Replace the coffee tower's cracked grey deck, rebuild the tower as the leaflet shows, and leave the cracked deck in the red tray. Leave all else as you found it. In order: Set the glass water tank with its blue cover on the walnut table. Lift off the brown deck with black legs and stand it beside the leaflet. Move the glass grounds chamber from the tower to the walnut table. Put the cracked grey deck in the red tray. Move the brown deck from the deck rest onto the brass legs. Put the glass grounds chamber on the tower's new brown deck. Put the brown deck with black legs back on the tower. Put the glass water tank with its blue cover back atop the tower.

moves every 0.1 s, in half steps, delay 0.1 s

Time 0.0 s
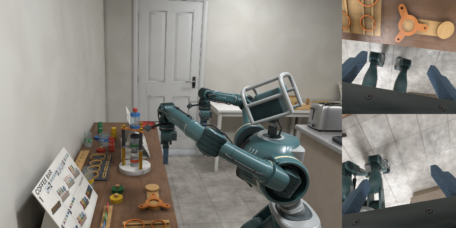C514 R544625642500600500501500600110e612589670 L492630548500600499501501600110e531586484

hold
R500496500 L500496500
R500482500e500482500 L500482500e500482500
R500466500e500464500 L500466500e500464500
R500452500e500454500 L500452500e500454500
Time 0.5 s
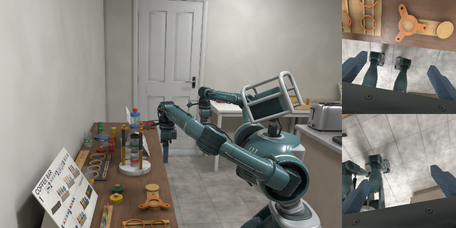C514 R544621642500600500501500600110e612585670 L492626548500600499501501600110e531582484

R500446500e499452498 L500446500e501454502
R500448500e501452497 L500448500e501454502
R500456500e500456500 L500454500e501456502
R500458500e500458500 L500458500e500458500
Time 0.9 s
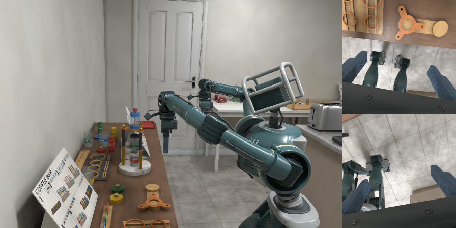C514 R544611642499600500502500600110e612575670 L492615547500600499501501600110e531572485

R500460500e500458500 L500460500e500458500
R500462500e501460502 L500464500e499460498
R500474500e501468504 L500474500e498464497
hold
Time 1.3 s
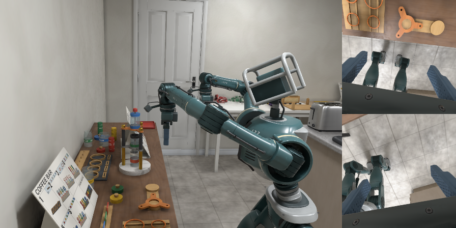C514 R544603642500600500501500600110e612567670 L492607547500600499501501600110e531563484

hold
hold
hold
hold
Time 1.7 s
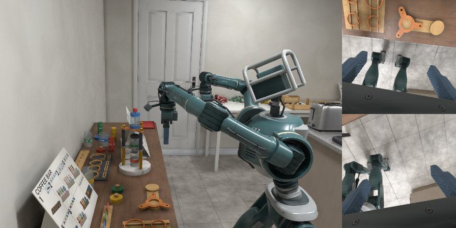C514 R544603642499600500501500600110e612566671 L492607547500600499501501600110e531563484

hold
R500502500
R501504502497502499500
R501508504494506502500
R499512506489508502500
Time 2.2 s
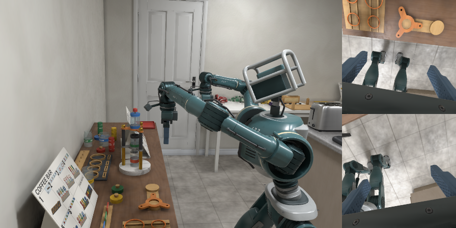C514 R544604643499600498504502600110e612568671 L492607547500600499501501600110e531563484

R498516504489508502500e501540516
R497520502487510502500e495548518
R493524500484510501500e492550517
R489528495483508500500e486558519
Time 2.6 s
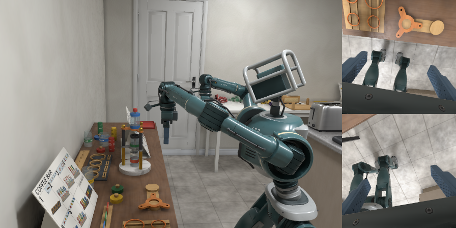C514 R543608643497599487510513599110e612577675 L492607548500600499501501600110e531563484

R485530489483508500500e478562517
R481530479484506499500e470562516
R476530473484504499500e460560513
R471528464486500497500e451554509
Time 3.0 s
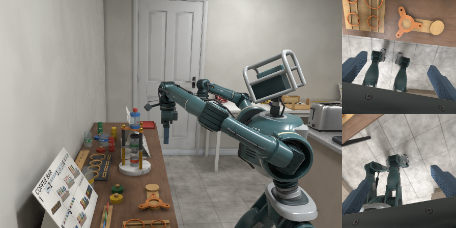C514 R539615640497597475515525596110e606591678 L492607548500600499501501600110e531563484

R468524457489498498500e440548505
R466518450492496496500e431544499
R465512446497492495500e423532494 Le500496500
R465508442501492497500e423516490 Le501498502
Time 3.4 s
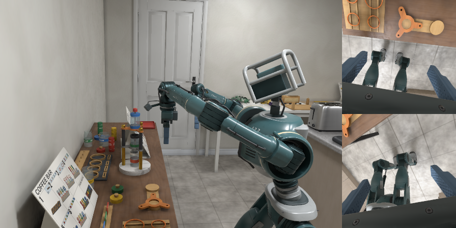C514 R532619630501595469513531594110e592600678 L492607548500600499501501600110e531562484

R465502439506490498500e418506486
R468498439509490499500e420492479 Le501498502
R473494446512490499500e429482478 Le502500499
R476490451516492501500e434476475
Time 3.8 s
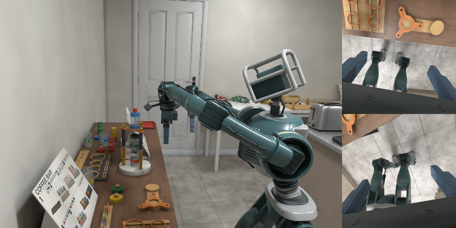C514 R526619617504597475506524597110e575599674 L492607547500600499501501600110e531563484

R479488456517494503500e440468473
R482488464519496504500e451462475
R486490469519496504500e460460477
R487490475518496505500e468464478
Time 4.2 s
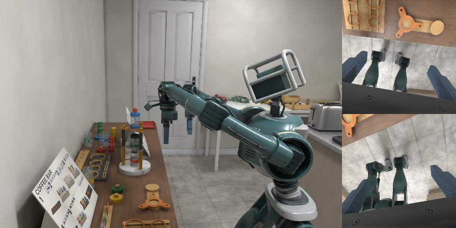C514 R522617609503599489502511599110e563591668 L492607547500600499501501600110e531562484

R489490481515498504500e474468479
R493490486512500504500e483474485
R496492491509500503500
R497496495
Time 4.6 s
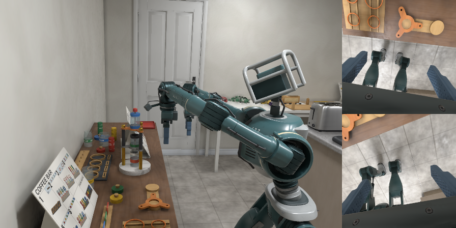C514 R520615605500600499501501600110e559585665 L492607547500600499501501600110e531563484

R499498498503500501500
hold
hold
L500498500500500500466
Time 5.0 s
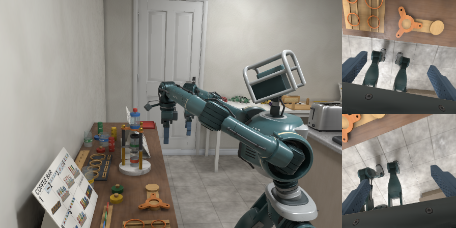C514 R520614605500600500501500600110e558585664 L492607547500600499501501600110e531563484

L503492498
L508480494
L515458490
L521440485
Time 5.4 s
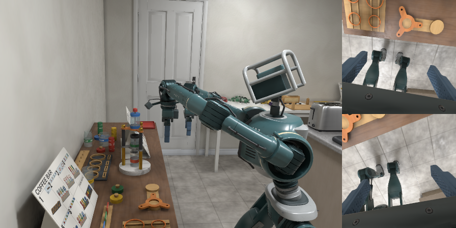C514 R520614605500600500501500600110e558585664 L494603546500600499501501600110e532561483

L525432483
L523438484502502499500
L518452488
L512470492500500500500
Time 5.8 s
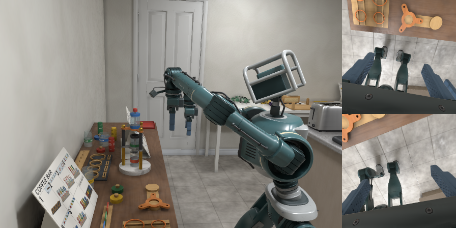C514 R520614605500600500501500600110e558585664 L498590543500600500502500600078e536556481

L505486497
hold
L500500500
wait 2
B501499500
B501496500
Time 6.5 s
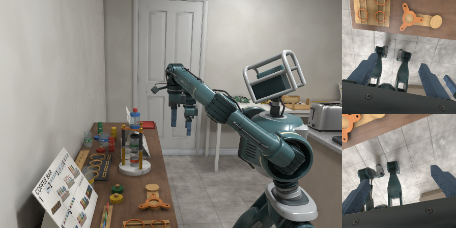C514 R520614605500600500501500600110e558585664 L499588543500600500501500600076e536555481

B502493501
B504490501
B505488502
B506485502
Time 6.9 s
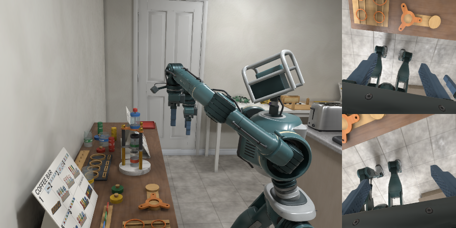C514 R519614608500600500501500600110e556585668 L498588546500600500501500600076e535555485

B506483502
R500500500 B507480502
B508478503
B510476503
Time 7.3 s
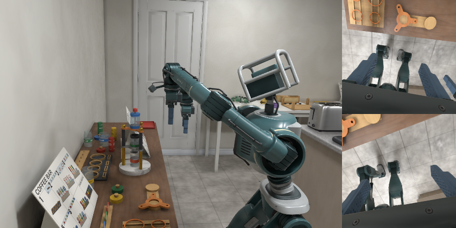C514 R515614615500600500500500600110e552585676 L495588553500600500500500600076e532555493

B511474503
B511471503
B511469504
B512468504
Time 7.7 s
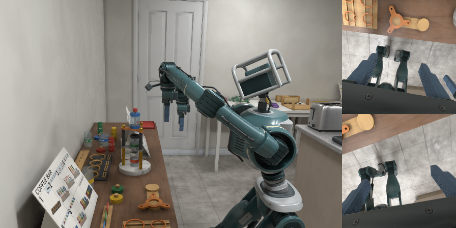C514 R510614626500600500500500600110e547585687 L491588563500600500499500600076e528555504

B513466504
B514464504
B514463504
B515463504
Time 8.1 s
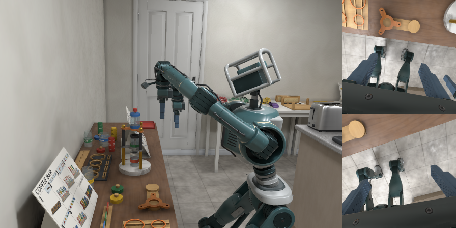C514 R504614640500600500498500600110e539585702 L485588577500600500498500600076e523555518

B515462505
B515461505
B515459505
B516459504
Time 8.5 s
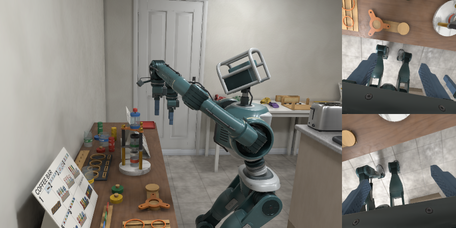C514 R496614654500600500497500600110e531585717 L478588591500600500497500600076e517555534

B516459505
B516460505
B515460505
B515460504
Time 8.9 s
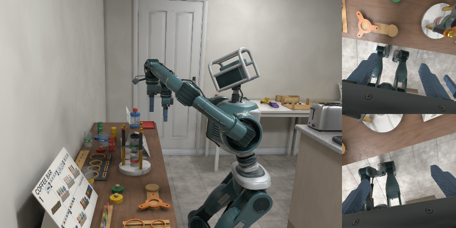C514 R488614670500600500495500600110e522585734 L471588607500600500495500600076e511555550

B515460504
B515461505
B515463505
B514464504
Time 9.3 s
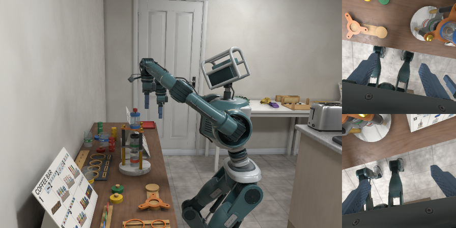C514 R480614686500600500494500600110e513585749 L464588622500600500494500600076e504555565

B514465504
B513466504
B512468504
B511469504
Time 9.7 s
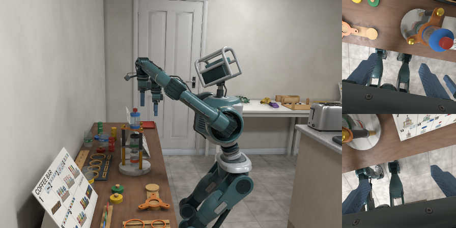C514 R473614699500600500493500600110e505585762 L457588635500600500493500600076e499555578

B511471503
B510473503
B510476503
B509478503
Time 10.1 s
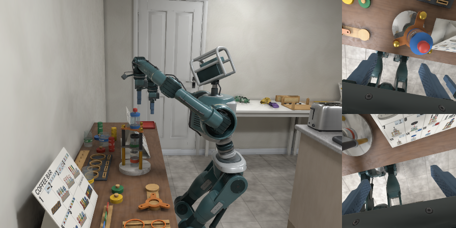C514 R467614710500600500492500600110e499585773 L452588646500600500492500600076e494555589

B508481502
B506483502
B505485502
B504488501
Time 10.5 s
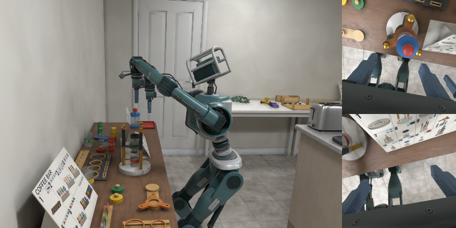C514 R462614717500600500491500600110e494585780 L448588653500600500491500600076e491555596

B504491501
B503494501
B501496501
hold
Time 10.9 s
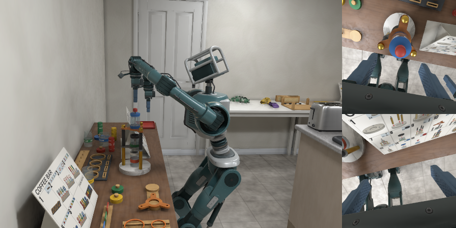C514 R461614720500600500491500600110e493585783 L447588656500600500491500600076e490555598

hold
hold
hold
hold
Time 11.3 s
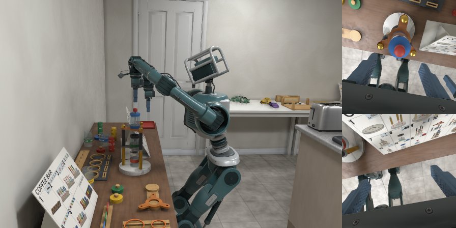C514 R461614720500600500491500600110e493585783 L447588656500600500491500600076e490555598

L498518501
L496540502
L495568503
L496588502
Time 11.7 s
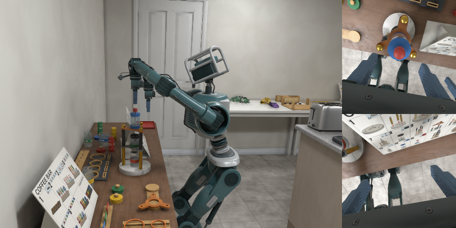C514 R461614720500600500491500600110e493585783 L446594656500600500491500600076e488558596

L498596501498502501500e484534479
L500592500e487530484
L501572502500500500500e489526488
L500552500e493520490
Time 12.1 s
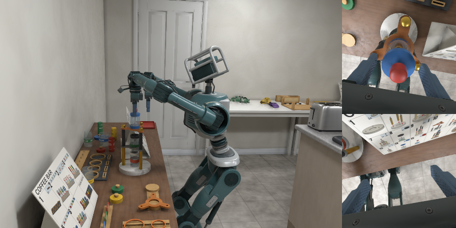C514 R461614720500600500491500600110e493585783 L446613657500600499492501600076e485565593

L499526498
L500508500
hold
L501500502500500500471
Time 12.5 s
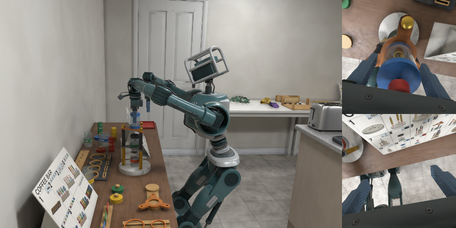C514 R461614720500600500491500600110e493585783 L446618656500600499491501600076e485567592

L500500500
hold
hold
hold
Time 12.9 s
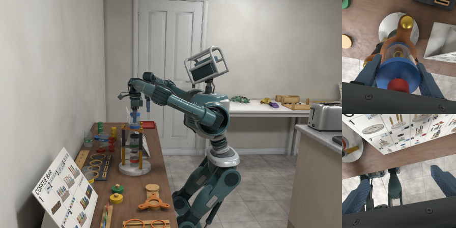C514 R461614720500600500491500600110e493585783 L446618656500600499491501600058e485567592

hold
L500498500
L500486500
L500470500
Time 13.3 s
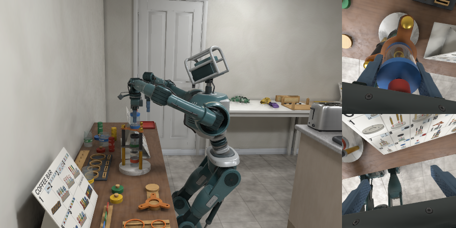C514 R461614720500600500491500600110e493585783 L446618656500600499491501600058e485566592

L501454502
R499498498500500500484 L501444497
R498490488e495484491 L493438479
R493484470e487468480 L483444457
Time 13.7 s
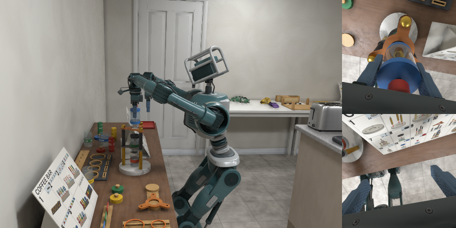C514 R461614720500600500491500600104e492584782 L446608656500600499492501600058e487563593

R485482438e472450456 L473468426
R477488410e455450433 L465500405
R472494394 L462534400
R472500390 L465556410
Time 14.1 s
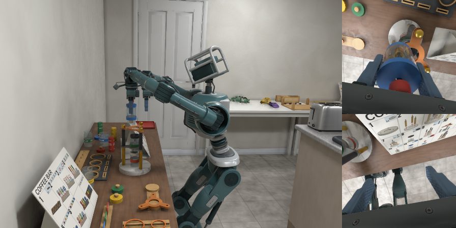C514 R457611705501600500491500600094e483574769 L440604640500600500491500600058e489565583

R472506390 L470574423e505538450
R471510388 L474586435500500500500e504540457
R471514388499500503500 L478598446e502544462
R472516390 L482602455e499548469
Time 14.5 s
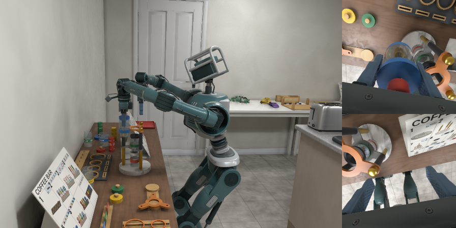C514 R451612681501600501491500600094e473572748 L434621624500600500491500600058e490574573

R472520394 L485604465e499550473
R475526402 L489608472e497548481
R482530428 L490610478e497548486
R487526459 L491610484e493552492
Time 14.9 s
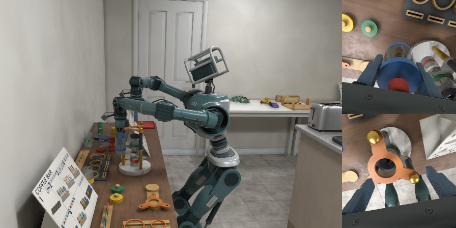C514 R446617659501600501491499600094e469573728 L431644616500600500492500600058e489584569

R494516485 L495608491e492552498
R498506496 L497602495e492548502
R500500500 L498580496e495536503
L499550498e496520505
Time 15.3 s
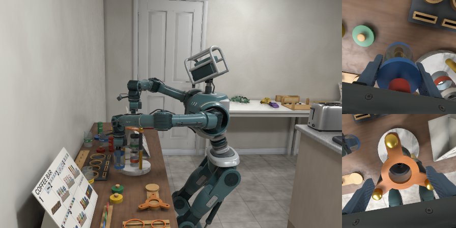C514 R444620656500600500491500600094e469574726 L430667614500600500492500600058e487595569

L500522500
hold
hold
hold
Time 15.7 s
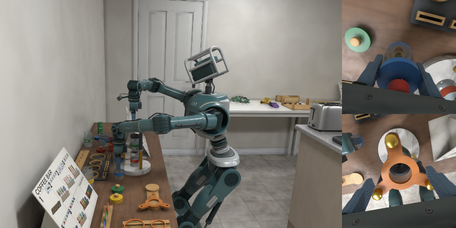C514 R444620656500600500491500600094e469574726 L430672614500600500492500600058e487596569

R501510502497500499500
R504524503496502497500 L500500500
R502544504 L498512501
R501556502 L497526499501498502500
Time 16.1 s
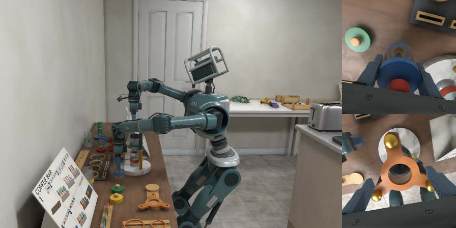C514 R445623656501600498492502600094e468577728 L430672614500600500492500600058e487596570

R500550500 L497532499
R500534500 L499526498
R502516499498500501500 L501514502
hold
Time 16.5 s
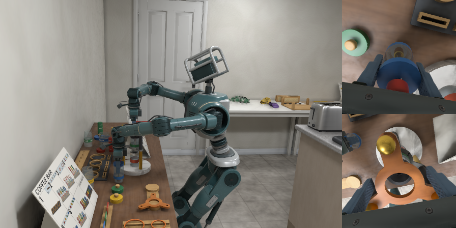C514 R445632656501600499492502600094e467581729 L429678614499600500491500600058e486599570

hold
R498500501500500500475 L502504499500502500518
hold
hold
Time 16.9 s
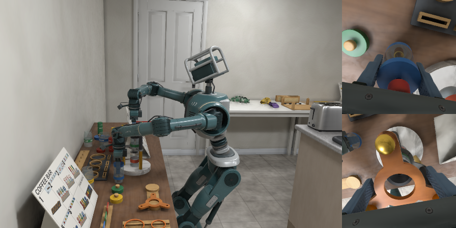C514 R445633656501600498492502600087e467581729 L430678614499600500492500600058e486599570

hold
hold
hold
L500500500
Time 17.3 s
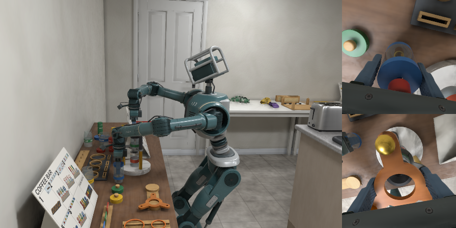C514 R445633656501600498492502600079e467581729 L430678614499600500492500600071e486599570

hold
R500496500
R500484500
R500470500 L500496500
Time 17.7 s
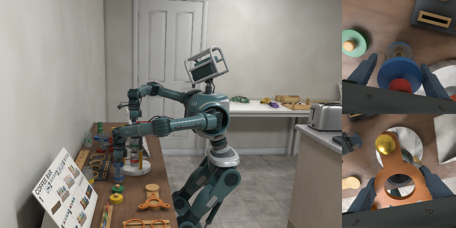C514 R445632656501600498492502600079e467581729 L430678614499600500492500600076e486599570

R502456499 L500486500
R502448499 L500472500
R502434504e512462496 L500450500
R508424511 L500428500
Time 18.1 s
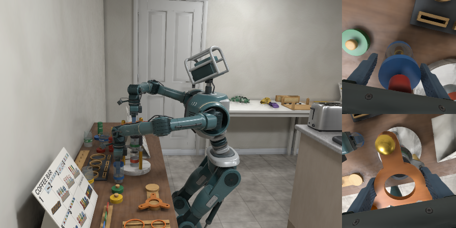C514 R445623656501600498492502600079e468575728 L430674614499600500492500600076e487596569

R522418529 L501416502e510456493
R537428548 L504414503e507458496
R551460565 L508408514499506498500e507456501
R560500577502500499500 L511404528499512498500e503456510
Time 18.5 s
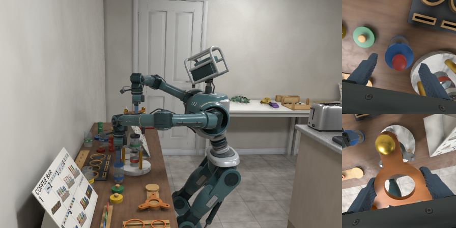C514 R451607664500600498492502600079e472568738 L430656615499600500492500600076e488587568

R558538578 L518410550500516500500e497456520
R553562569502498499500 L527422567500516500500e493460529
R546582559 L532436580499516498500e489464538
R538590550 L534446588499516498500e485470544
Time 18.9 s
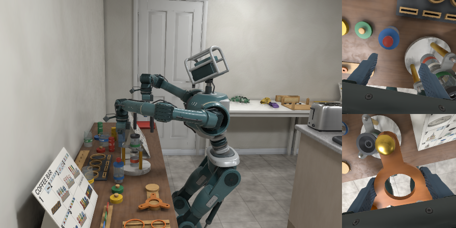C514 R462617679500600499491501600079e475574755 L434638626499600500503500600076e487579574

R533596539 L536460592499516498500e484474550
R526600531 L538474595499516498500e482480555
R520604525 L537492594500514500500e480490556
R515604519 L533510587502514499500e482500551
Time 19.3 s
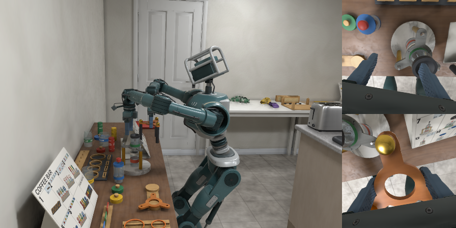C514 R468638687500600499491501600079e476584763 L442631646500600499515501599076e483574585

R511602512502498499500 L521526557502510499500
R508596507 L510530527500506500500
R506572503 L504520507500504500500
R504546503
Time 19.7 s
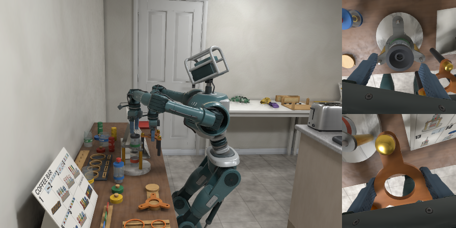C514 R471660690500600500490500600079e475594764 L446635656500600499521501598076e481576590

R500520500
L500500500
hold
hold
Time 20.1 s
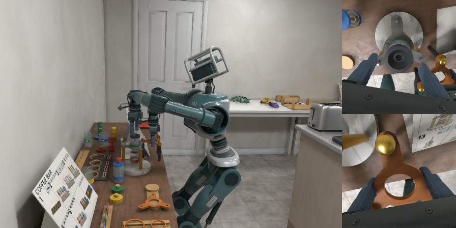C514 R471664690500600500490500600079e475596764 L446636656500600499522501598076e481576590

L503512501
R500500500 L504528500
R501514502 L504550498
R501526502498500501500 L502564499
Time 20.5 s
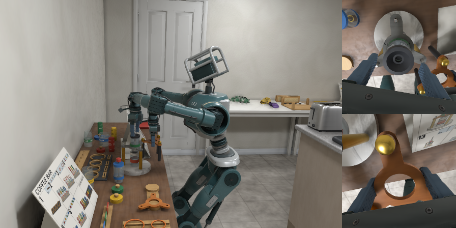C514 R471665690500600500490500600079e475597764 L447641656500600499522501598076e480579590

R502530499 L500558500
R502524499 L500540500
R500514500 L500518500
hold
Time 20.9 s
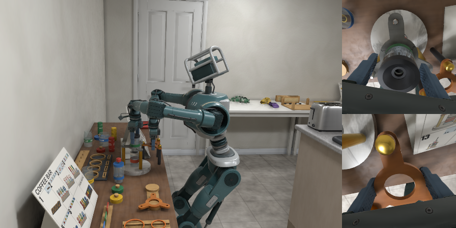C514 R471670690499600499490501600079e475600764 L447651656500600499522501598076e479584590

hold
R502502499502500499515 L500500500500498500471
Le501492502
hold
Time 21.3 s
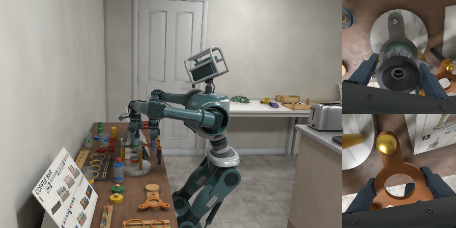C514 R471671690500600500490500600091e475600763 L447651656500600499521501598064e479583590

hold
hold
hold
L500498500
L500484500
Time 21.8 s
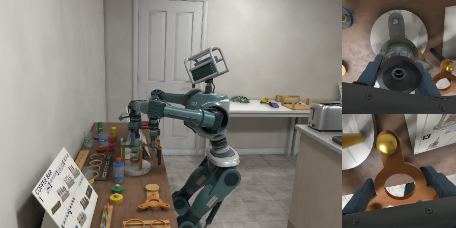C514 R471671690500600500490500600094e475600763 L447651656500600499521501598057e479583590

R498498501 L500464500
R500486500 L500448500
R500470500 L501438497
R500446500 L501434486
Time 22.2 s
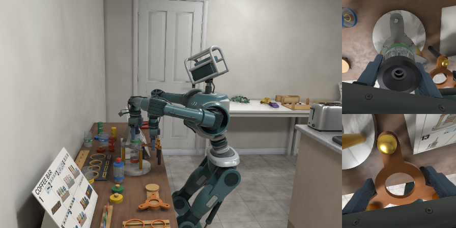C514 R471668690500600500490500600094e475598763 L447641656500600499521501598057e481579590

R497428499e505458504 L503436467500502500500
R486422483e497454490 L506456435
R470424462e486460466 L508478409e536490424
R454438441e476470443 L509502395e541502416
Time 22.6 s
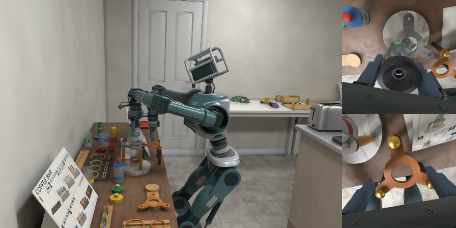C514 R468652686500600499490501600094e474590761 L448632644500600499522501598057e486575579

R444452426500502500500e470476428 L509516395e544512417
R437468418e470486416 L508532398e542522423
R433478414e473492412 L508540400e545526428
R434492415497500499500e478500412 L507548403e546530434
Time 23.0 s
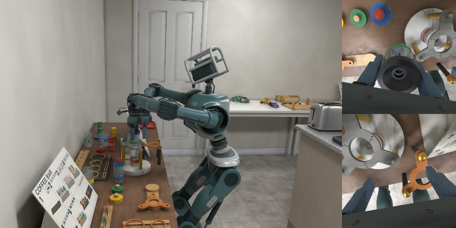C514 R455644669501600499491501600094e468586743 L450637622500600500522500598057e495579562

R439502421 L507552408e546532441
R456514444 L507560412e543532449
R474520469 L505566417500498500500
R486516487 L505574425
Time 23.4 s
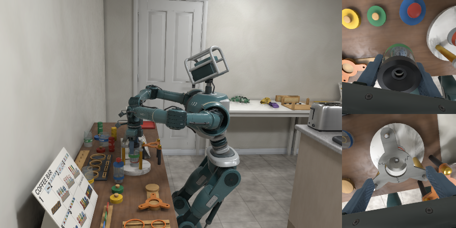C514 R445646657501600498491502600094e465588730 L451650603500600500522500598057e505586551

L505582434
L505588447
R501500502 L502586462
R501500502500502500500 L502568478e504518495
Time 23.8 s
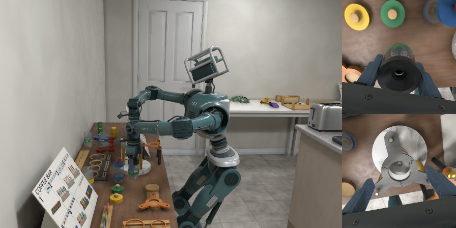C514 R445646656501600498491502600094e465588729 L452669591500600500521500598057e509595546

L500544491
L499518498
hold
hold
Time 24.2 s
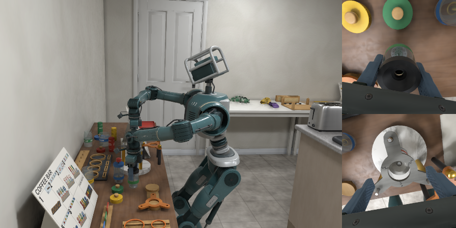C514 R445646656501600498492502600094e465588729 L453675590500600500521500598057e509596546

R499510498
R499524498 L500502500
R499542498 L498514501501500502500
R499550498501500502500 L498526501
R500546500 L500530500
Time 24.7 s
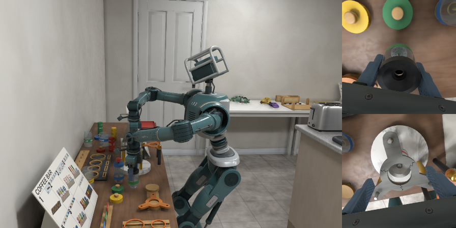C514 R445653656501600498492502600094e465592729 L452677590500600500521500598057e509597546

R500532500500500500500 L499526498
R501516502 L500514500
L500504500
hold
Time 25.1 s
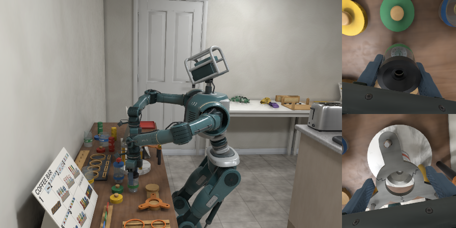C514 R445659656501600499492501600094e465594729 L452681590500600500521500598057e508599547

R499500498500500500475 L500504500500500500519
hold
hold
hold
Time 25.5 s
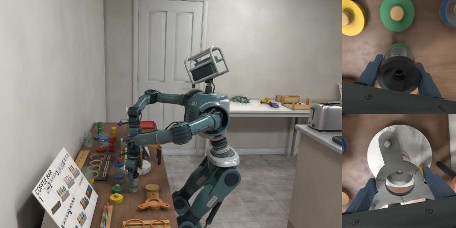C514 R445659656501600499492501600080e465594728 L452681590500600500522500598057e508599547

hold
hold
hold
hold
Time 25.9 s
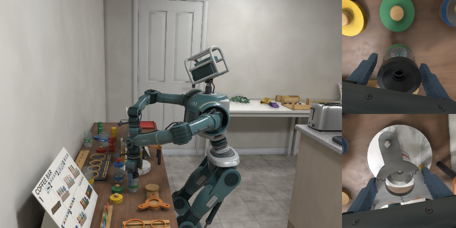C514 R445659656501600499492501600079e465594728 L452681590500600500522500598076e508599547

R500496500 L500498500
R500482500 L500486500
R500464500 L500470500500500500518
R500450500 L500444500
R501442502 L503424496
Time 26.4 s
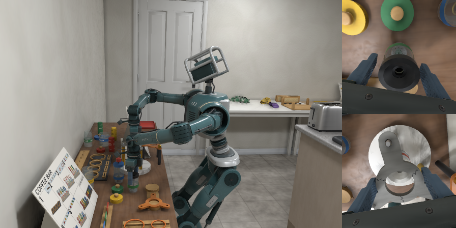C514 R445653656501600499492502600079e465591729 L452677590499600500521500598083e509597546

R501432506500506500500 L509412484500492500500e526466486
R500422513500512500500 L519414467500482500500e542470477
R502416533501514497500 L529428444500478500500e557480471
R505416556501516497500 L536448424500478500500e571494466
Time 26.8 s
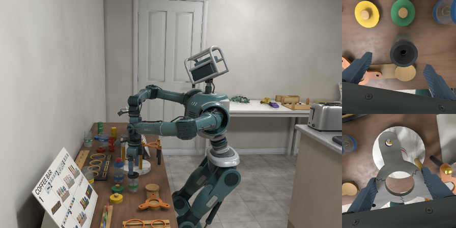C514 R445638658501600498497502600079e466583732 L455659585499600500513500599094e518591541

R508430578499518498500 L544464413502478499500e576506468
R508446591499518498500 L545476407501478497500e578510472
R509462602500518496500 L546486405499478498500e576516477
R510474606500518496500 L546494405499478498500e576518481
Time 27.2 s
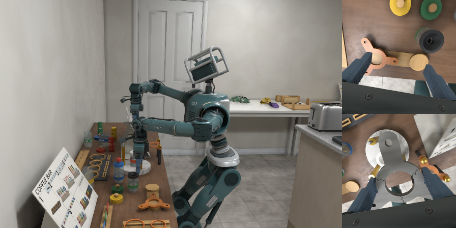C514 R446624675502600497510503599079e472578749 L464652566500600501497499600094e535593535

R509484609501518497500 L546498405500478500500
R512492610501518497500 L544502406500478500500
R512500610501516497500 L544504406499478498500
R509504609501516497500e555514581 L546506405499478498500
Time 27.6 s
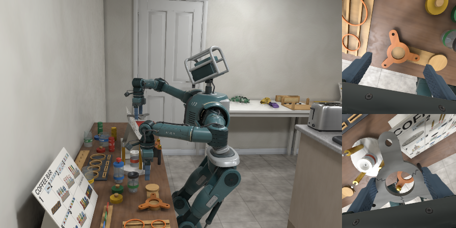C514 R449621699503600497523503597079e481580769 L473651546499600501481499598094e549598533

R509508609501518497500e562514578 L546508405500478500500
R509510609499518498500 L546510405498478501500
R509514609499518498500 L544512406497478499500
R509516609500518496500 L545512407499478498500
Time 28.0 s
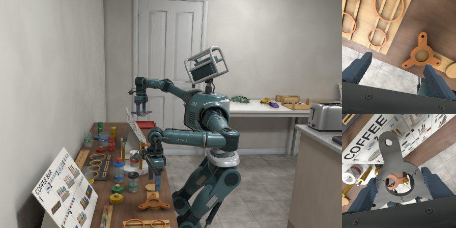C514 R450623722504600495536503593079e495585785 L483653526499600500465499594094e559601533

R510518606500516496500 L545516407500478500500
R510520606501516497500 L545518407500478500500
R510522606502518499500 L544516408500478500500
R508524607499518498500 L541516416499480498500
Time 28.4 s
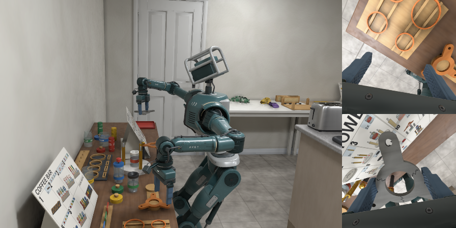C514 R453627745505600495547502588079e509591794 L493656506500600501450499587094e563602534

R507524605499518498500 L529514436497484499500
R507526605501518497500 L518510461498490501500
R509530604501518497500 L508504482
R509530604499516498500
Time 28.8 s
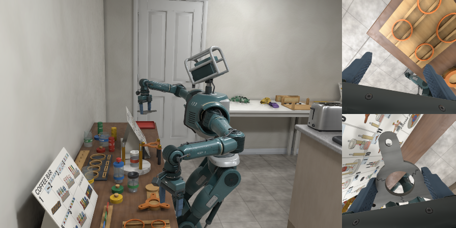C514 R454633768506600493559502581079e520596799 L499659494500600500442499581094e563602534

R509532604500516500500
R509532604502518499500
R509534604501518497500
R506536604501518497500
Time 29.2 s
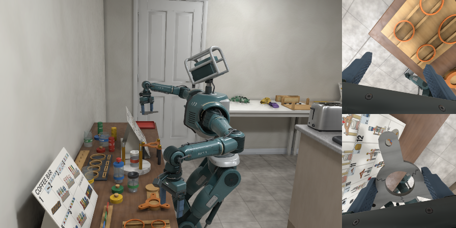C514 R457640791506599492569502573079e527598801 L499659494500600500442500581094e563602534

R508538603501518497500
R508540603502516499500
R508542598500516500500
R507542589500516500500
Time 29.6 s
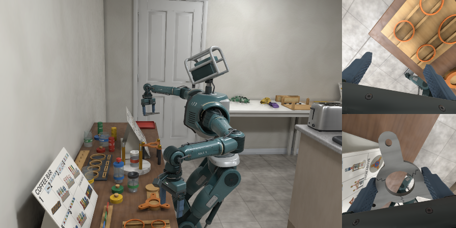C514 R459648813507599491577501563079e527599801 L499659494500600500442500581094e563602534

R503536564502512499500
R500528538502508499500
R500514516
hold
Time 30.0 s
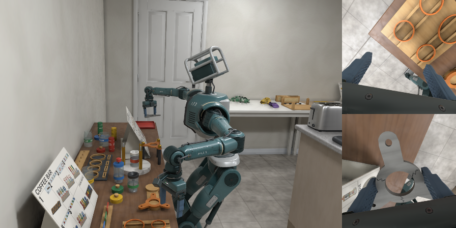C514 R460655825507599490582500557079e524599800 L499659494500600500442500581094e563602534

R499500498
hold
hold
hold
hold
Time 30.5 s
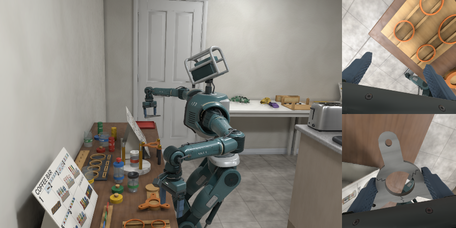C514 R459655825507599490582500557079e524600800 L499659494500600500442500581094e563602534

R499500498
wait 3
B500499500
B501496500
L500500500 B501491500
B502486500
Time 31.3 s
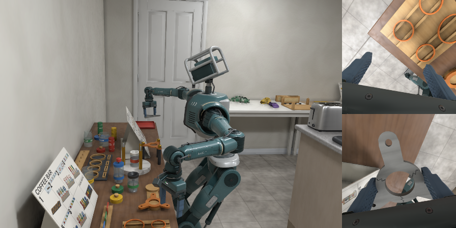C514 R459655826507599490582500557079e524600802 L498659495500600500442500581094e562602535

B503482500
B504477500
B504473500
B505470500
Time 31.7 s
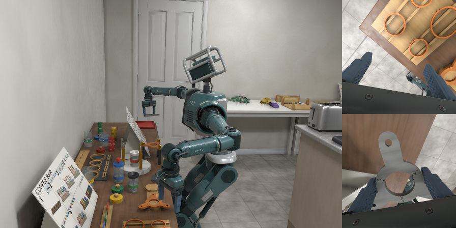C514 R457655836507599490582500557079e522600811 L496659504500600500442500581094e560602544

B506468500
B506466500
B506464500
B506462499
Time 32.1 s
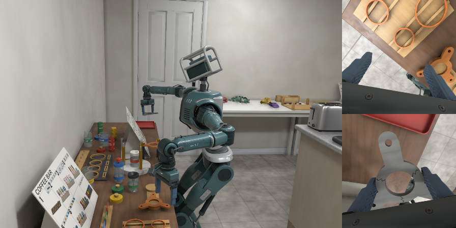C514 R453655850507599490582500557079e518600825 L492659519500600500442500581094e556602559

B506461499
B506462500
B506463500
B506464500
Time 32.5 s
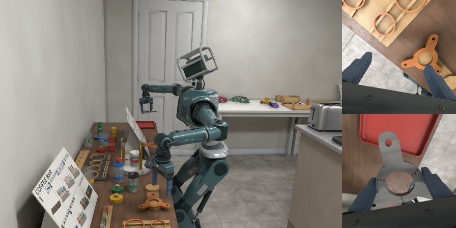C514 R449655866507599490582500557079e514600841 L488659535500600500442500581094e552602575

B506466500
B505469500
B504472500
B504475500
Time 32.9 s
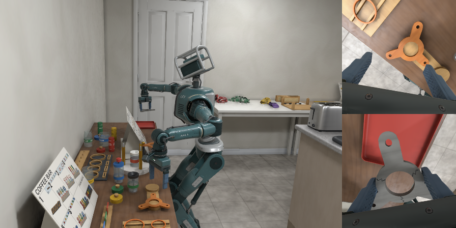C514 R446655879507599490582500557079e511600855 L484659548500600500442500581094e548602588

B504479500
B503483500
B502488500
B501493500
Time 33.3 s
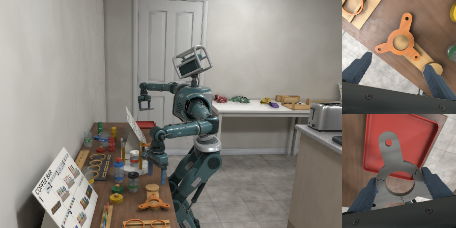C514 R443655887507599490582500557079e508600862 L482659556500600500442500581094e546602595

hold
hold
R499502498
R493514499
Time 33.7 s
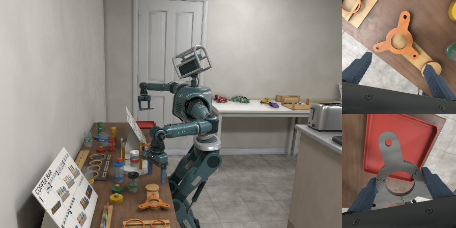C514 R443655887507599490582500557079e508600863 L482659556500600500442500581094e546602596

R487530500 L500502500
R479558500 L495518496
R477582499497500499500 L491538491
R479596500 L485570490
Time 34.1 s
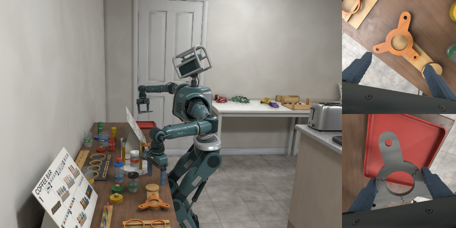C514 R439667887507599489582500557079e502601861 L481663555500600500442500581094e545601596

R488596499 L485596490
R496588500 L491606491499500498500
R498574501500500500500 L494602494
R498554501 L496580497
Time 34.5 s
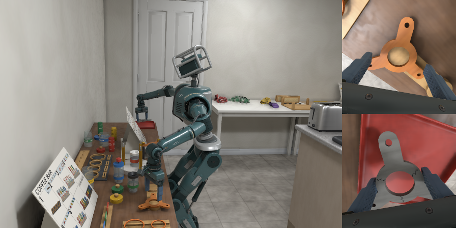C514 R438686887508599489582500557079e495607858 L479684554501600500442500581094e535602595

R500534500 L499554498
R500514500 L500526500
R500504500
hold
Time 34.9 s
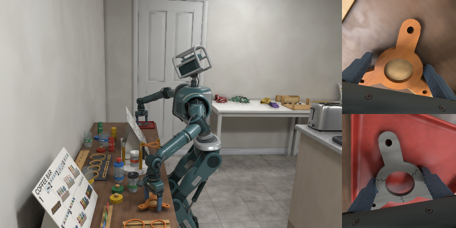C514 R438691887508599489582500557079e493609857 L480691553501600500442500581094e532603595

R500500500500500500515 L500498500500500500475
hold
hold
hold
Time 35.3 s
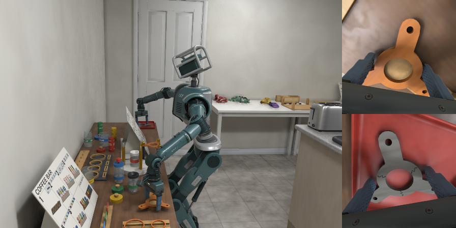C514 R438691887508599489582500557094e493609857 L479691554501600500442500581080e532603595

hold
hold
R500496500 L500498500
R500478500 L500486500
R500462500 L500476500
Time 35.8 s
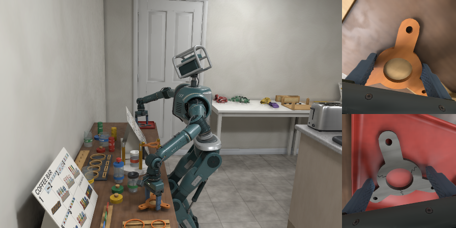C514 R438690887508599489582500557094e494609857 L480691553501600500442500581079e532602595

R500470500 L502482499
hold
hold
hold
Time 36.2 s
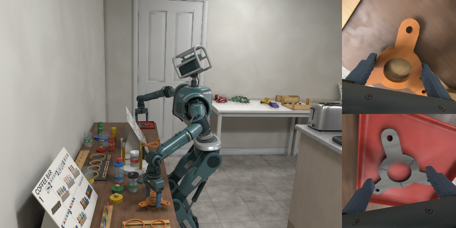C514 R438685887508599489582500557094e495607858 L480688553501600500442500581079e533602595

hold
hold
R501500502
hold
R501500502
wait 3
R498460501504500503500 L498466505500504500500
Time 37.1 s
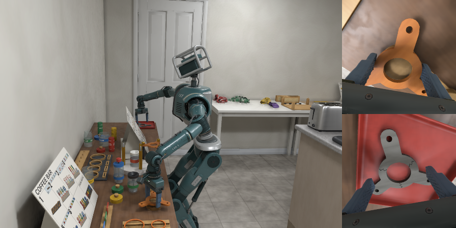C514 R438685888508599489582500557094e495607858 L480688553501600500442500581079e533602595

R496418502507500505500 L498432513500506500500
R497398504508500507500 L494410526500506500500
R499400503510500506500 L490408540500508500500
R496404502510500506500 L483410557500510500500
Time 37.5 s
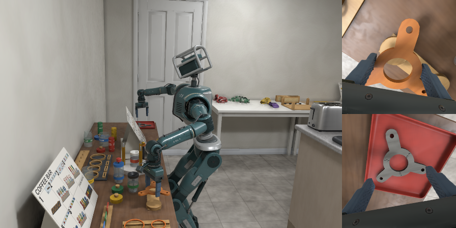C514 R437666888503600495582500557094e504601861 L478671559500600500446500584079e542601595

R499410503508500507500 L480418568500508500500
R499432503506500503500 L477426576502508499500
R498458501 L477434583502508499500
R497482499503500501500 L473440589502510499500
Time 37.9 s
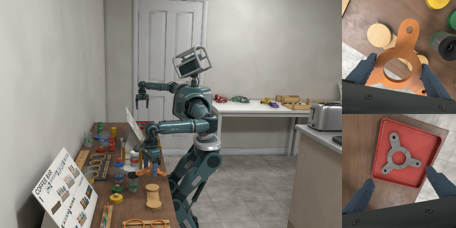C514 R437651888500600500582500557094e507599862 L473655574500600499451501587079e545601596

R500494500501500502500 L473446592502510499500
L472450595502508499500
L470454596502508499500
L469458599502510499500
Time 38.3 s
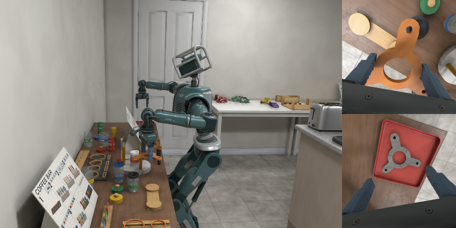C514 R437650888500600500582500557094e508599862 L467644594500600500457500590079e542599595

L469462599500510500500
L469466599500508500500
Re500502500 L469468599502508499500e446476502
L470468600502508499500e444470505
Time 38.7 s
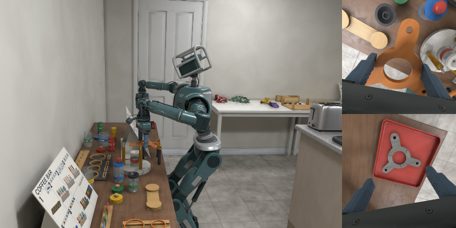C514 R437650888500600500582500557094e508599862 L461636615501600500463501593079e531596595

Re497494499 L470468600500508500500e468480504
L471474602500510500500e432472514
L468474601502510499500e425464520
L467476602502508499500e423464526
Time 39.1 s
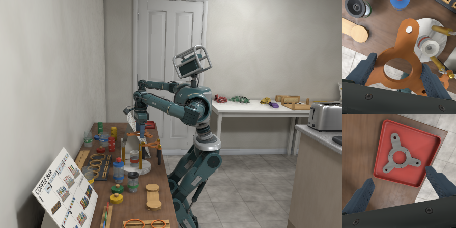C514 R437650888500600500582500557094e508599862 L454630637500600499469501595079e517589598

L469478603500508500500
L469480603500508500500
L469480603503510501500
L468482604503510501500
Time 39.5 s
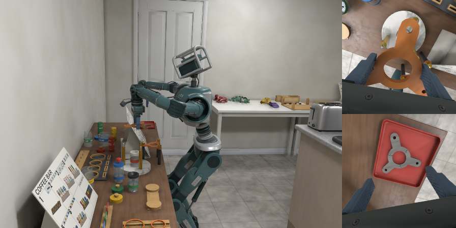C514 R437650888500600500582500557094e508599862 L448625659500600499475501597079e500583606

L468482604500508500500
L469484603500508500500e428468564
L469486603501508502500
L469486603501508502500
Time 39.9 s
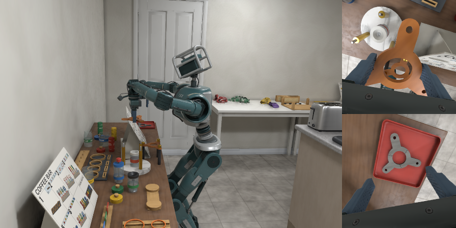C514 R437650888500600500582500557094e508599862 L441622681500600499481501598079e484576620

L470488605500510500500
L469490606502510499500
L469492603503508501500e452484588
L470494600501508502500
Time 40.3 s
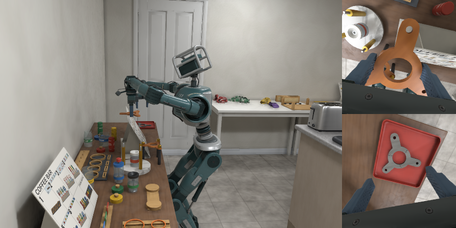C514 R437650888500600500582500557094e508599862 L434620703501600500487500599079e472573639

L474494594501508502500
L477500571500506500500
L485502544
L493502520501502502500
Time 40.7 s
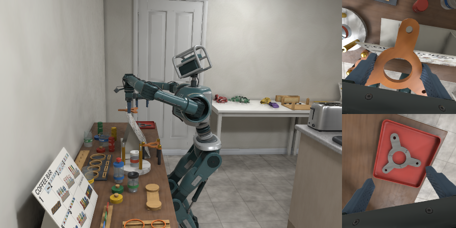C514 R437650888500600500582500557094e508599862 L430620719501600499491501600079e466573654

R500500500
hold
hold
hold
B500502500
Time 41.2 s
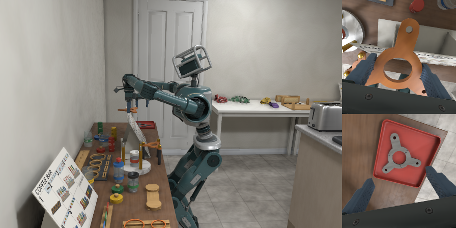C514 R437650888500600500582500557094e508599862 L429620719500600500492500600079e466573654

B499506500
B498511500
B497516500
B497521500
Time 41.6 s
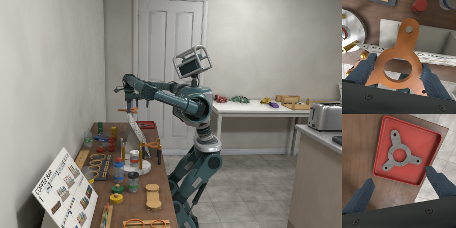C514 R438650884500600500582500557094e509599858 L431620715500600500492500600079e467573650

B497525500
B496528500
B495531501
B495533501
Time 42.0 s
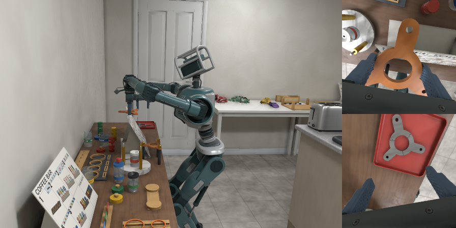C514 R441650873500600500582500557094e511599847 L433620704500600500492500600079e470573638

B495535500
B494537500
B494538500
B494538500
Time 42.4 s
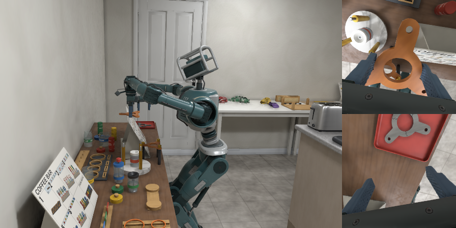C514 R444650857500600500582500557094e515599831 L437620688500600500492500600079e474573623

B494538500
B495537500
B495536501
B495533501
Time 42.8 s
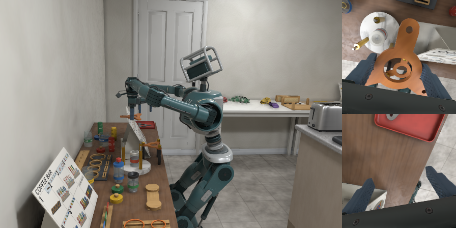C514 R448650842500600500582500557094e519599816 L441620672500600500492500600079e477573607

B495530500
B496527500
B497524500
B497520500
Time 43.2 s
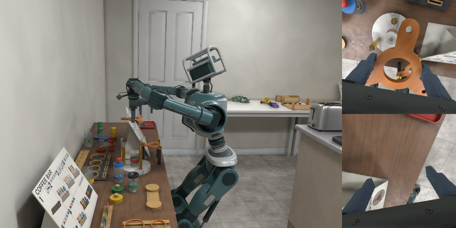C514 R451650830500600500582500557094e522599804 L444620661500600500492500600079e480573596

B497515500
B498510500
B499506500
hold
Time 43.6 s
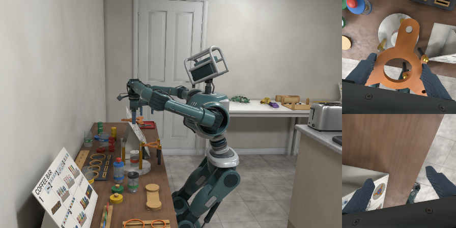C514 R452650825500600500582500557094e523599799 L445620656500600500492500600079e482573591

hold
hold
hold
hold
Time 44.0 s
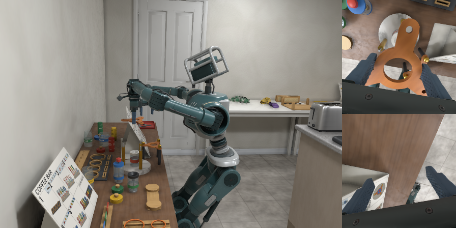C514 R452650825500600500582500557094e523599799 L445620656500600500492500600079e482573591

L500496500
L500494500
L500506500
L500526500
L498556501
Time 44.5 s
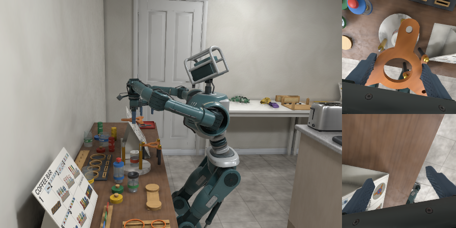C514 R452650825500600500582500557094e523599799 L445620656500600500492500600079e481574590

L498580501
L498592501500498500500
L498590501e492540493
L500570500e494530497
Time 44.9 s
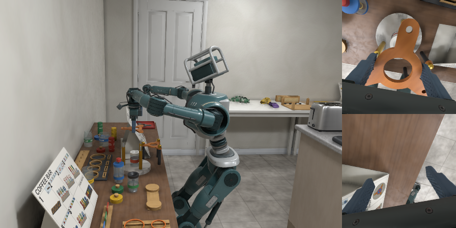C514 R452650825500600500582500557094e523599799 L445637656500600500491500600079e479583589

L500544500e496520497
L500520500e499508498
hold
hold
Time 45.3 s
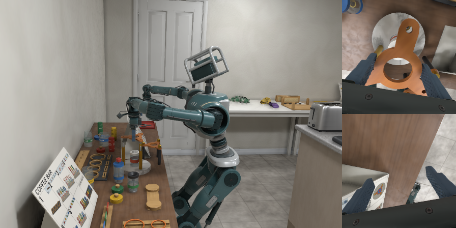C514 R452650825500600500582500557094e523599799 L445646656500600500491500600079e479585589

hold
hold
L500514500
L500528500
L500540500
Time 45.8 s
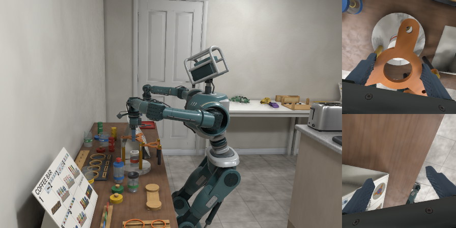C514 R452650825500600500582500557094e523599799 L445648656500600500491500600079e478587589

L498540501
L500540500
L500536500
L500530500
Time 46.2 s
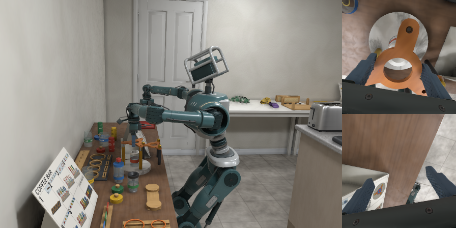C514 R452650825500600500582500557094e523599799 L445656656500600500491500600079e478591589

L500524500
L500514500
hold
L500502500
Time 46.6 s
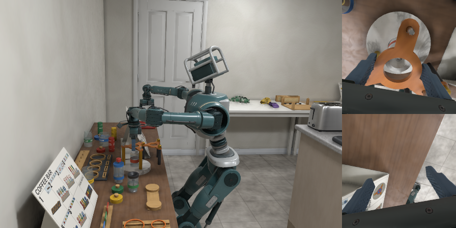C514 R452650825500600500582500557094e523599799 L445660656500600500491500600079e477593589

hold
L500502500500500500515
hold
hold
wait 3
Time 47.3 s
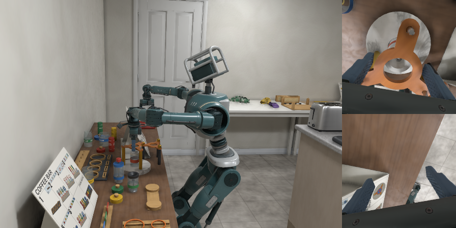C514 R452650825500600500582500557094e523599799 L445660656500600500491500600094e477593589

L500498500
L500488500
L500474500500500500482e504478498
L500456500
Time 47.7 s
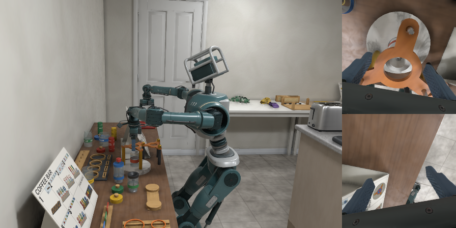C514 R452650825500600500582500557094e523599799 L445658656500600500491500600089e478591589

L501444497
L504450478500504500500
L505464454500508500500
L508478425500510500500
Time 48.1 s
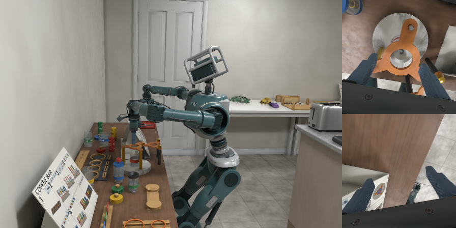C514 R452650825500600500582500557094e523599799 L446648651500600500494500600076e480586585

L509486407500510500500
L510496397500512500500e541498419
L512502396499512498500e546500421
L513508398499512498500e549506426
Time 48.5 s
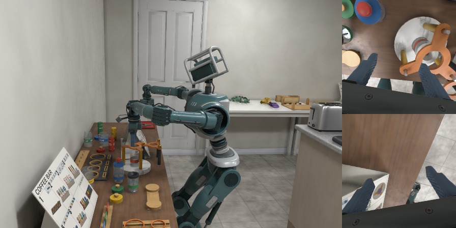C514 R452650825500600500582500557094e523599799 L448646631500600500502500600076e488586567

L511512399500512500500e554512428
L511518399500512500500e557512433
L511524399497512499500
L509532402497512499500
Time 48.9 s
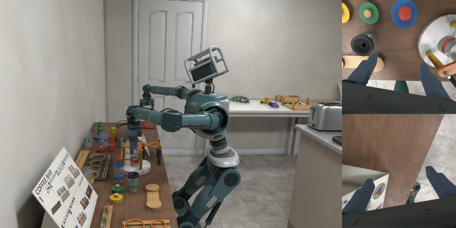C514 R452650825500600500582500557094e523599799 L450650609500600500512500599076e500589553

L510542408500512500500
L509554420500512500500
L506562435500510500500
L502554462498508501500
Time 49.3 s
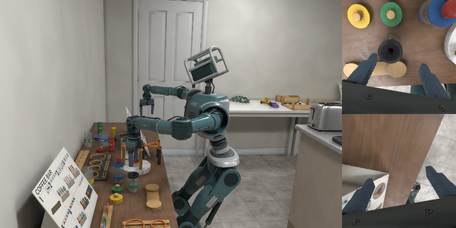C514 R452650825500600500582500557094e523599799 L452661592500600501520499598076e510595545

L500540484
L501520497500502500500
hold
hold
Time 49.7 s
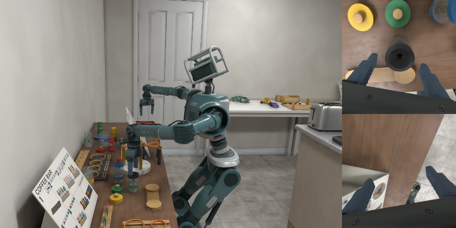C514 R452650825500600500582500557094e523599799 L453666590500600500522500597076e511597544

hold
hold
hold
L498500501
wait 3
L501512502
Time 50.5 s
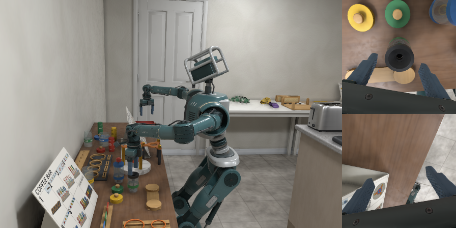C514 R452650825500600500582500557094e523599799 L452666590500600500522500597076e511597544

L499528503e493504504
Re500500500 L499550503499500498500e488510507
L500564500
L501558497
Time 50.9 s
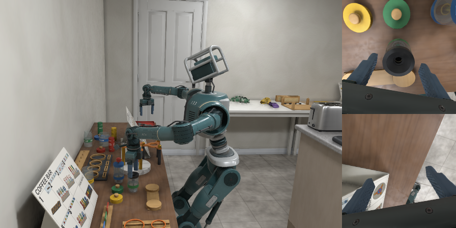C514 R452650825500600500582500557094e523599799 L452674590501600500522500597076e509600545

L500538500
L500518500
L500506500
hold
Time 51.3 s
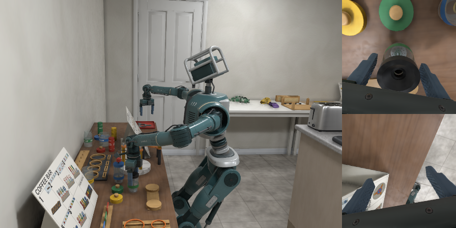C514 R452650825500600500582500557094e523599799 L452681590501600500522500597076e508602546

L500500500500500500471
hold
hold
hold
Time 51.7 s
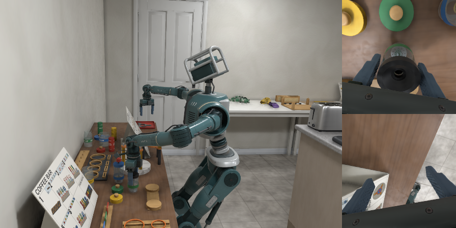C514 R452650825500600500582500557094e523599799 L452681590501600500522500597058e508602546

hold
hold
R502494495500498500500 L500492500
R503482485500494500500 L500480500
R505476459500488500500 L499454503
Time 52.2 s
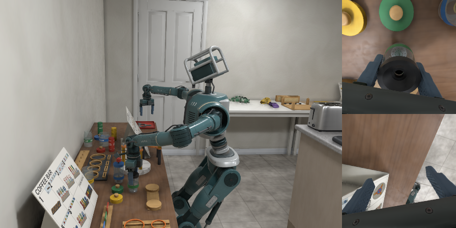C514 R452649824500600500582500558094e524599799 L452680590501600500522500597057e508601546

R510476426500482500500 L499426507
R513480402500478500500 L500406516e504464498
R516486391499476498500 L498398530e496458505
R516494387497476499500 L498398547e482456517
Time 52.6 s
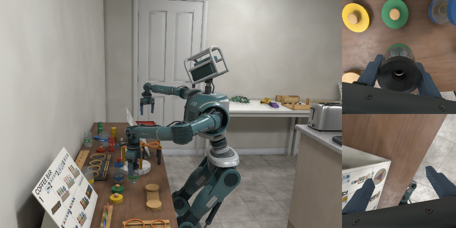C514 R454644808500600501573500568094e529599801 L452664593500600500522500597057e509594546

R516498387497476499500 L496404559e474460523
R517498389498476501500 L495412571e465462532
R516502387499476498500 L493422581500500500500e457462543
R516504387499474498500 L493430588e453462552
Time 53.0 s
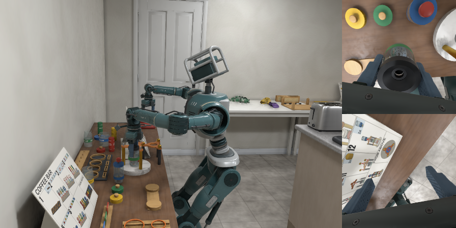C514 R458644784499600501560500580094e530599801 L451644606500600500522500597057e501586553

R514504388497474499500 L492438595e451464561
R516506387497474499500 L493448601e450468568
R516508387499476498500 L492460604e451472574
R514508388500476500500 L492472607e452478580
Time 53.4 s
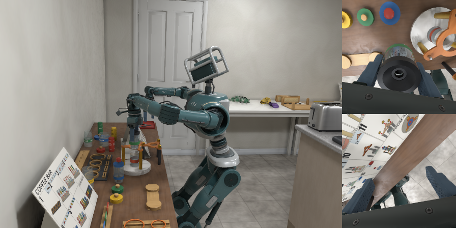C514 R461645760500600501543499590094e523598799 L449632627500600499522500598057e491579567

R514508388498476501500 L491486609e455484585
R515510389497474499500 L492508607e460496585
R515510389499474498500 L491532598e465510578
R515512389499476498500 L493546572
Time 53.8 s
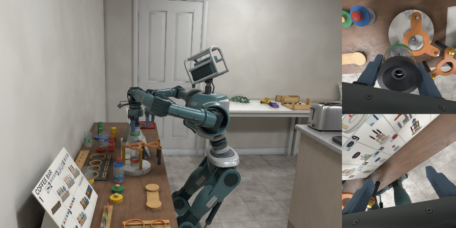C514 R464647736500600501526499596094e508597794 L448631649500600499522501598057e482578585

R515512389498476501500e417490452 L497544536
R515514389498476501500e415492444 L499532510
R515514389500476500500e412492429 L500514500
R515520392499476498500
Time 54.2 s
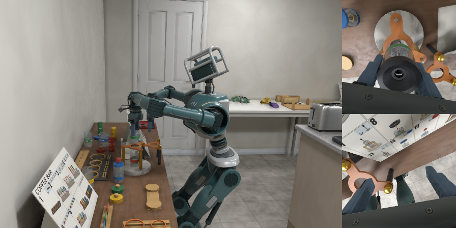C514 R467650712500600500509500600094e489595781 L447639657500600500522500598057e479581589

R513522398497476499500
R513520414498480501500
R509522441498486501500
R504516469500492500500
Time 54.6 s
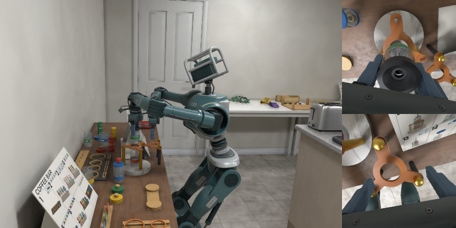C514 R470654692500600500493500600094e476597766 L447639656500600500522500598057e480581589

R501508490500496500500
hold
hold
hold
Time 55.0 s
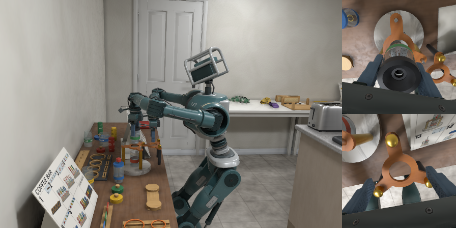C514 R470656690500600500490500600094e475597764 L447639656500600500522500597057e480582589

R500500500 L498510501
R500502500 L498522501
R500512500 L498528501
R503528501499500498500 L500528500
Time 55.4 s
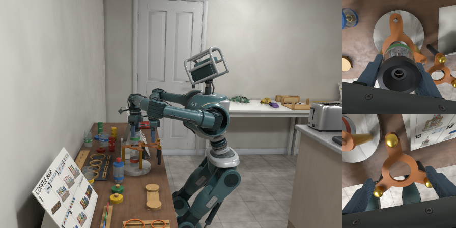C514 R470656690500600500490500600094e475598764 L447642657500600500522500597057e479584589

R503548501 L500530500e497508499
R500562500 L500530500
R500554500 L500528500
R500538500 L500524500
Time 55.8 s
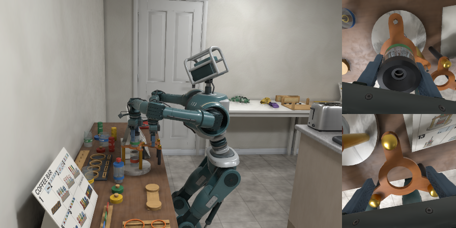C514 R471667690501600500490500600094e475603764 L447648657500600500522500597057e478586589

R500518500498500501500 L500512500
hold
hold
R500500500500500500475 L500504500501498502519
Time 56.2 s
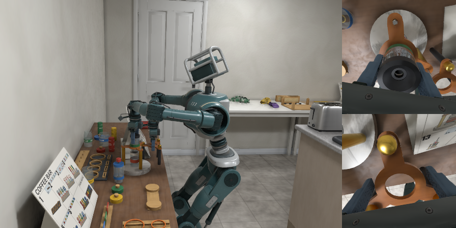C514 R471670690500600499490501600094e475605764 L447651657500600500522500597057e478587589

hold
L500502500500500500500
hold
hold
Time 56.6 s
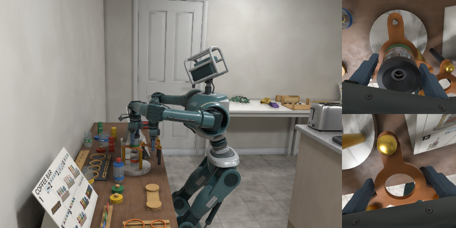C514 R471670690500600499490501600089e475605764 L447651657500600500522500598076e478587589

L500500500
hold
hold
R500498500 L500498500
R500486500 L500486500
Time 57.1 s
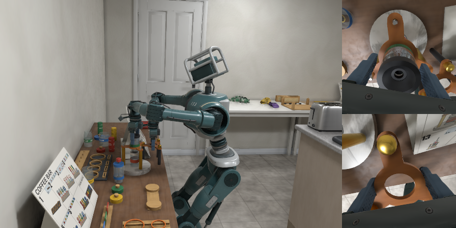C514 R471670690500600499490501600079e475605764 L447651657500600500522500598076e478587589

R500470500 L500470500
R499446498 L500444500
R496426497 L500426496
R494410494500502500500 L493426479500496500500e512462489
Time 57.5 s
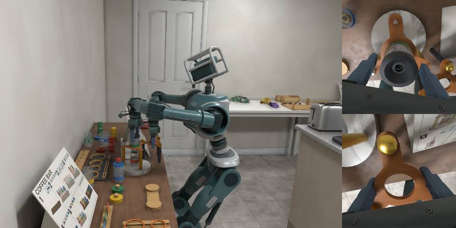C514 R471662690500600499490501600079e475600765 L447642657500600500522500598076e479582589

R493400490 L485440456500490500500e517468473
R487396484 L472466427500486500500e519486456
R484398479 L463490406500484500500e521502446
R479400473 L459512399500484500500e522512443
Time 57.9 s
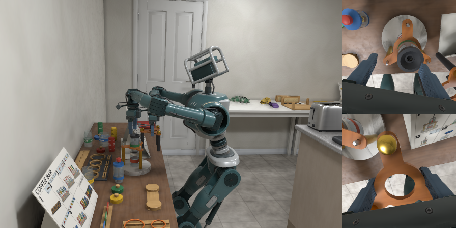C514 R469641687501600499491501600079e474589762 L442632645499600500514500599076e483579580

R473402467 L460526401500484500500e518520449
R468408458 L463542406500484500500e517526455
R463414452501502502500 L466556412500484500500e515530460
R455424442 L470570428500484500500
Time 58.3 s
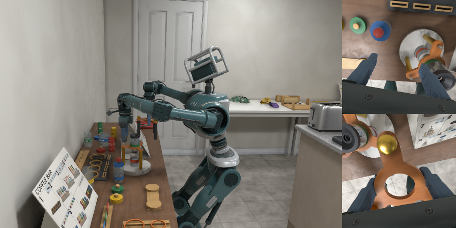C514 R463621680501600499491501600079e472579751 L434639625500600500502500600076e487584570

R449438434e491452425 L477578444500486500500
R442460427e496454420 L486568466498488501500
R441484425e494474417 L494546485498492501500
R449518434e489502429 L499522498
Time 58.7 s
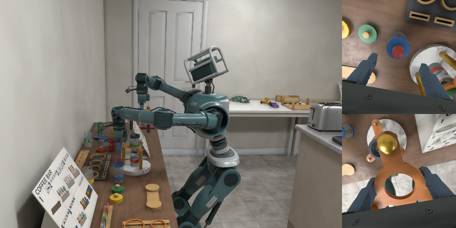C514 R452610665501600499491501600079e470571734 L430653614500600500493500600076e488591567

R460548451e487522450
R476552472
R490540490
R497522499
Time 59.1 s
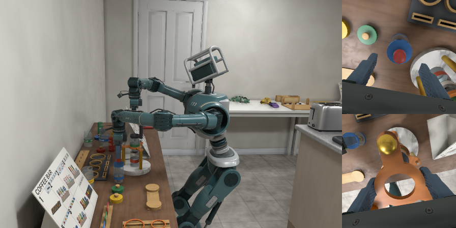C514 R445618656501600499491501600079e468575727 L430655614500600500492500600076e488591567

hold
hold
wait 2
L498512501
R502502499 L496530502
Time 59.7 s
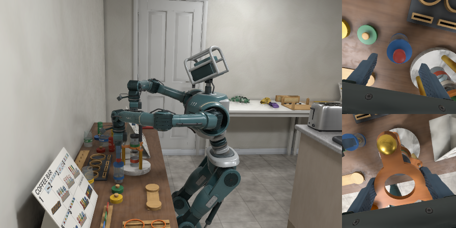C514 R444620656500600499491501600079e467576727 L430655614500600500492500600076e488591567

R502518499 L498552501
R503534501499500498500 L500568500
R503542501 L500576500
R500542500498500501500 L500574500e493530508
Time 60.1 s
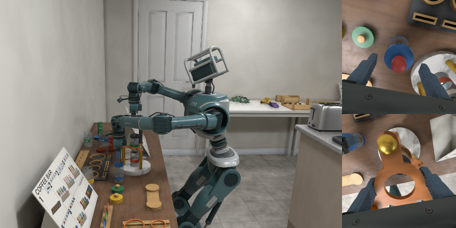C514 R445625656501600499491501600079e467579728 L430667614500600500492500600076e487598568

R500536500 L500558500500500500500
R501528502 L500538500
R500516500 L500518500
R502504499 L500506500
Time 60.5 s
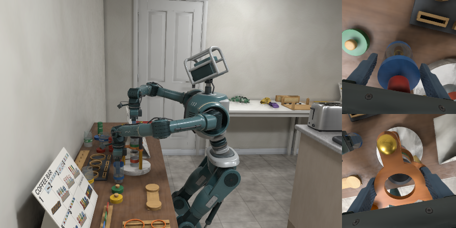C514 R445632656500600498492502600079e466582729 L430678615500600500492500600076e486602569

hold
hold
R500502500
R500504500499500498515 L500498500500500500471
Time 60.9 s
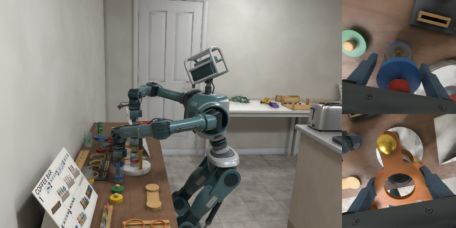C514 R445632656500600498491502600079e466582729 L430678615500600500492500600076e486602569

hold
hold
L500500500
hold
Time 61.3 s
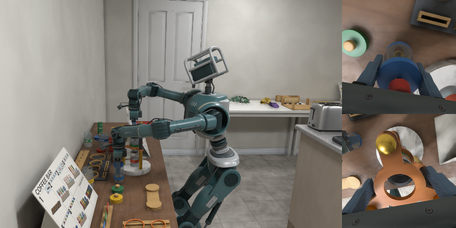C514 R445633656501600498491502600094e466582729 L430678615500600500492500600058e486602569

hold
R500494500 L500496500
R500480500 L500482500
R500460500 L500460500
R500440500 L501434502
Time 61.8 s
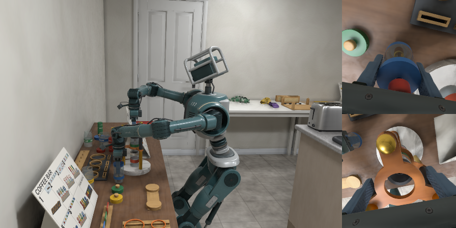C514 R445630656501600498491502600094e466581729 L430676615500600500492500600058e486600569

R502434508 L502414504
R504446529 L503402505e504450498
R506464558 L505396509e506446499
R510478586 L505396513e505450504
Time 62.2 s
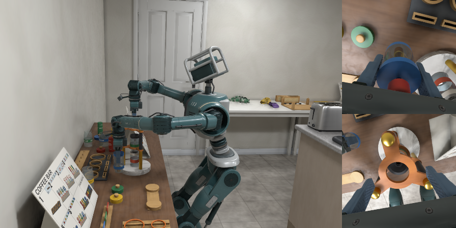C514 R446618660501600498491502600094e468575734 L430657615500600500492500600058e487591568

R513486600503500501500e522494591 L508396519e503454510
R513492604e528498594 L511398524e502454512
R514494606 L512398527e501452518
R514496606 L514402531e501454522
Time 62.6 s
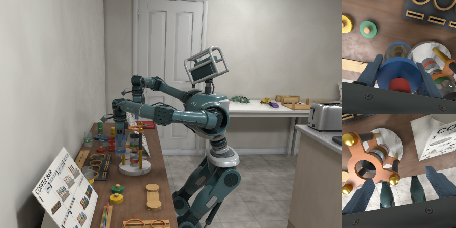C514 R448615681500600499491501600094e474576754 L432636619500600500492500600058e488581570

R514496606 L516404539e499454528
R514498606 L520408546e497456533
R513500604502500499500 L523414556e496458539
R514502602 L525424564e495460546
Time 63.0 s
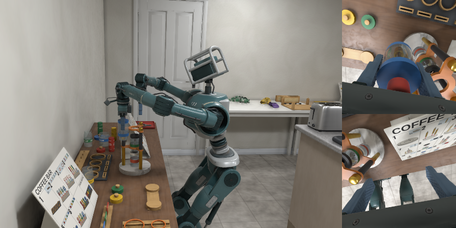C514 R451615704500600499491501600094e484579772 L435615628500600500492500600058e488571577

R512500589 L530434572500498500500e495462550
R507500564 L535448581e494468553
R504500537 L535468586e493476554
R501500515 L533498582e490488549
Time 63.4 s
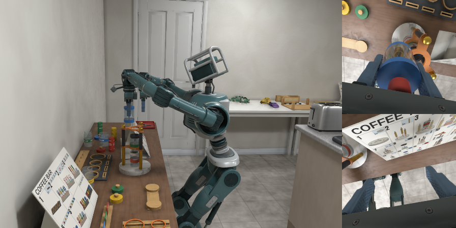C514 R453615721500600499491501600094e492582781 L442603644500600499491501600058e486564588

R500500504 L525520568e489500538
L517530541e490506519
L507526517
L502514504
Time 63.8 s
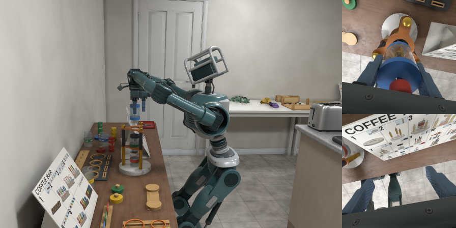C514 R453615722500600500491500600094e493582782 L447607656500600499491501600058e484565593

hold
hold
L497510499
L497524499
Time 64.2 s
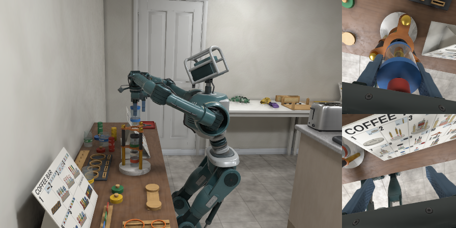C514 R453615722500600500491500600094e493582782 L447608657500600500491500600058e484566593

L497534499
L499536498
L500532500
L500528500498500501518
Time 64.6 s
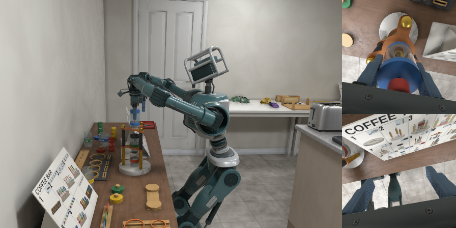C514 R453615722500600500491500600094e493582782 L446616656500600500491500600058e483569591

L500516500
L500506500500500500500
hold
L500498500
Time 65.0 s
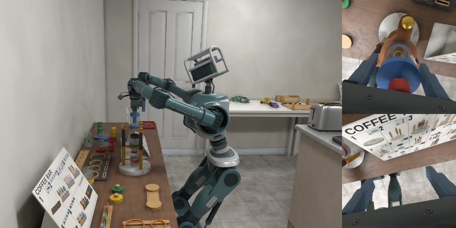C514 R453615722500600500491500600094e493582782 L446619656500600499491501600076e482570591

L500486500
L500470500
L503448501e511472508
L503428501e514464513
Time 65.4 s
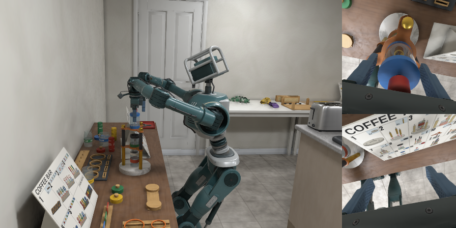C514 R453615722500600500491500600094e493582782 L446614656500600499491501600076e483567592

L502418499e514464517
L504420498e516468517
L518436491e518472499
L535454477
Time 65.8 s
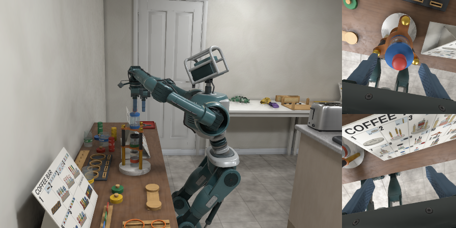C514 R453615722500600500491500600094e493582782 L447598656499600499491501600076e487560594

L558470460
L574482451
L579492448
L574498451
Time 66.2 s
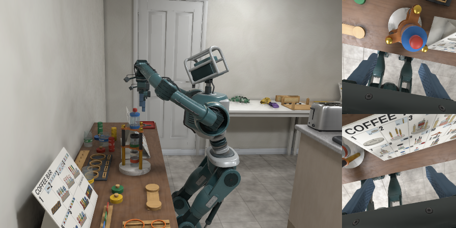C514 R453615722500600500491500600094e493582782 L460592648499600500491500600076e493558581

L555502463e528498451
L536502478501500497500e520498469
L518502491
hold
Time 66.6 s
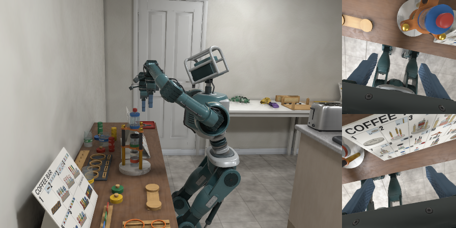C514 R453615722500600500491500600094e493582782 L470592641500600500491500600076e497558574

hold
hold
hold
hold
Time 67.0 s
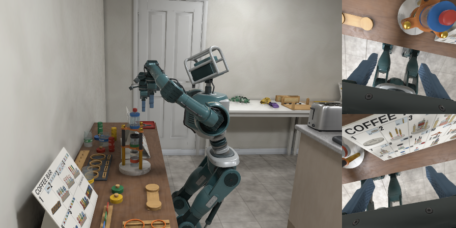C514 R453615722500600500491500600094e493582782 L470592641500600500491500600076e497558574

hold
hold
hold
hold
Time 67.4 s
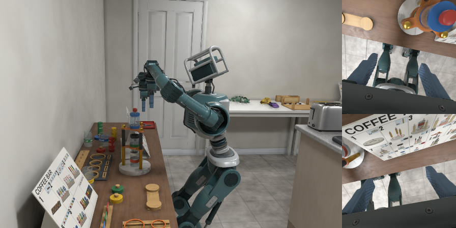C514 R453615722500600500491500600094e493582782 L470592641500600500491500600076e497558574

done
